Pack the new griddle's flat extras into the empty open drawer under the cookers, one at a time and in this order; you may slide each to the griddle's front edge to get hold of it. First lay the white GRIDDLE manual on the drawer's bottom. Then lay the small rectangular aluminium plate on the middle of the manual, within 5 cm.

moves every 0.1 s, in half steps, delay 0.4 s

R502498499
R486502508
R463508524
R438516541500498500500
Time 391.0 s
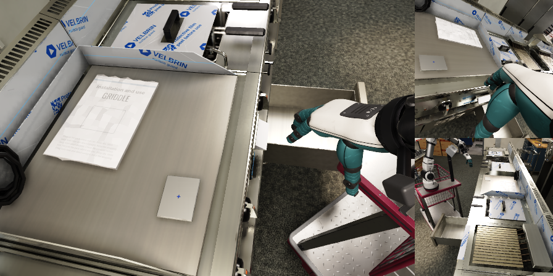C553 R536595309500600500447500585096t515488623i521606624m504606625r487607622e623505339

R418520554503496500500
R408522558504488499500
R405524561507478499500
R405524561510466500500
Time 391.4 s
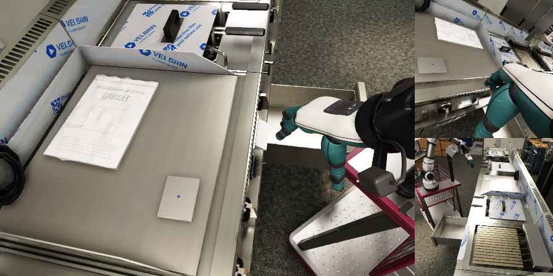C553 R528598314500600500446500584096t515488623i521606624m504606625r487607622e618506339

R407524559513456500500
R408522558514452499500
R410522557514450499500
R407524559514448499500
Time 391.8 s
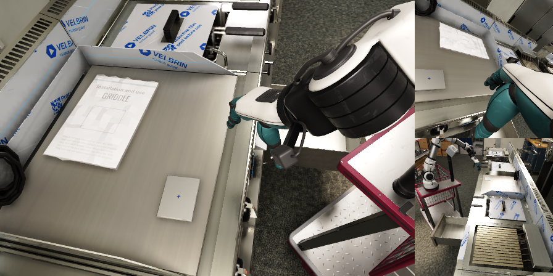C553 R507603327502600505433497574096t515488623i521606624m504606625r487607622e607511340

R407524559514448499500
R408524558514448499500
R408522558516448501500
R408522558516448501500
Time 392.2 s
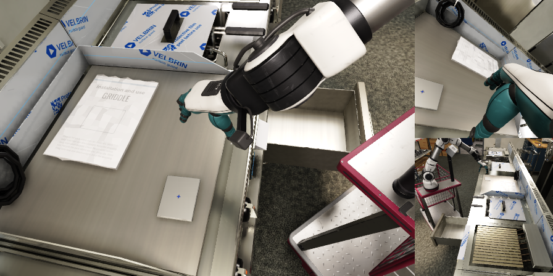C553 R487609341500599516411492545096t515488623i521606624m504606625r487607622e596516345

R408522558514450499500
R410524557514450499500
R410524557514450499500
R412524556513452500500
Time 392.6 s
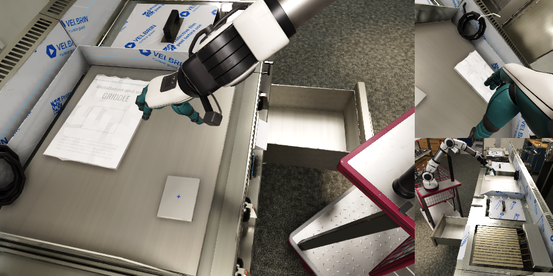C553 R466615354493596527401491507096t515488623i521606624m504606625r487607622e583525356

R418526554512458499500
R428530548508468501500
R441536541506478501500
R450542534503486500500
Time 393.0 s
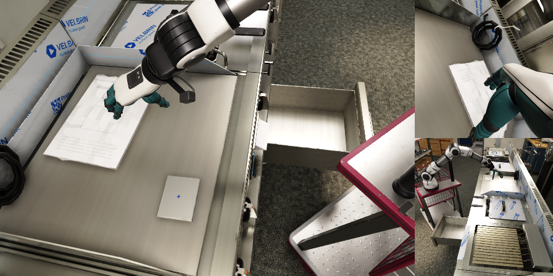C553 R446621367485593533405495471096t515488623i521606624m504606625r487607622e569541376

R458546527
R466540521
R475532514
R486518508
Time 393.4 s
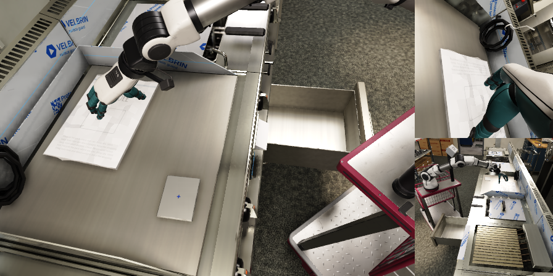C553 R432629376480592535411498454096t515488623i521606624m504606625r487607622e559563386

hold
R501498502
R503496500
hold
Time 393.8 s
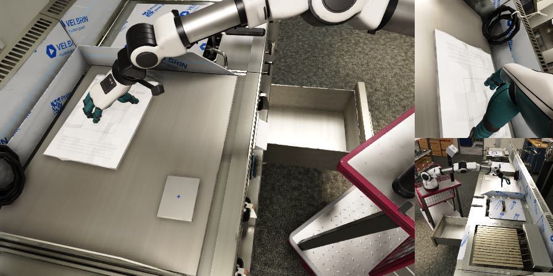C553 R426637380479592534412498453096t515488623i521606624m504606625r487607622e554576385

hold
hold
R504492499
hold
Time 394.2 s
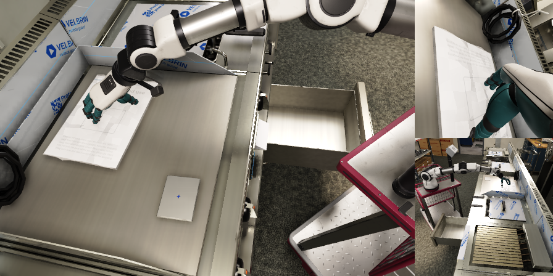C553 R426637380479592534412497453096t515488623i521606624m504606625r487607622e554576385

hold
R503496498
hold
hold
R503500500
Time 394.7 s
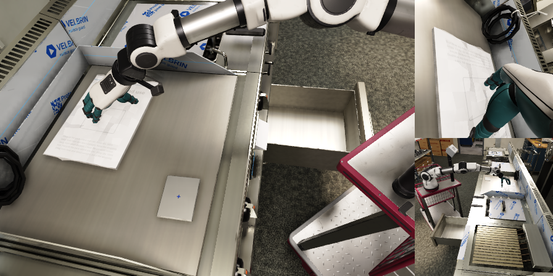C553 R426636380479592534412497453096t515488623i521606624m504606625r487607622e555575386

R501506502
R501510502
R502510499
R502510499
R500510500
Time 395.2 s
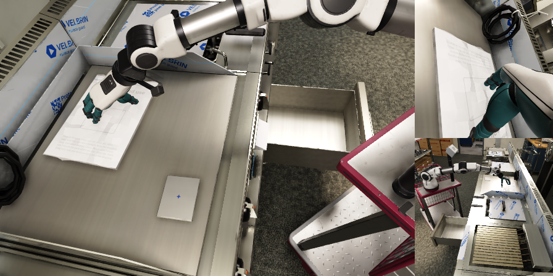C553 R426637380479591534412497453096t515488623i521606624m504606625r487607622e554576386

R501510502
R504514502
R515518503496498498500
R532522503492498496500
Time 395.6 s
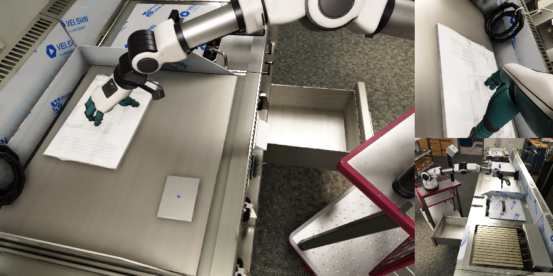C553 R426640380479591534412497453096t515487623i521606624m504606625r487607622e554577385

R552524502487498493500t505501501
R568524500481498489500t509500501i503498501
R576526500477498487500t512499501i504497502
R577528498477498487500t515498501i504496502m501498501
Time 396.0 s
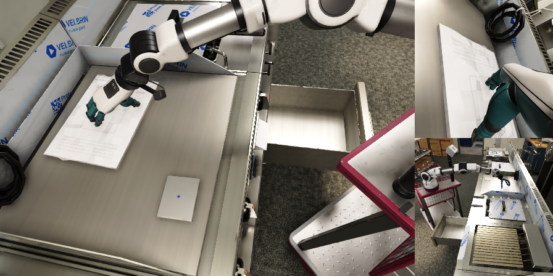C553 R429641380480592532412497453096t508488623i519608623m504607625r487607622e555574388

R577530498479498486500t518498501i504496502
R579530497480500487500t520497501i503495502m502497501
R579530494481500489500t521497501
R581528493481498489500t521498500m503496501
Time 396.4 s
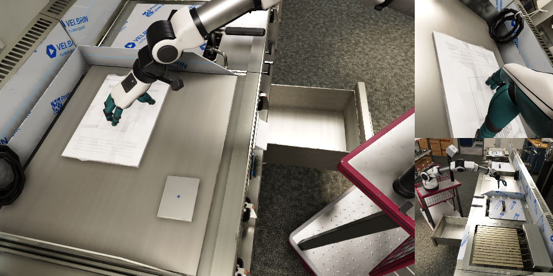C553 R442641380486597520412497452096t504490622i520608623m503608625r487607622e563564400

R579528494484498489500t521499500i501497501
R579526492485500491500t520499500m502497502
R577524488488500491500t516500500
R577522488489500493500i499500500m502497502
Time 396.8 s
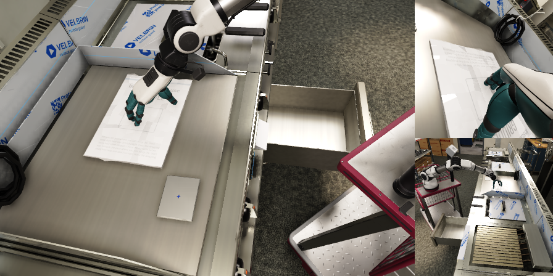C553 R458640379492599508412497452096t511487622i523605624m503607624r487607622e571556409

R580522489i499502500
R580520486495498496500i499503499m501495502
R581518483t504498499i499503499
R579516484t501498499
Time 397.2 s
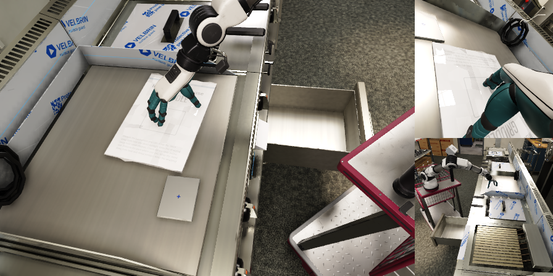C553 R471640377496600501413497451096t522488623i523602626m504608625r487607622e578550415

R576516484t499498499
R576516484
R577514486500498497500t499498500m501495501
R576514484m500494501
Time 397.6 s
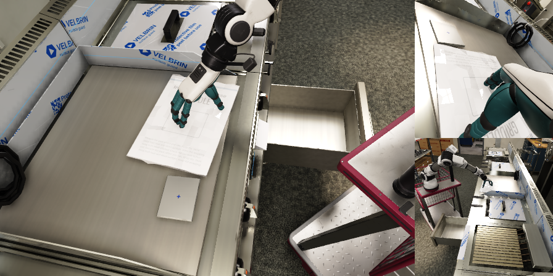C553 R488640374497600499413496451096t524488623i521606624m505607626r487607622e589539417

R578514483t500498500
R576512484500498497500t500499500
R566512487t499499500m501494501
R553512490
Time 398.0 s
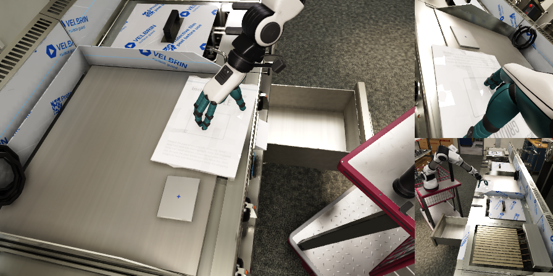C553 R503640371496600499413496450096t519487623i521606624m504607625r487607622e597530415

R532510493t498499500
R516510495
Rm502493502
Rm502492502
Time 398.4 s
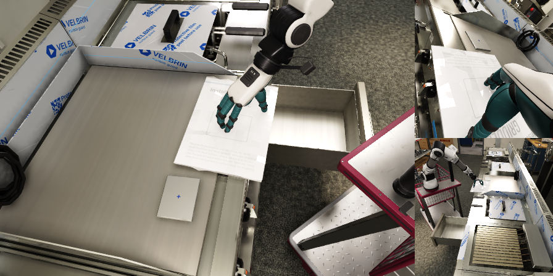C553 R516640368495600499414495450096t517487623i521606624m504608625r487607622e603524412

R500498497500500500500t500505501i500497501m502490501r500497500
R502490499500498497500t500513501i500488501m501485501r500488500
R504482499499496493500t500517502m500488500r500488500
R499472498496480488500t499514501i500489500m500488500r500489500e512544574
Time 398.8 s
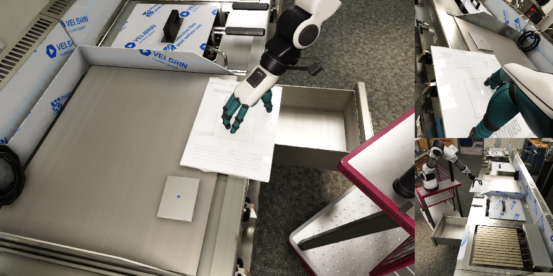C553 R517640368495600498414495450096t515487623i521606624m503608625r487607622e604523412

R492460496489456483500t500512500i500489500m500488500r500488500e501598626
R488452501488440481500t500510500i500488500m500488500r500488500e487624627
R491452502492436483500t500509500i500489500m500495500r500489500e470616586
R502462499499438486500t500503500i500496500m500495500r500495500
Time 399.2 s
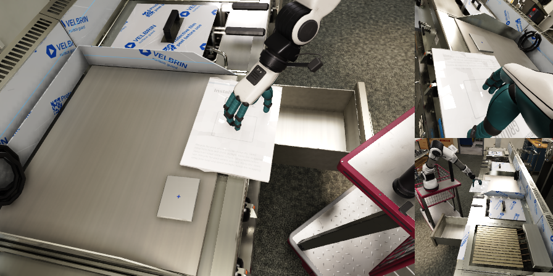C553 R517637367500600497417498444073t515503625i521592625m504591625r488593622e606526419

R509470498507436487500t500502500i500497500r500497500
R515478496514438492500i500497500m500499500
R518482494516438495500t501513498i499491499m500496499
R521488494517436499500t500501500i500500499m500499500
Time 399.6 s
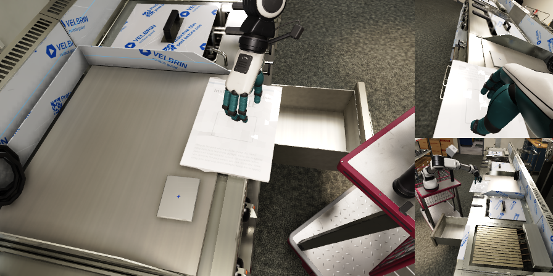C553 R516628368514599496450503414050t515514625i521579626m504580625r488580622e601549437

R521494491516436505500i500503500
R524500489516438511500e478502482
R526504488515438516500t500498500m500501500e487500487
R527506486513438517500e494496489
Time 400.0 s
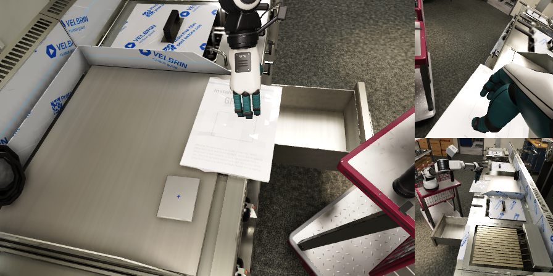C553 R520625368515598514495515401038t516521624i521573625m504576625r488579622e592552433

R529508488513440517500e498492491
R529510488512440519500e502492496
R527510489512440519500e504492499
R527510489513438520500e507492499
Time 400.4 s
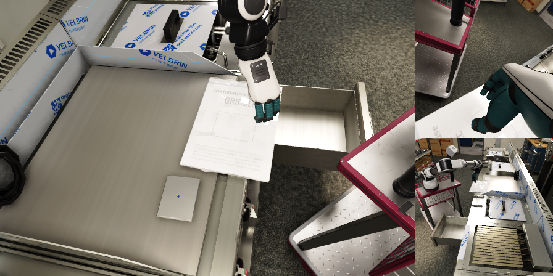C553 R525626366494596527538528412046t515516625i521578625m504578625r488579622e589552430

R527512489513438520500e508492501
R525514490513442520500e511492504
R522518493513450520500
R519526495513462523500
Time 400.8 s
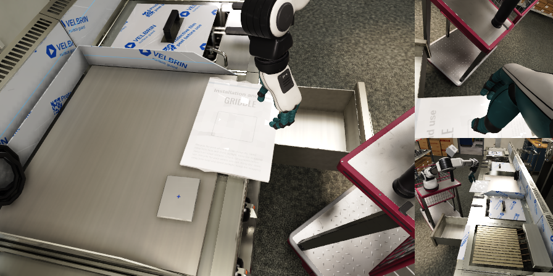C553 R529628364467590527567543440047t515516624i521578625m504578625r488579622e590550429

R512534496512474526500
R508542497511484527500
R506548498508492529500e498496494
R504544499505498526500
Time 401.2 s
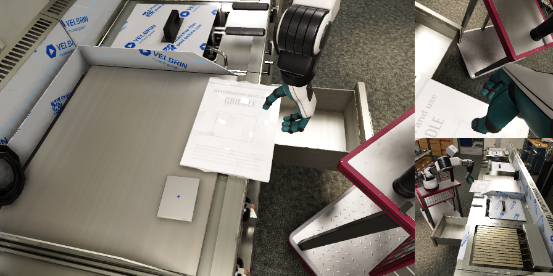C553 R533633363444581519576559473047t515516624i521578625m504578625r488579622e593548430

R503532498505500519500
R502518496504500512500
R500504497501500504500
hold
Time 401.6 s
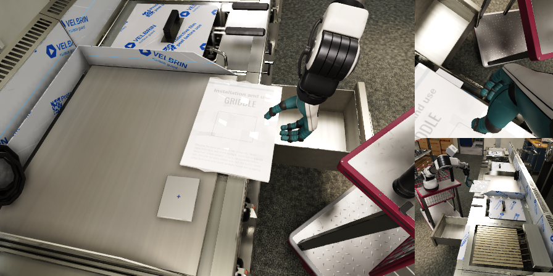C553 R533642363427566520563575483047t515516624i521578625m504578625r488579622e593546428

R502498499
R502498499
R494498502
R486500508
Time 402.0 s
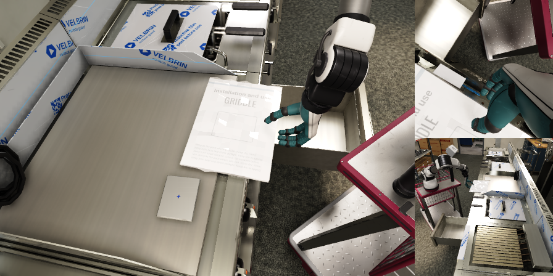C553 R533645362424562521559579484047t515516624i521578625m504578625r488579622e592546427

R479500512
R474500512
R477500510
R482500506
R490498503
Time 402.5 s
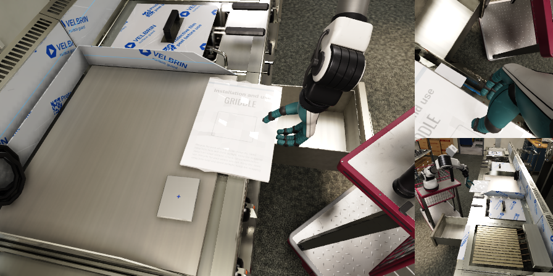C553 R531645364424562521560579484047t515516624i521578625m504578625r488579622e592547428

R496498501
hold
R502498499
hold
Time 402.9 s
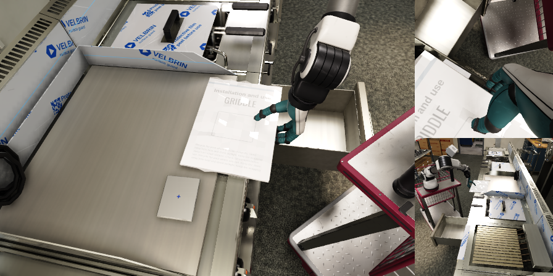C553 R526645366424562520560579484047t515516624i521578625m504578625r488579622e591548428

hold
hold
R500500497
hold
hold
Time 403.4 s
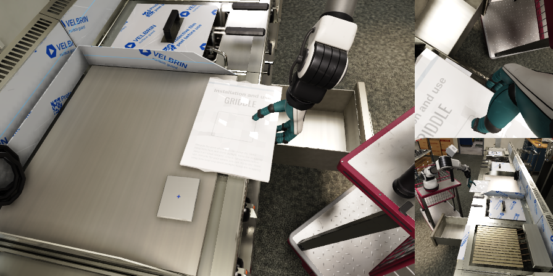C553 R526646366424562521560579484047t515516624i521578625m504578625r488579622e591548428

hold
Rt500505500i500495500m500495500r500495500
hold
Rt500505500i500495500m500495500r500495500
Rt500505500i500495500m500495500r500495500
Ri500495500m500495500r500495500
Rt500499500i500495500m500495500r500495500
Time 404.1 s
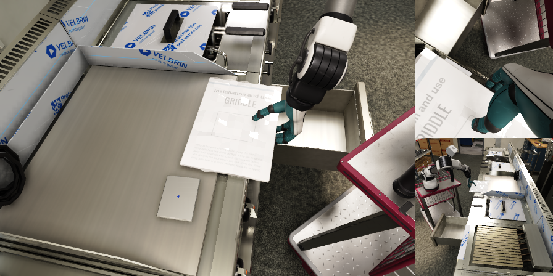C553 R526646366424562521560579484044t515517625i521577625m504577625r488577622e591548428

Ri500495500m500495500r500495500
Ri500495500m500495500r500495500
Ri500495500m500495500r500495500
Ri500495500m500495500r500495500
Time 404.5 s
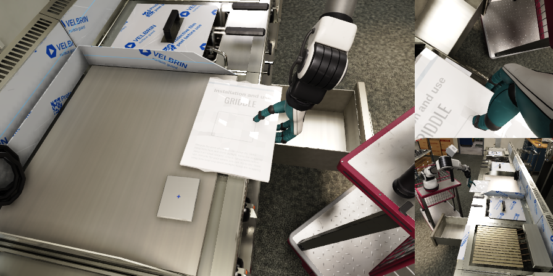C553 R526646366424562521560579484032t515521625i521569625m504569625r488570622e591548428

Ri500495500m500495500r500494500
Ri500494500m500495500r500494500
Ri500494500m500495500r500494500
Ri500500499m500495500r500494500
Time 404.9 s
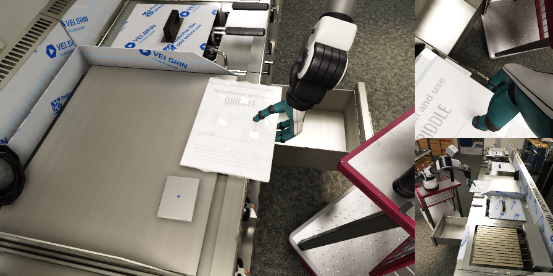C553 R526646366424562521560579484027t515520625i521562626m504562625r488563622e591548428

Rm500494500r500494500
Rt500508499i500496499m500499499r500495500
Rt501520496i499488497m500498497r500498499
Rt502530491i499483494m500495496r501495498
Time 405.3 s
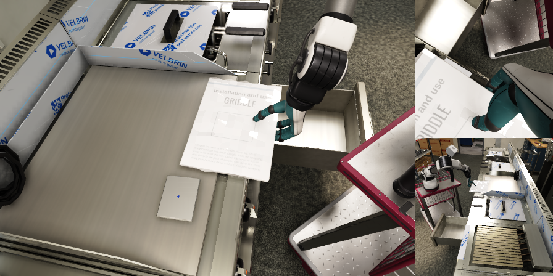C553 R526646366424562521560579484022t515518625i521557626m504556626r488556622e591548428

R500496500t503534489i499483493m500494497r501495498
R497492500t503535488m500495498r500497499e502506506
R496488501r500497498
R496486501t503534488i497488495
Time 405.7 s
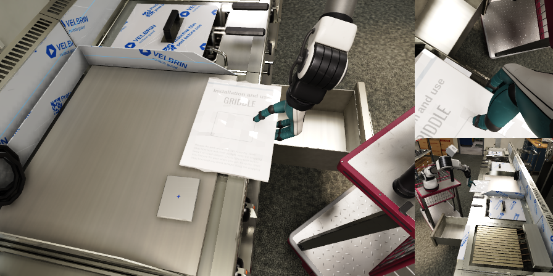C553 R526646366424561521559579484016t515522624i521554625m504552623r488550622e591548428

R497484500r501497498
R499482498
R499478498
R499470498
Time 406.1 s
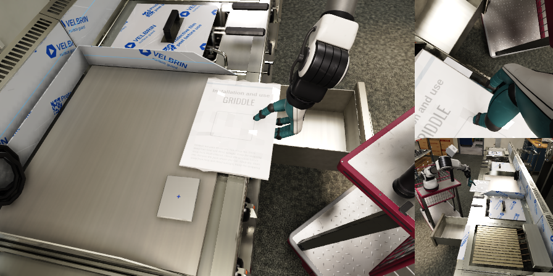C553 R525644366423560521558580484010t515523624i522550623m504549622r487549621e592547428

R496464498t504530489m501495497
R494460499
R493458501t504530490i501485495m501490496r501494497e512492503
R491456502
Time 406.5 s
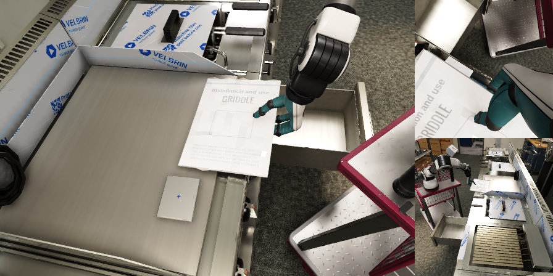C553 R524640366423561521559579484007t514527624i519549623m504549623r488550621e594545428

R487458503i500484493m501488495
R487460503
R484460502t503530488i499486494m502490495r501496498
R482460503t502531488i497489495m503492496r500498499
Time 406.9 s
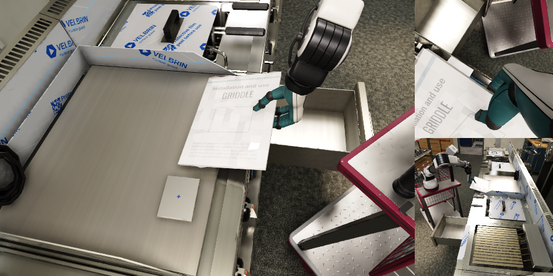C553 R523632367424562520560579484004t515530624i519549625m504550623r488550621e596542428

R484460502
R493458501i500487494e508494501
R499454498e512492503
R502450499m498491495
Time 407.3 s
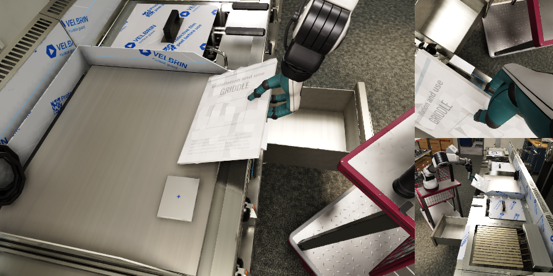C553 R520623368424562520560579484003t515528624i520547624m503547623r488548620e598539427

R500446497
R500446497i498489495r500499500
R502446499
R502450499
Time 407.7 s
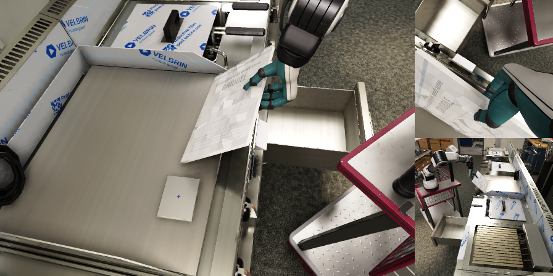C553 R518614368424562520560578484003t516529624i521547624m507547623r488547620e601537427

R500462500
R500480497
hold
hold
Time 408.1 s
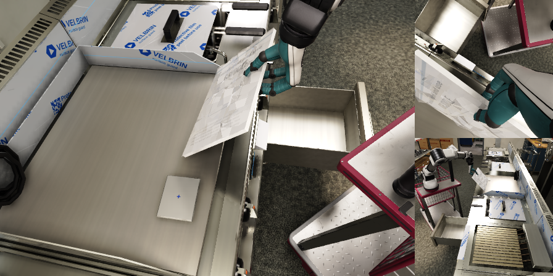C553 R518603368424562520560578484003t516529624i522547625m503546623r488547620e604533425

hold
R531494494500506500500e514494505
R564490491499514498500t501531487i498488494m503491494r500500501
R591486487499520498500
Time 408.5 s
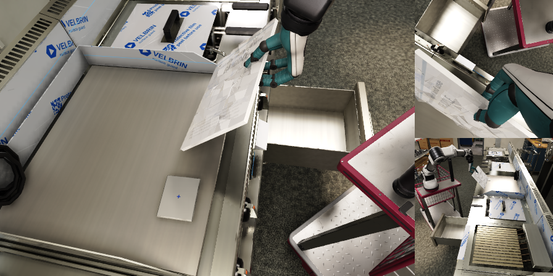C553 R518600368424562521560578484003t516529624i522547625m503546623r488547620e605532425

R606484484498526497500m503490494r501498499
R612484484496528495500t501531488i500486494
R606486486497528492500e559470498
R595488489498530494500
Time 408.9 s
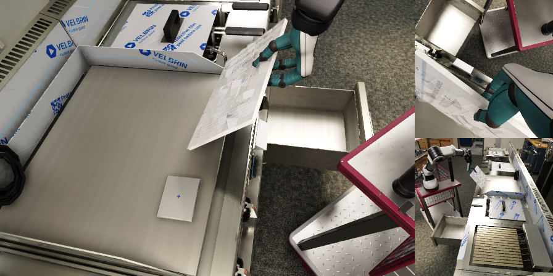C553 R527599367427563525560578479003t516529624i520547624m503546623r488547621e611528425

R581490490496534495500t500531487i498489494
R565492495496536495500
R548492500498538497500
R534494504498542497500
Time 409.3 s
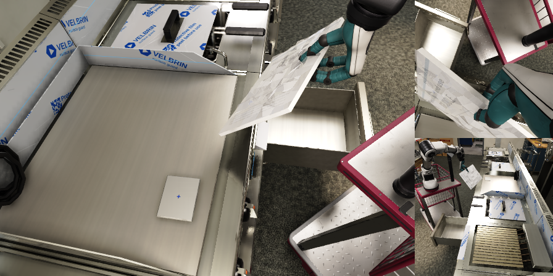C553 R551597365436566538557575466003t516528625i522546624m503546623r488546620e625520423

R522496506499544498500t501532487i502488494m502490493r499500500
R512498509497546500500
R507496509497546500500
R507496512499544498500
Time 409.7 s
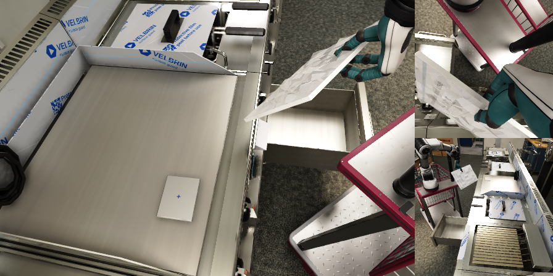C553 R564596365450569552547572449002t515528624i518546624m503546623r488546620e633515419

R507498512499544498500m501490494r501499500
R508500517498544501500
R510502523498542501500
R514506527497536500500
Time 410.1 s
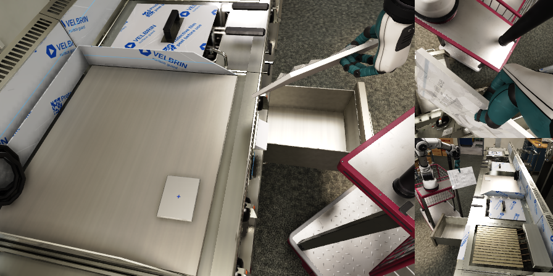C553 R568596368471571564528571435003t515529624i518547624m505546623r487546620e637511414

R515512536497532500500
R518518547498528501500
R523522553500524500500t500530488i501486494r500499499
R526526560497522500500
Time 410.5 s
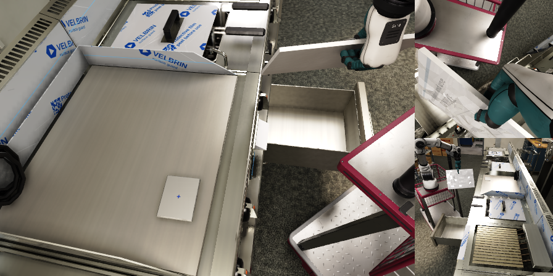C553 R571597373493572569506569428002t515529624i518547624m504546623r488546620e641509411

R528530569497518500500
R533536578497512500500i498490495
R535540584497508502500
R538544592497506502500
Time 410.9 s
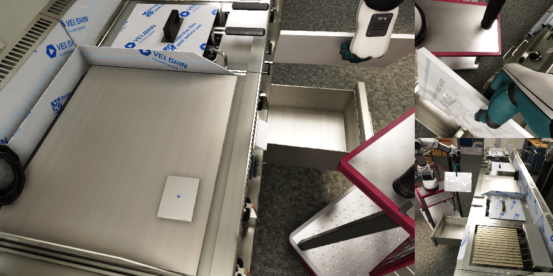C553 R576602384508574567491567427003t515529624i520547625m504546623r488546620e648511416

R539546593497506500500t499530488i502485493m502489493
R539546596497504500500
R539546596497502502500
R538550592497502502500
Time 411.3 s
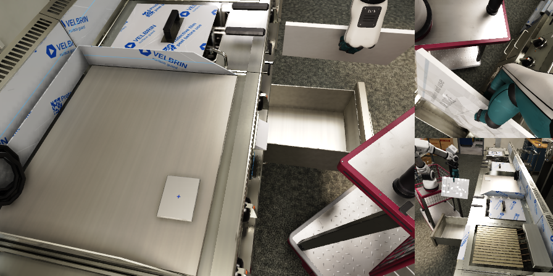C553 R583611402513576563484564425002t515529624i517548624m504546623r488546620e659517426

R535554584498502501500i500486494
R528560575
R525566564501500502500t498530488i499487494e518544537
R520576553502498503500i498491496e511548540
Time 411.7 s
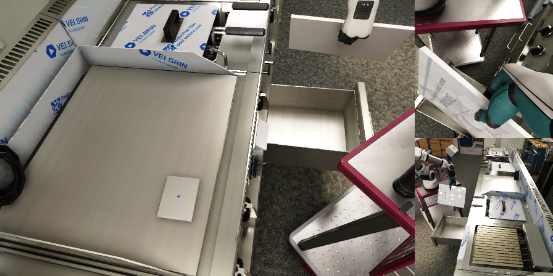C553 R592623424515579559481561423002t515529624i519548625m504546623r488546620e671526435

R517582542505496504500i498495498e498546540
R509590528505494504500e485548539
R505598519505494504500i499491496e476554544
R502604509508492504500e465560547
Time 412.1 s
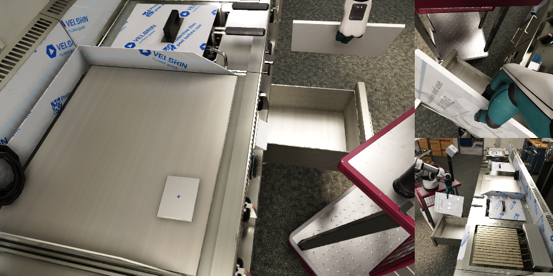C553 R599638440514580558479560423003t514528625i523545624m504546623r488547620e676536443

R498610501511490504500e461572551
R496614498509490505500e460586553
R496608495508490504500e467592548
R498592497508492504500e474586538
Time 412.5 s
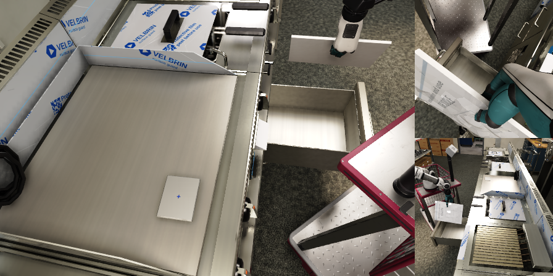C553 R601659447511579561481562424003t514529624i521547625m504547623r488547620e672548453

R498566497505494504500e484568525
R498534497504496502500
hold
hold
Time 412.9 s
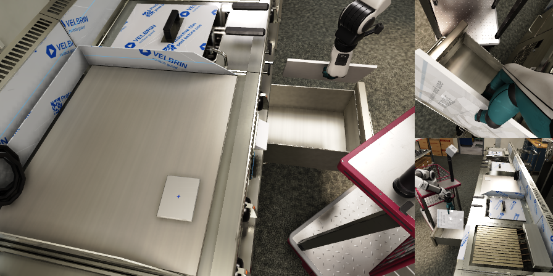C553 R600684447504575566484566426003t514529624i521547625m504547623r488547620e665567463

Rt500530488m502488492
hold
hold
R499496498
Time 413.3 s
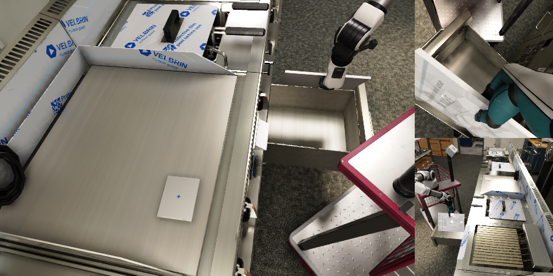C553 R600691447502574567485567427003t514529624i521547625m504547623r488547620e664572465

hold
hold
R496520498502500499500
R493546501503500498500
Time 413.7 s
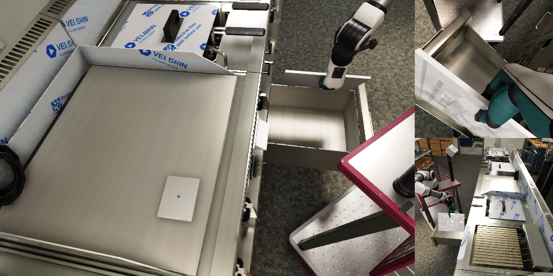C553 R600691447502574567485567427003t514529624i521547625m504547623r488547620e664572465

R490566503503500498500e475570520
R491580505502500496500e473582518
R490584503502498496500e471584515
R490584503503498498500e470584510
R490584503503500498500e471580505
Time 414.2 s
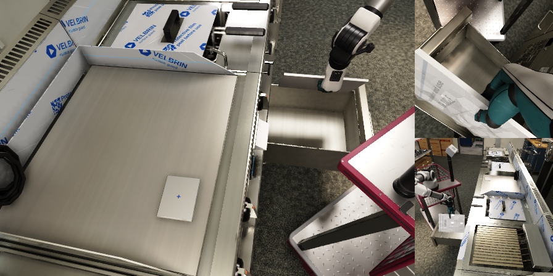C553 R599699448503573568486568428003t514529624i521547625m504547623r488547620e661581467

R491580505505500496500t501530488r501497499e471576502
R491572505506500498500e476568498
R491568505e480564497
R492562503504500499500e484558495
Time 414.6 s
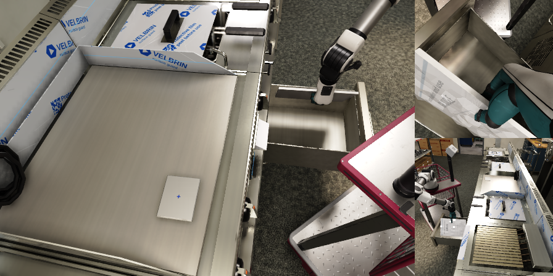C553 R597718450505573569488569428003t514529624i521547625m504547623r488547620e654599470

R494558505507500499500e482556493
R494554499507500499500e483554491
R492550493507500499500e483554491
R493546481510500500500e477556487
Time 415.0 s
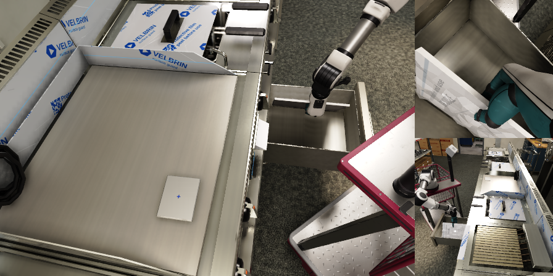C553 R595735451506571570489571430003t515529624i521548625m504546623r489546620e649613469

R493540468512500499500e473558485
R492540463512500499500e474558482
R493542465e477554483
R494542469503500500500m502487491r500496497
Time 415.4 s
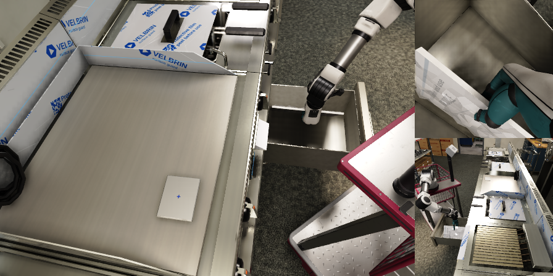C553 R594747451507567574490574434003t515529624i521548625m504546623r489546620e645625467

R495540474e472532484
R497534480e469518489
R499524486498500501500t501528490m502485490r502493496e475508491
R500512490e489502496
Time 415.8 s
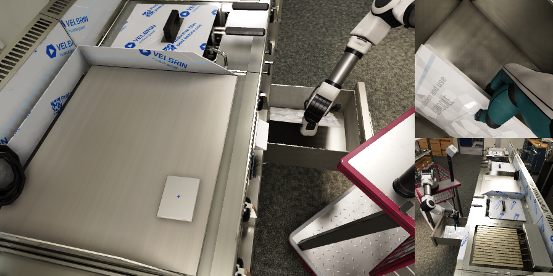C553 R592757444508562578490578438003t515530624i521548625m504548624r488548621e639637463

R499502496497500502500
hold
hold
R496506495493510498500t500515496i499494498m501492495r500496498e482492499
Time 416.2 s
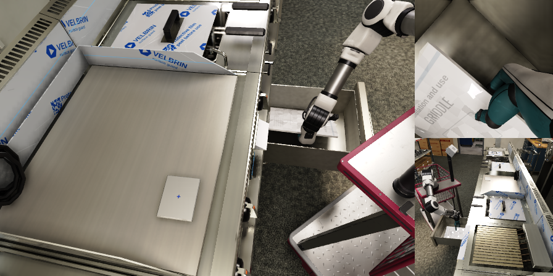C553 R592764441508562578490579439004t514530624i522549625m504548624r488549621e633640461

R495514494488520494500t500501500i500499500m500499500r500499500e465488494
R495516494486516498500t500498500i500502500m500502500r500502500e478494497
R498516494486506501500t501498499i500505501m499505500r500504500e502502499
R501516494484500502500t502495499i500513499m500512500r500512500e511504501
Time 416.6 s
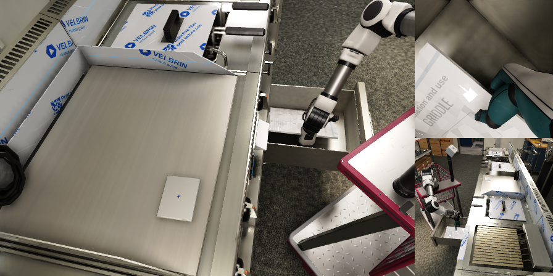C553 R592764440509562578489578439004t514529624i522549625m504548624r488549621e631639461

R499516496484500502500t503485499i501526498m500527502r500523501
R498510491482500503500t502477499i499535494m500530501r500526501
R498504484481500505500t501487500i499528494
R497500480481500505500t500499500i498519496r500509499
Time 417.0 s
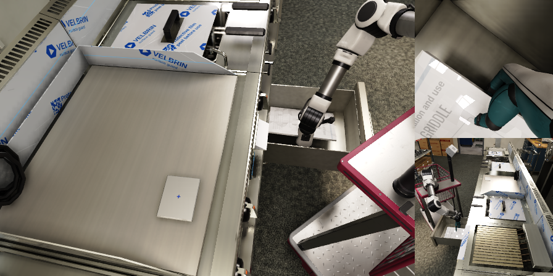C553 R591768439517568572485573434016t513522624i522555627m504552624r488552621e629639460

R496502475482500503500i498515499m500512500r499509499
R494502476482500503500i499512501m500511501r499509499
R496500478482500503500i499511502m500510501
R498502481482500503500i500510502m500509501
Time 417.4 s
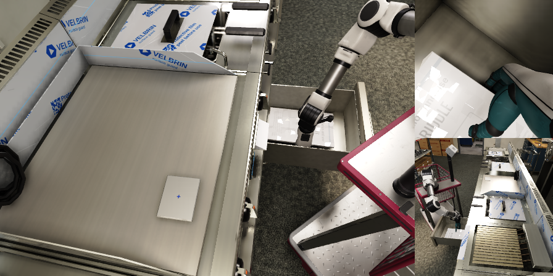C553 R590771436514577562483564425062t515504624i521584621m504578625r488580622e632638461

R498504484484500505500i500508502r500499500
R498502484485500504500i501508501r500497500
R499502486487500503500i501508501r500497500
R499500488487500503500r500498500
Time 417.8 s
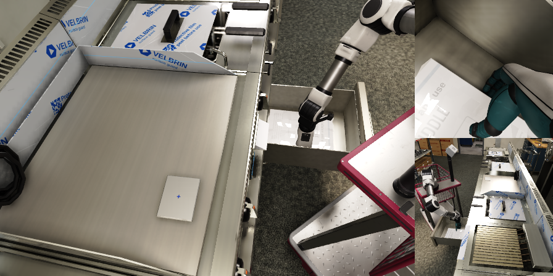C553 R589771432512585551481552417064t515508624i520588623m504586625r487590621e633636462

R499496493487500503500i501506500m500502500
R502488499487500503500i501503500m500497500
R502472503485500504500i500497500m500495500
R501448507481500505500i500493500
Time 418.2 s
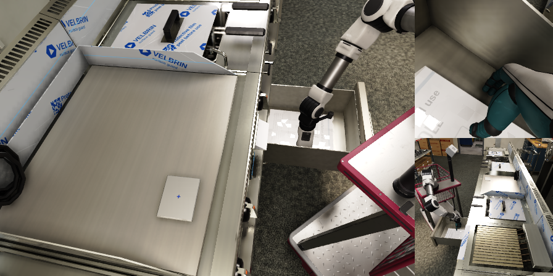C553 R589771428509591540480541411066t515508624i520589625m504590625r487587621e633635463

R501432512478500504500i500493500
R502422516479504506500m500499500e582478515
R505416519482506503500e583474512
R506408524485510504500
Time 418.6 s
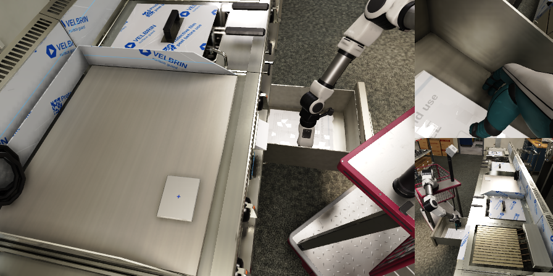C553 R589767428507595530479530407066t515508624i521591625m504587625r487586621e639632465

R504404525488514504500
R505400526488514504500
R507402525487514503500
R508398527488516501500e567456499
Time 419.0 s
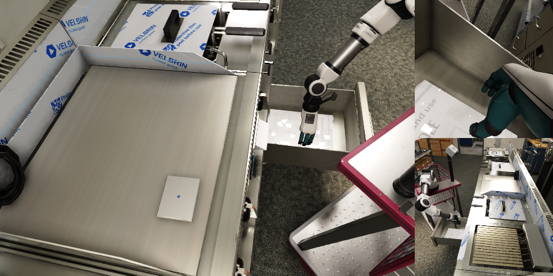C553 R589750431504599515475516404063t515508624i521586625m504586625r487586621e656625468

R506402524490514503500
R504418522491512502500
R503438518493510501500
R502466506496506501500
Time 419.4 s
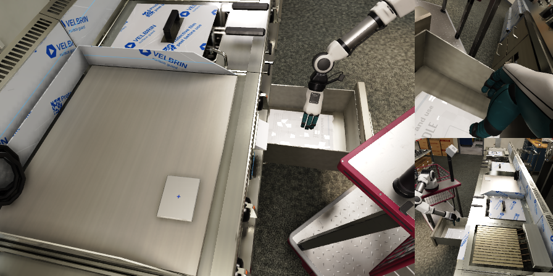C553 R590729437502600506464506407063t515508624i521586625m504586625r487586621e670613468

R502488499
hold
hold
Ri500501501m500499500
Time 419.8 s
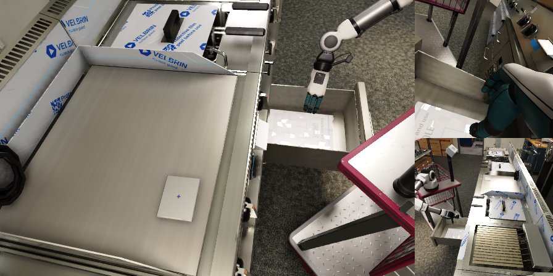C553 R591713441500600500456500410063t515508624i521586625m504586625r487586621e678607467

Rt500496501i499506501m500487496r500493499
Rt500488501i496512500m501467479r501471489
Rt500484499i495516498m501463461r502459470
Rt500486498i496513498m501476458r502465456
Rr502485460
hold
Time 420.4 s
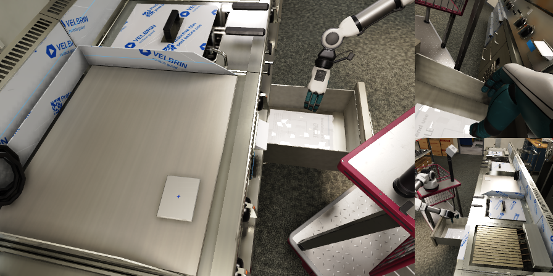C553 R592713441500600500456500410063t515505625i521590626m504576622r487581620e678607467

Rm501499496
Rr500500497
R494484499500502500500m500500499
R488456501500506500500
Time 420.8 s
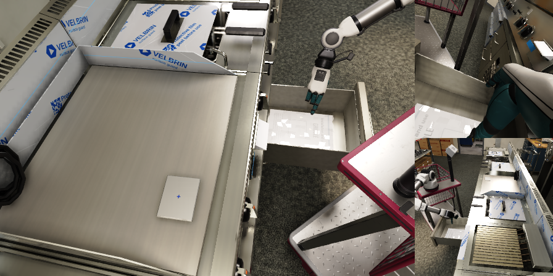C553 R592713441500600500456500410071t515488623i516605624m506544577r490540571e678607467

R483428501500510500500
R477402503500514500500e508436497
R471388502500516500500e509428493
R471386502500518500500e508426491
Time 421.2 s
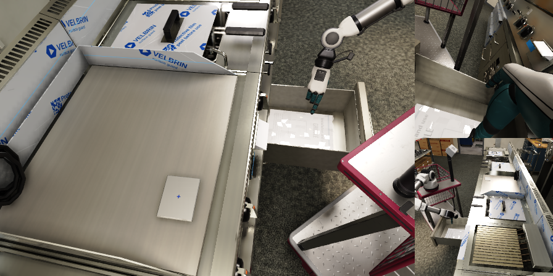C553 R591711441500600500455500411070t515488623i516604624m506544574r490540566e678604467

R470386500500518500500e506426488
R469390496500518500500e502426486
R467390487500518500500e498424484
R467396480500518500500e495426481
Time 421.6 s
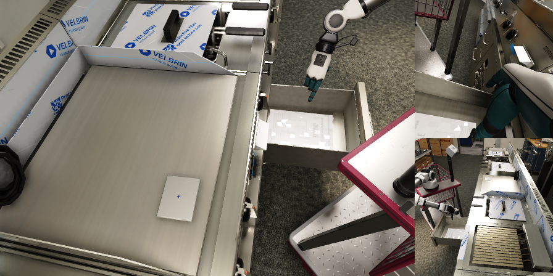C553 R585690442500600500446500416070t515488623i516604624m506544574r490540566e680588466

R465402471500518500500
R465408461500520500500
R462412451498520501500
R460418442498518501500
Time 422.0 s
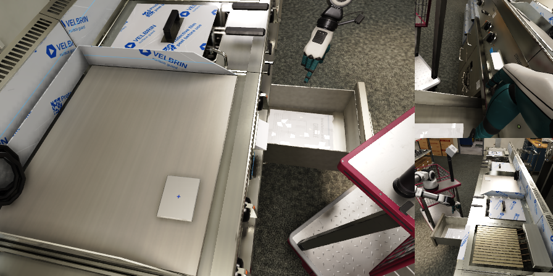C553 R580669441500600500436500423070t515488623i516604624m506544574r490540566e680576463

R459422433500520500500
R458428423500520500500
R457432415500520500500
R456436413498520501500
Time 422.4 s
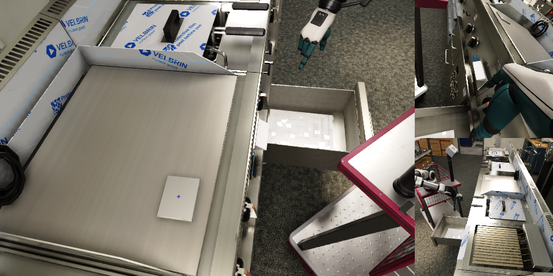C553 R571647432500600500425500434071t515488623i516604624m506544574r490540566e675553455

R451436411498520501500
R451442414497520500500
R447450412497520500500
R442458416496520501500
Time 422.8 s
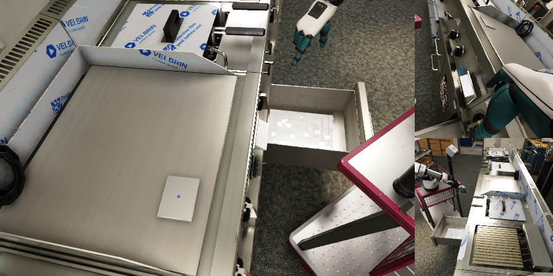C553 R562632415501600500415501447071t515488623i516604624m506544575r490540566e664532442

R436464418493520501500
R432470419492520499500
R429478421490518500500
R424486422488518501500
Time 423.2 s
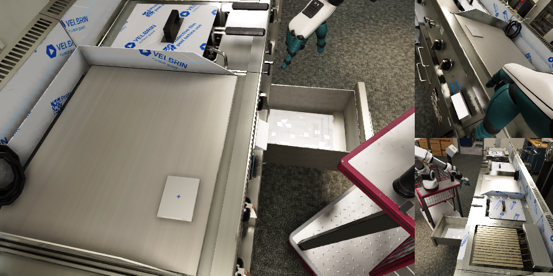C553 R550620397501600498408500460071t515488623i516604624m506544575r490540566e651516424

R420494423488518501500
R417500425487518500500
R413504426484518499500
R414506428486518501500
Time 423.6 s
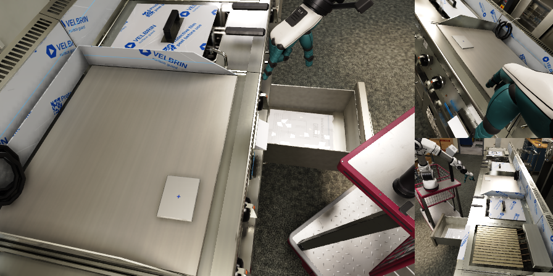C553 R535615379501600491403498474071t515488623i516604624m506544575r490540566e634509409

R411508427486518501500
R411510427486518501500
R412512429484518499500
R411510427484518499500
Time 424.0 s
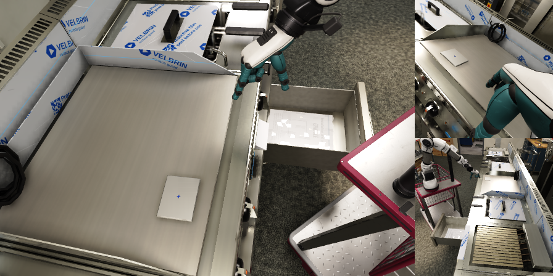C553 R516615363500598480401497488071t515488623i516604624m506544575r490540566e616510397

R415510432486518501500
R414512428486518501500
R423518433486518501500
R435528439488514501500
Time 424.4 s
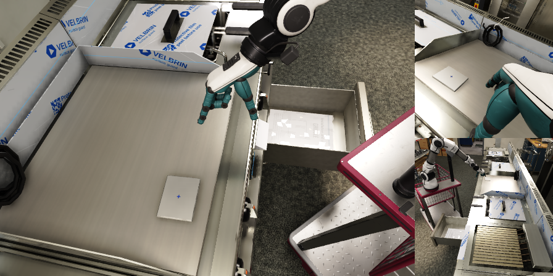C553 R496618347497595469400497501071t515488623i516604624m506544575r490540566e598515385

R454542450493510501500
R473556458
R487558470500502503500
R496550478500502503500
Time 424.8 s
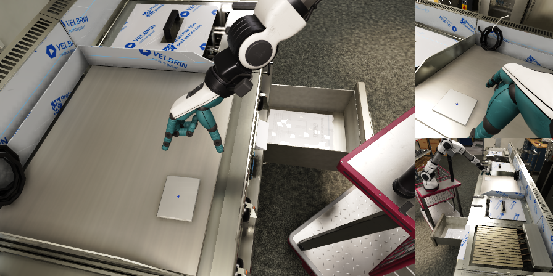C553 R478621331493591459401499514071t515488623i516604624m506544575r490540566e585523372

R501534484
R501512494
hold
hold
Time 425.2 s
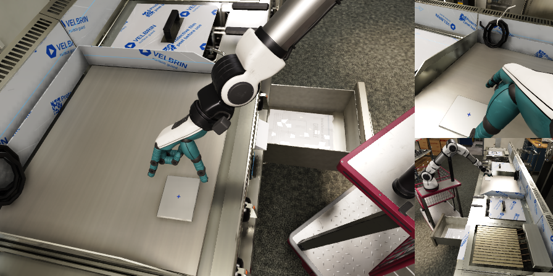C553 R472632323491590457402499518071t515488623i516604624m506544575r490540566e577531365

hold
R503498498
hold
hold
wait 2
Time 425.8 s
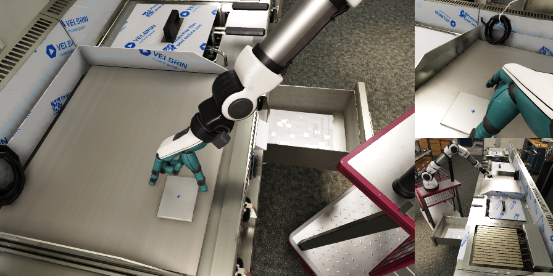C553 R472636322490590457402498518071t515488623i516604624m506544575r490540566e576532363

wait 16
R501506492t500502501i499499500
R501516482
R501520482
R501518489
R501516492
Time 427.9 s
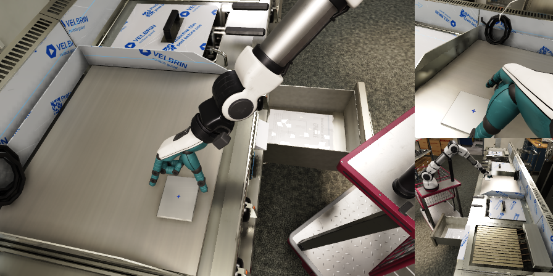C553 R472636321490590457402498518070t515488623i516603625m506544575r490540566e576532363

R501510494
R502502499
hold
hold
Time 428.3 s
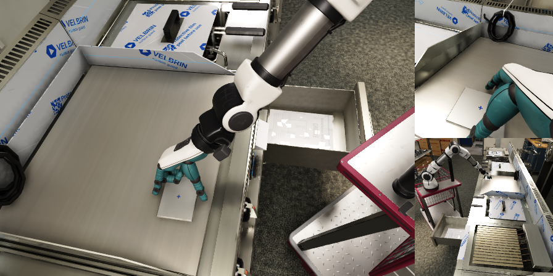C553 R472641318491590457402498518066t515490624i515600626m506544575r490540566e573535360

R502498499
hold
hold
R504498499
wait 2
Rt499500500
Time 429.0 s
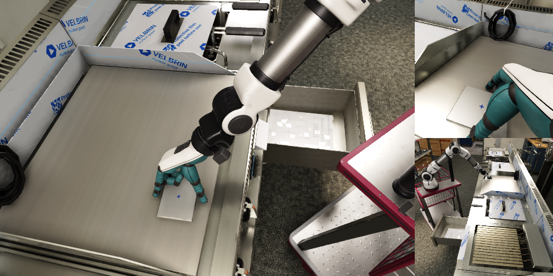C553 R472642318491590457402498518067t515490624i515600626m506544575r490540566e573535360

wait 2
Rt499505501i500498500
R502502499
Rt499507501
hold
Rt499508501
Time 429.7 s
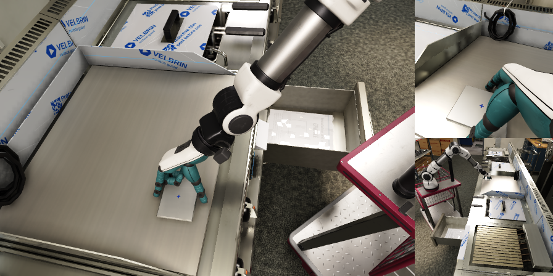C553 R472642318491590457402499518065t516490624i515598626m506544575r490540566e573535360

Rt499508501i500506499
Rt499508501i500507498
Rt499506501
R500504497t499509502i500499500m500500499
Rt499514502i500493501m500500497r500500497
R502502499t499518503i500490502
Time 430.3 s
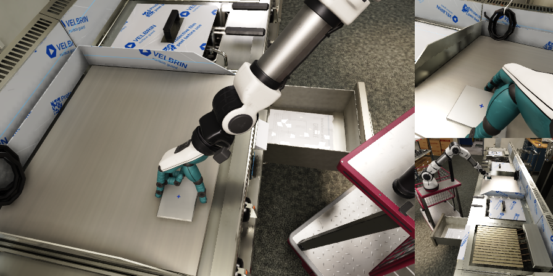C553 R472642318491590457402499518063t517492624i515597626m506544575r490540566e573535360

Rt498517502m500500497r500500497
R504504499502496503500m500500497r500500497
R508504501505488504500m500500497
R515504506506478505500t497511501i500495501m500500497r500500497
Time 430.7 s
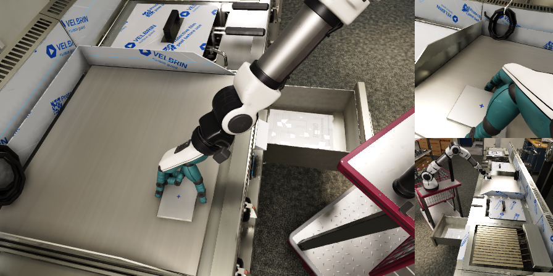C553 R472642318491590457402499518057t518496624i516592627m506544572r490540564e573535360

R519504511508468507500t493509501i500493501m500500497r500501497
R521506511509464508500t490507500m500500497
R524506512510464510500t489506500i501491501m500500497r500501498
R524508512510464510500t486506500m500500497r500501498
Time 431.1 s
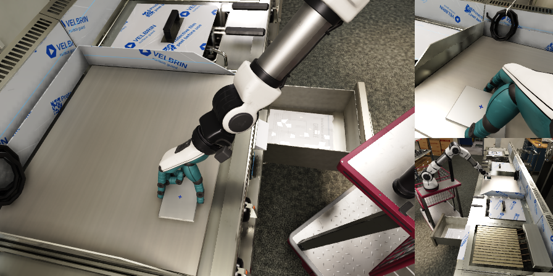C553 R473642318493591458401498512051t521502626i515593627m506544569r490540561e573535366

R523508513510462510500
R524510514510462510500t492509500i500492501m500501498r500501499
R524510514510462510500
R525510513510462510500
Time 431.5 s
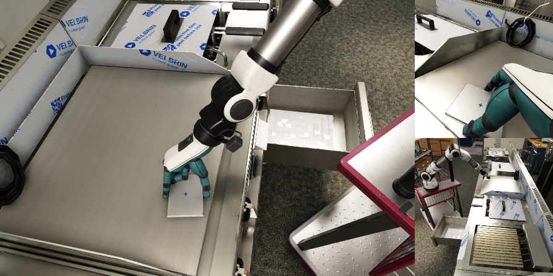C553 R477641320498593462401494490050t524503626i515593627m506544565r490541558e572538378

R523502510509462511500
R523504513510464510500i501488501
R520504513509464508500t495508500i501487501
R521502511509462508500
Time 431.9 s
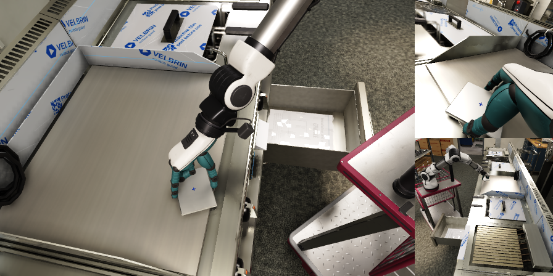C553 R482642323504596471409491460049t524505625i515595627m506545562r490543556e572546398

R521502511509462508500t499511500i500490501
R523504510509464508500
R521504511509464508500
R521504511508464507500t500509500
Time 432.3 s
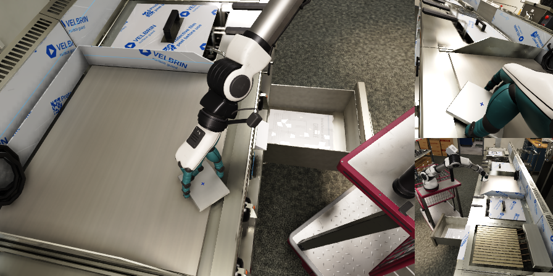C553 R486642326505598479423490437051t520503625i515594627m506545562r490543556e572554409

R521506511508464507500
R524506512509464508500
R524506512511464507500t500510500i500485501
R522508508509468505500
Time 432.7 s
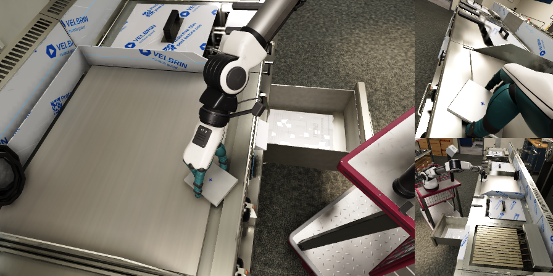C553 R491642329504599488444492418050t520505625i514595626m506545562r490543556e572562415

R519508508508472504500
R515510506507482499500
R508512504506492498500
R503512500t500509500i503482502
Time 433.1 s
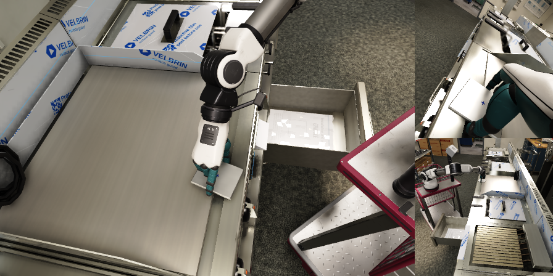C553 R495643331500600495467495406049t521507625i511597625m506545562r490543556e572567419

hold
Ri503484501
hold
hold
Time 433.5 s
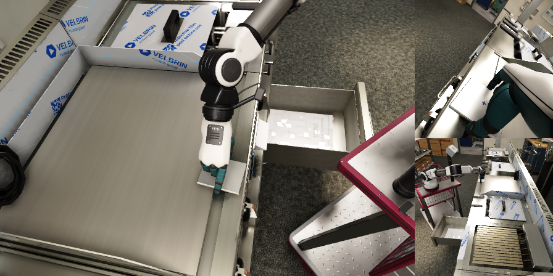C553 R497643332500600498477497403049t521506625i512596625m506545562r490543556e571568419

R503500500
R504502502
R503500500t500511500
R503494500
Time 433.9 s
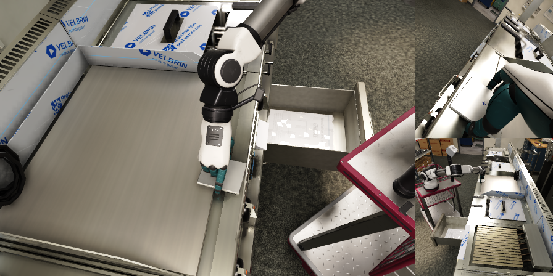C553 R497643332500600498477498403049t521506625i513595625m506545562r490543556e571568418

R503486500
R502478499t501512500
R502468499
R502464499
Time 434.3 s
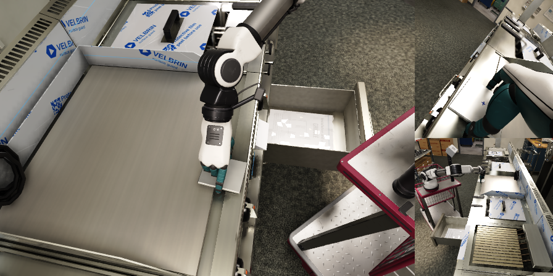C553 R497643332500600498477499403049t521505625i514594625m506545562r490543556e571568419

R502476499
R502490499
hold
hold
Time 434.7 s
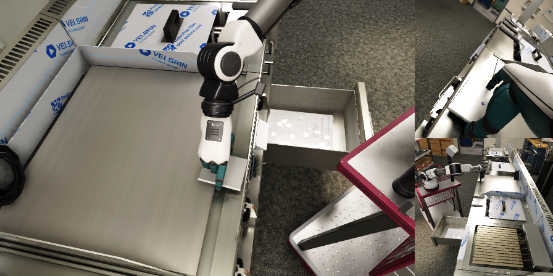C553 R497637332500600498477498403050t522504625i514594625m506545562r490543556e572565419

R519476508
R540456519
R558440533501502502500
R567436544
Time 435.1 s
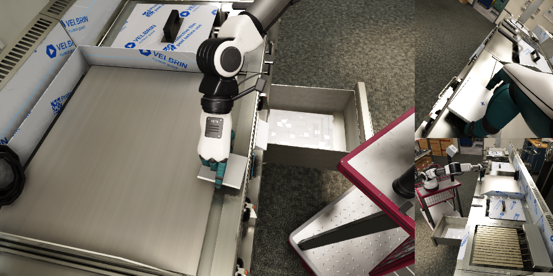C553 R497637332500600498477498403050t522504625i514594625m506545562r490543556e572564418

R568450559500502500500e573466555
R565468574e576480562
R560484588502502499500e580490564
R559494593502504499500
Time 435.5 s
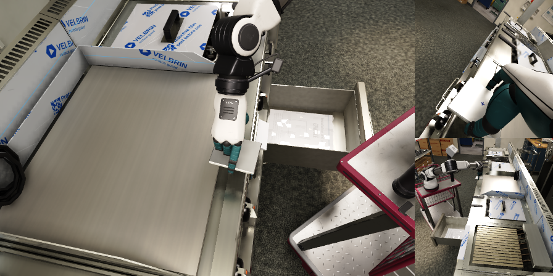C553 R508626339499600499476499403050t522504625i514594625m506545562r490543556e584554426

R559498596499504498500
R557498597
R557498597502502499500
R556498596502504499500
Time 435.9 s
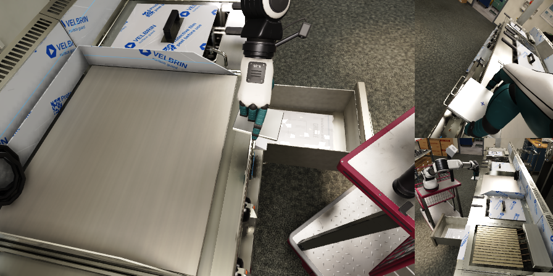C553 R522622357499600499474499403050t522504625i514594625m506545562r490543556e602550439

R557498597e591520546
R556500596499502498500
R555506594500504500500
R557512593502504499500
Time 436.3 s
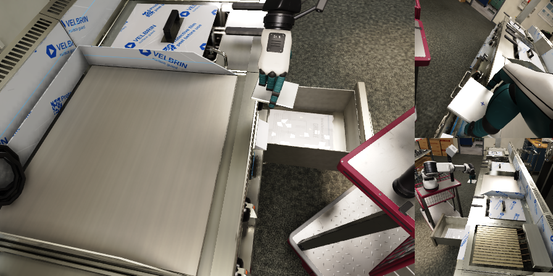C553 R535622379499600499472499404050t522504625i514594625m506545562r490543556e622552451

R553518588502504499500
R553524588502504499500
R553534588500504497500e572536521
R551540582500506497500e565542518
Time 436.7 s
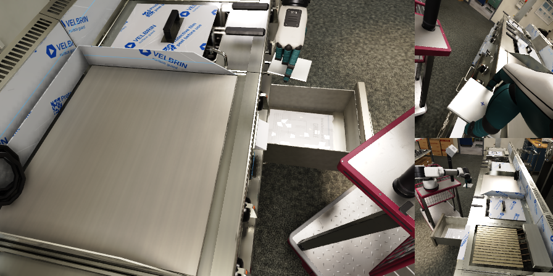C553 R547624400499600499469498405050t522504625i514594625m506545562r490543556e641556458

R550550580500506500500e562540515
R548556579500504500500e559540510
R548562575502506499500e551542511
R545566569502506499500
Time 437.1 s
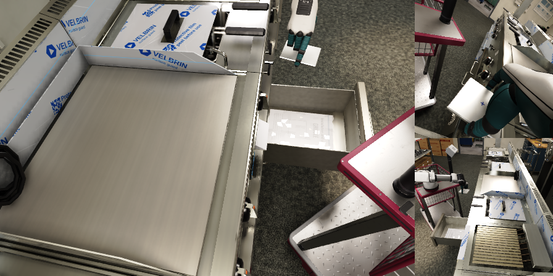C553 R559632419499600498466498406050t522504625i514594625m506545562r490543556e657564462

R541572559502506499500
R538578556502508499500
R535582549502508499500
R533588540500508500500
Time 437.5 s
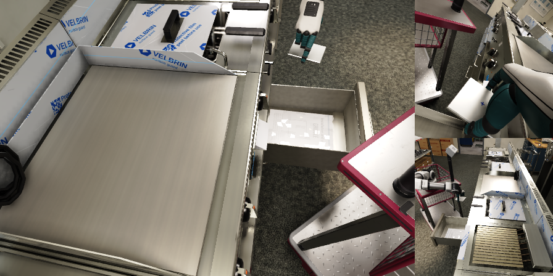C553 R569645436499600498462498408050t522504625i514594625m506545562r490543556e669573465

R527590532501510502500e525560506
R526596528503510500500e521562504
R523600520502510499500e515562503
R521602514502510499500
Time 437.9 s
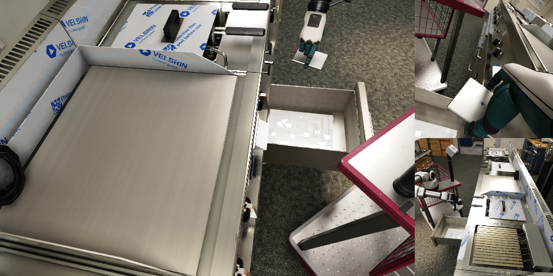C553 R577664447499600498456498410050t522504625i514594625m506545562r490543556e676584466

R520604513501510502500
R518604514501510502500
R519606511502508499500e503570498
R516608508502508499500
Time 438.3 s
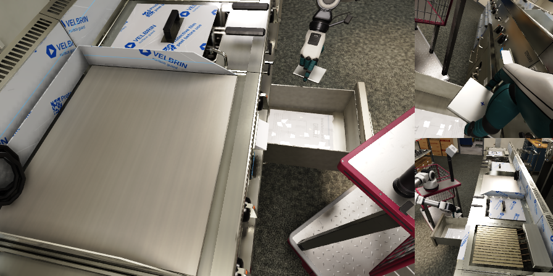C553 R583688453500600499450499414050t522504625i514594625m506545562r490543556e680598467

R514606505
R511606504501504502500
R508606501501504502500e490580487
R509610498e488584484
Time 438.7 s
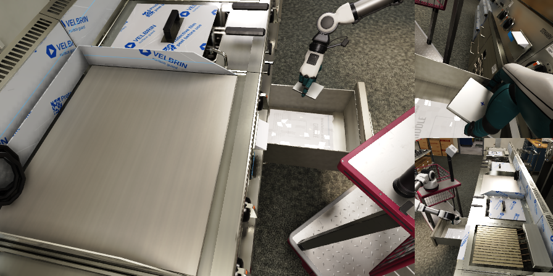C553 R587712455499600498444498417050t523504625i514594625m506545562r490543556e680613466

R508608497e483582481
R506604498502500499500e471568485
R505596496e461550489
R503586498e457538493
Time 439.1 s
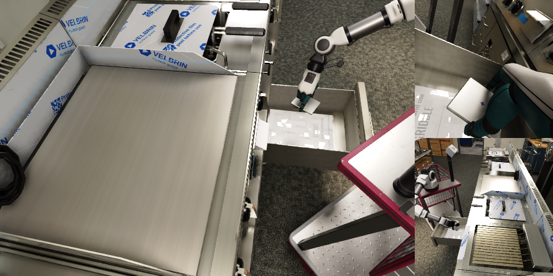C553 R589737456499600498442498419050t523504625i514594625m506545562r490543556e678631464

R502572499e459532493
R500558500e462526494
R502542499e472522494
R500530500e479516496
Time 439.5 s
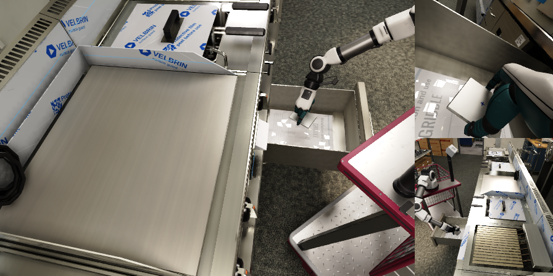C553 R590759456499600498442498419050t523504625i514594625m506545562r490543556e670643461

R499514498e488506497
R499500498
hold
hold
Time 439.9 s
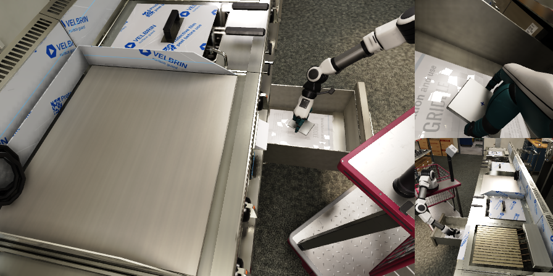C553 R590770456499600499442498419050t523504625i514594625m506545562r490543556e664648459

hold
hold
hold
R497494500
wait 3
R500500500
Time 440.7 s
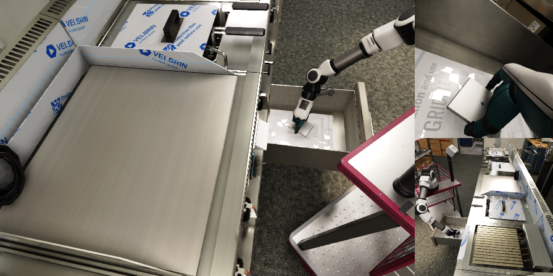C553 R590770456499600499442499419050t523504625i514594625m506545562r490543556e663648459

R500504497
R500506497e492504499
R500506500e490502500
R500506500e492504499
R500508497e490506497
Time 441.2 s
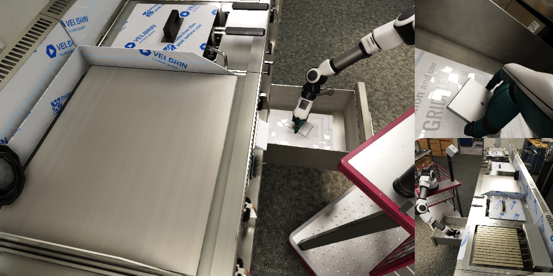C553 R590771456499600499442499419050t523504625i514594625m506545562r490543556e663649459

R500508497e490506497
R500496500e502504499
hold
hold
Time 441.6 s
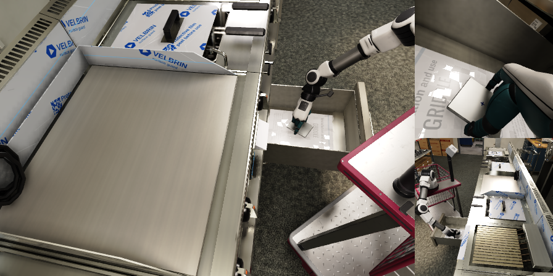C553 R590773456499600499442499419050t523504625i514594625m506545562r490543556e661649459

R500496497
hold
hold
R499498498t500509500i500491501
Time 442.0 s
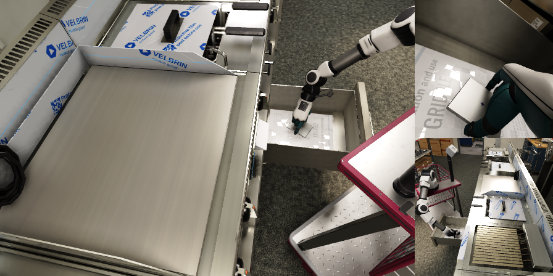C553 R590773456499600499442499419050t523504625i514593625m506545562r490543556e661649459

Rt500502500i500498500
Rt500498500i500502500
Rt500496500i500504500
R502494499t499492500i500506500m500500501r500500501
R502490499t496486499i501510499m500499505r500498505
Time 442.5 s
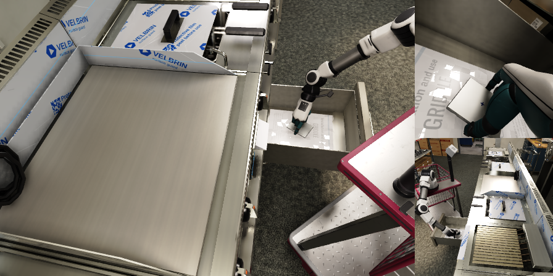C553 R590773456499600499442499419051t523503624i514594625m506545562r490543556e661649459

R499480498t495488498i502510497m500499506r500499505
R499470498t495494499i501504499m500500506r500499506
R500456500m500500506r500499505
R500444500t498500500m500500505r500499504
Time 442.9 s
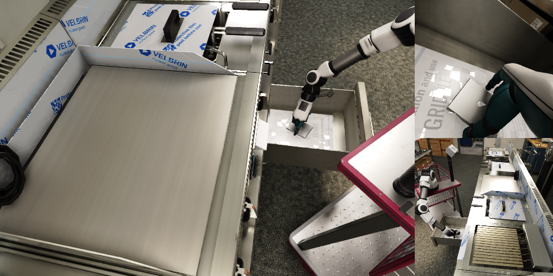C553 R590772456499600499442499419064t521494624i514602625m506544564r490542558e661649459

R500432500
R502424499m500500502
R503416498
R505410496
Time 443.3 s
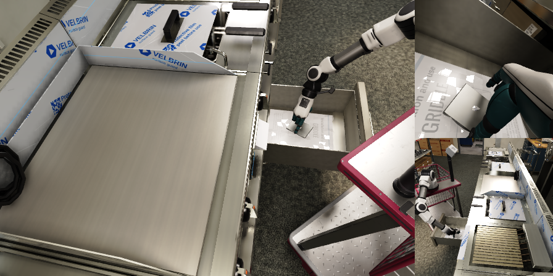C553 R590764456499600499442499419072t516488623i515606624m506544572r490540565e664641462

R506404498
R506402498
R505404496
R505406496
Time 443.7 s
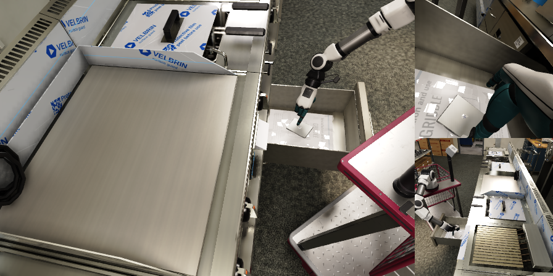C553 R591746456499600499442499419072t516488623i515606624m506544574r490540566e668625467

R506420498
R503440498
R502468499
hold
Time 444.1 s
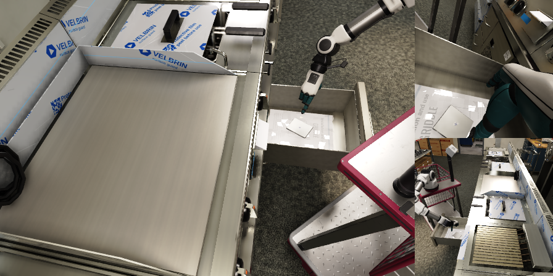C553 R592726455499600499442499419072t516488623i515606624m506544574r490540566e672608468

hold
hold
hold
hold
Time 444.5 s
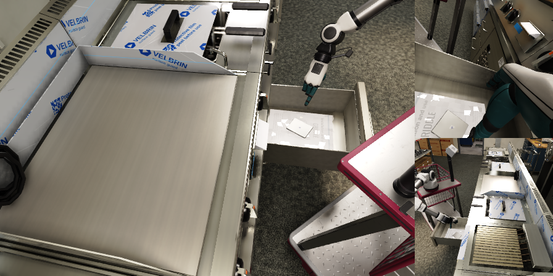C553 R592718455499600499442499419072t516488623i515606624m506544574r490540566e674601468

hold
hold
hold
hold
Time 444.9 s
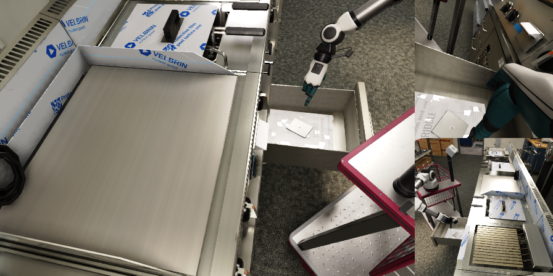C553 R592718455499600499442499419072t516488623i515606624m506544574r490540566e674602468

hold
hold
hold
hold
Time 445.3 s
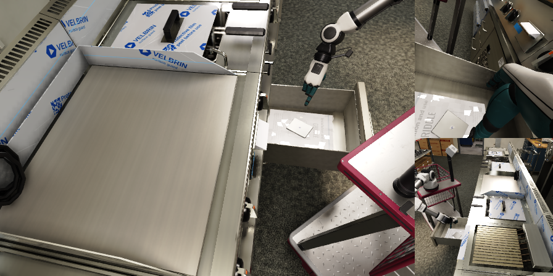C553 R592718455499600499442499419072t516488623i515606624m506544574r490540566e674602468

done
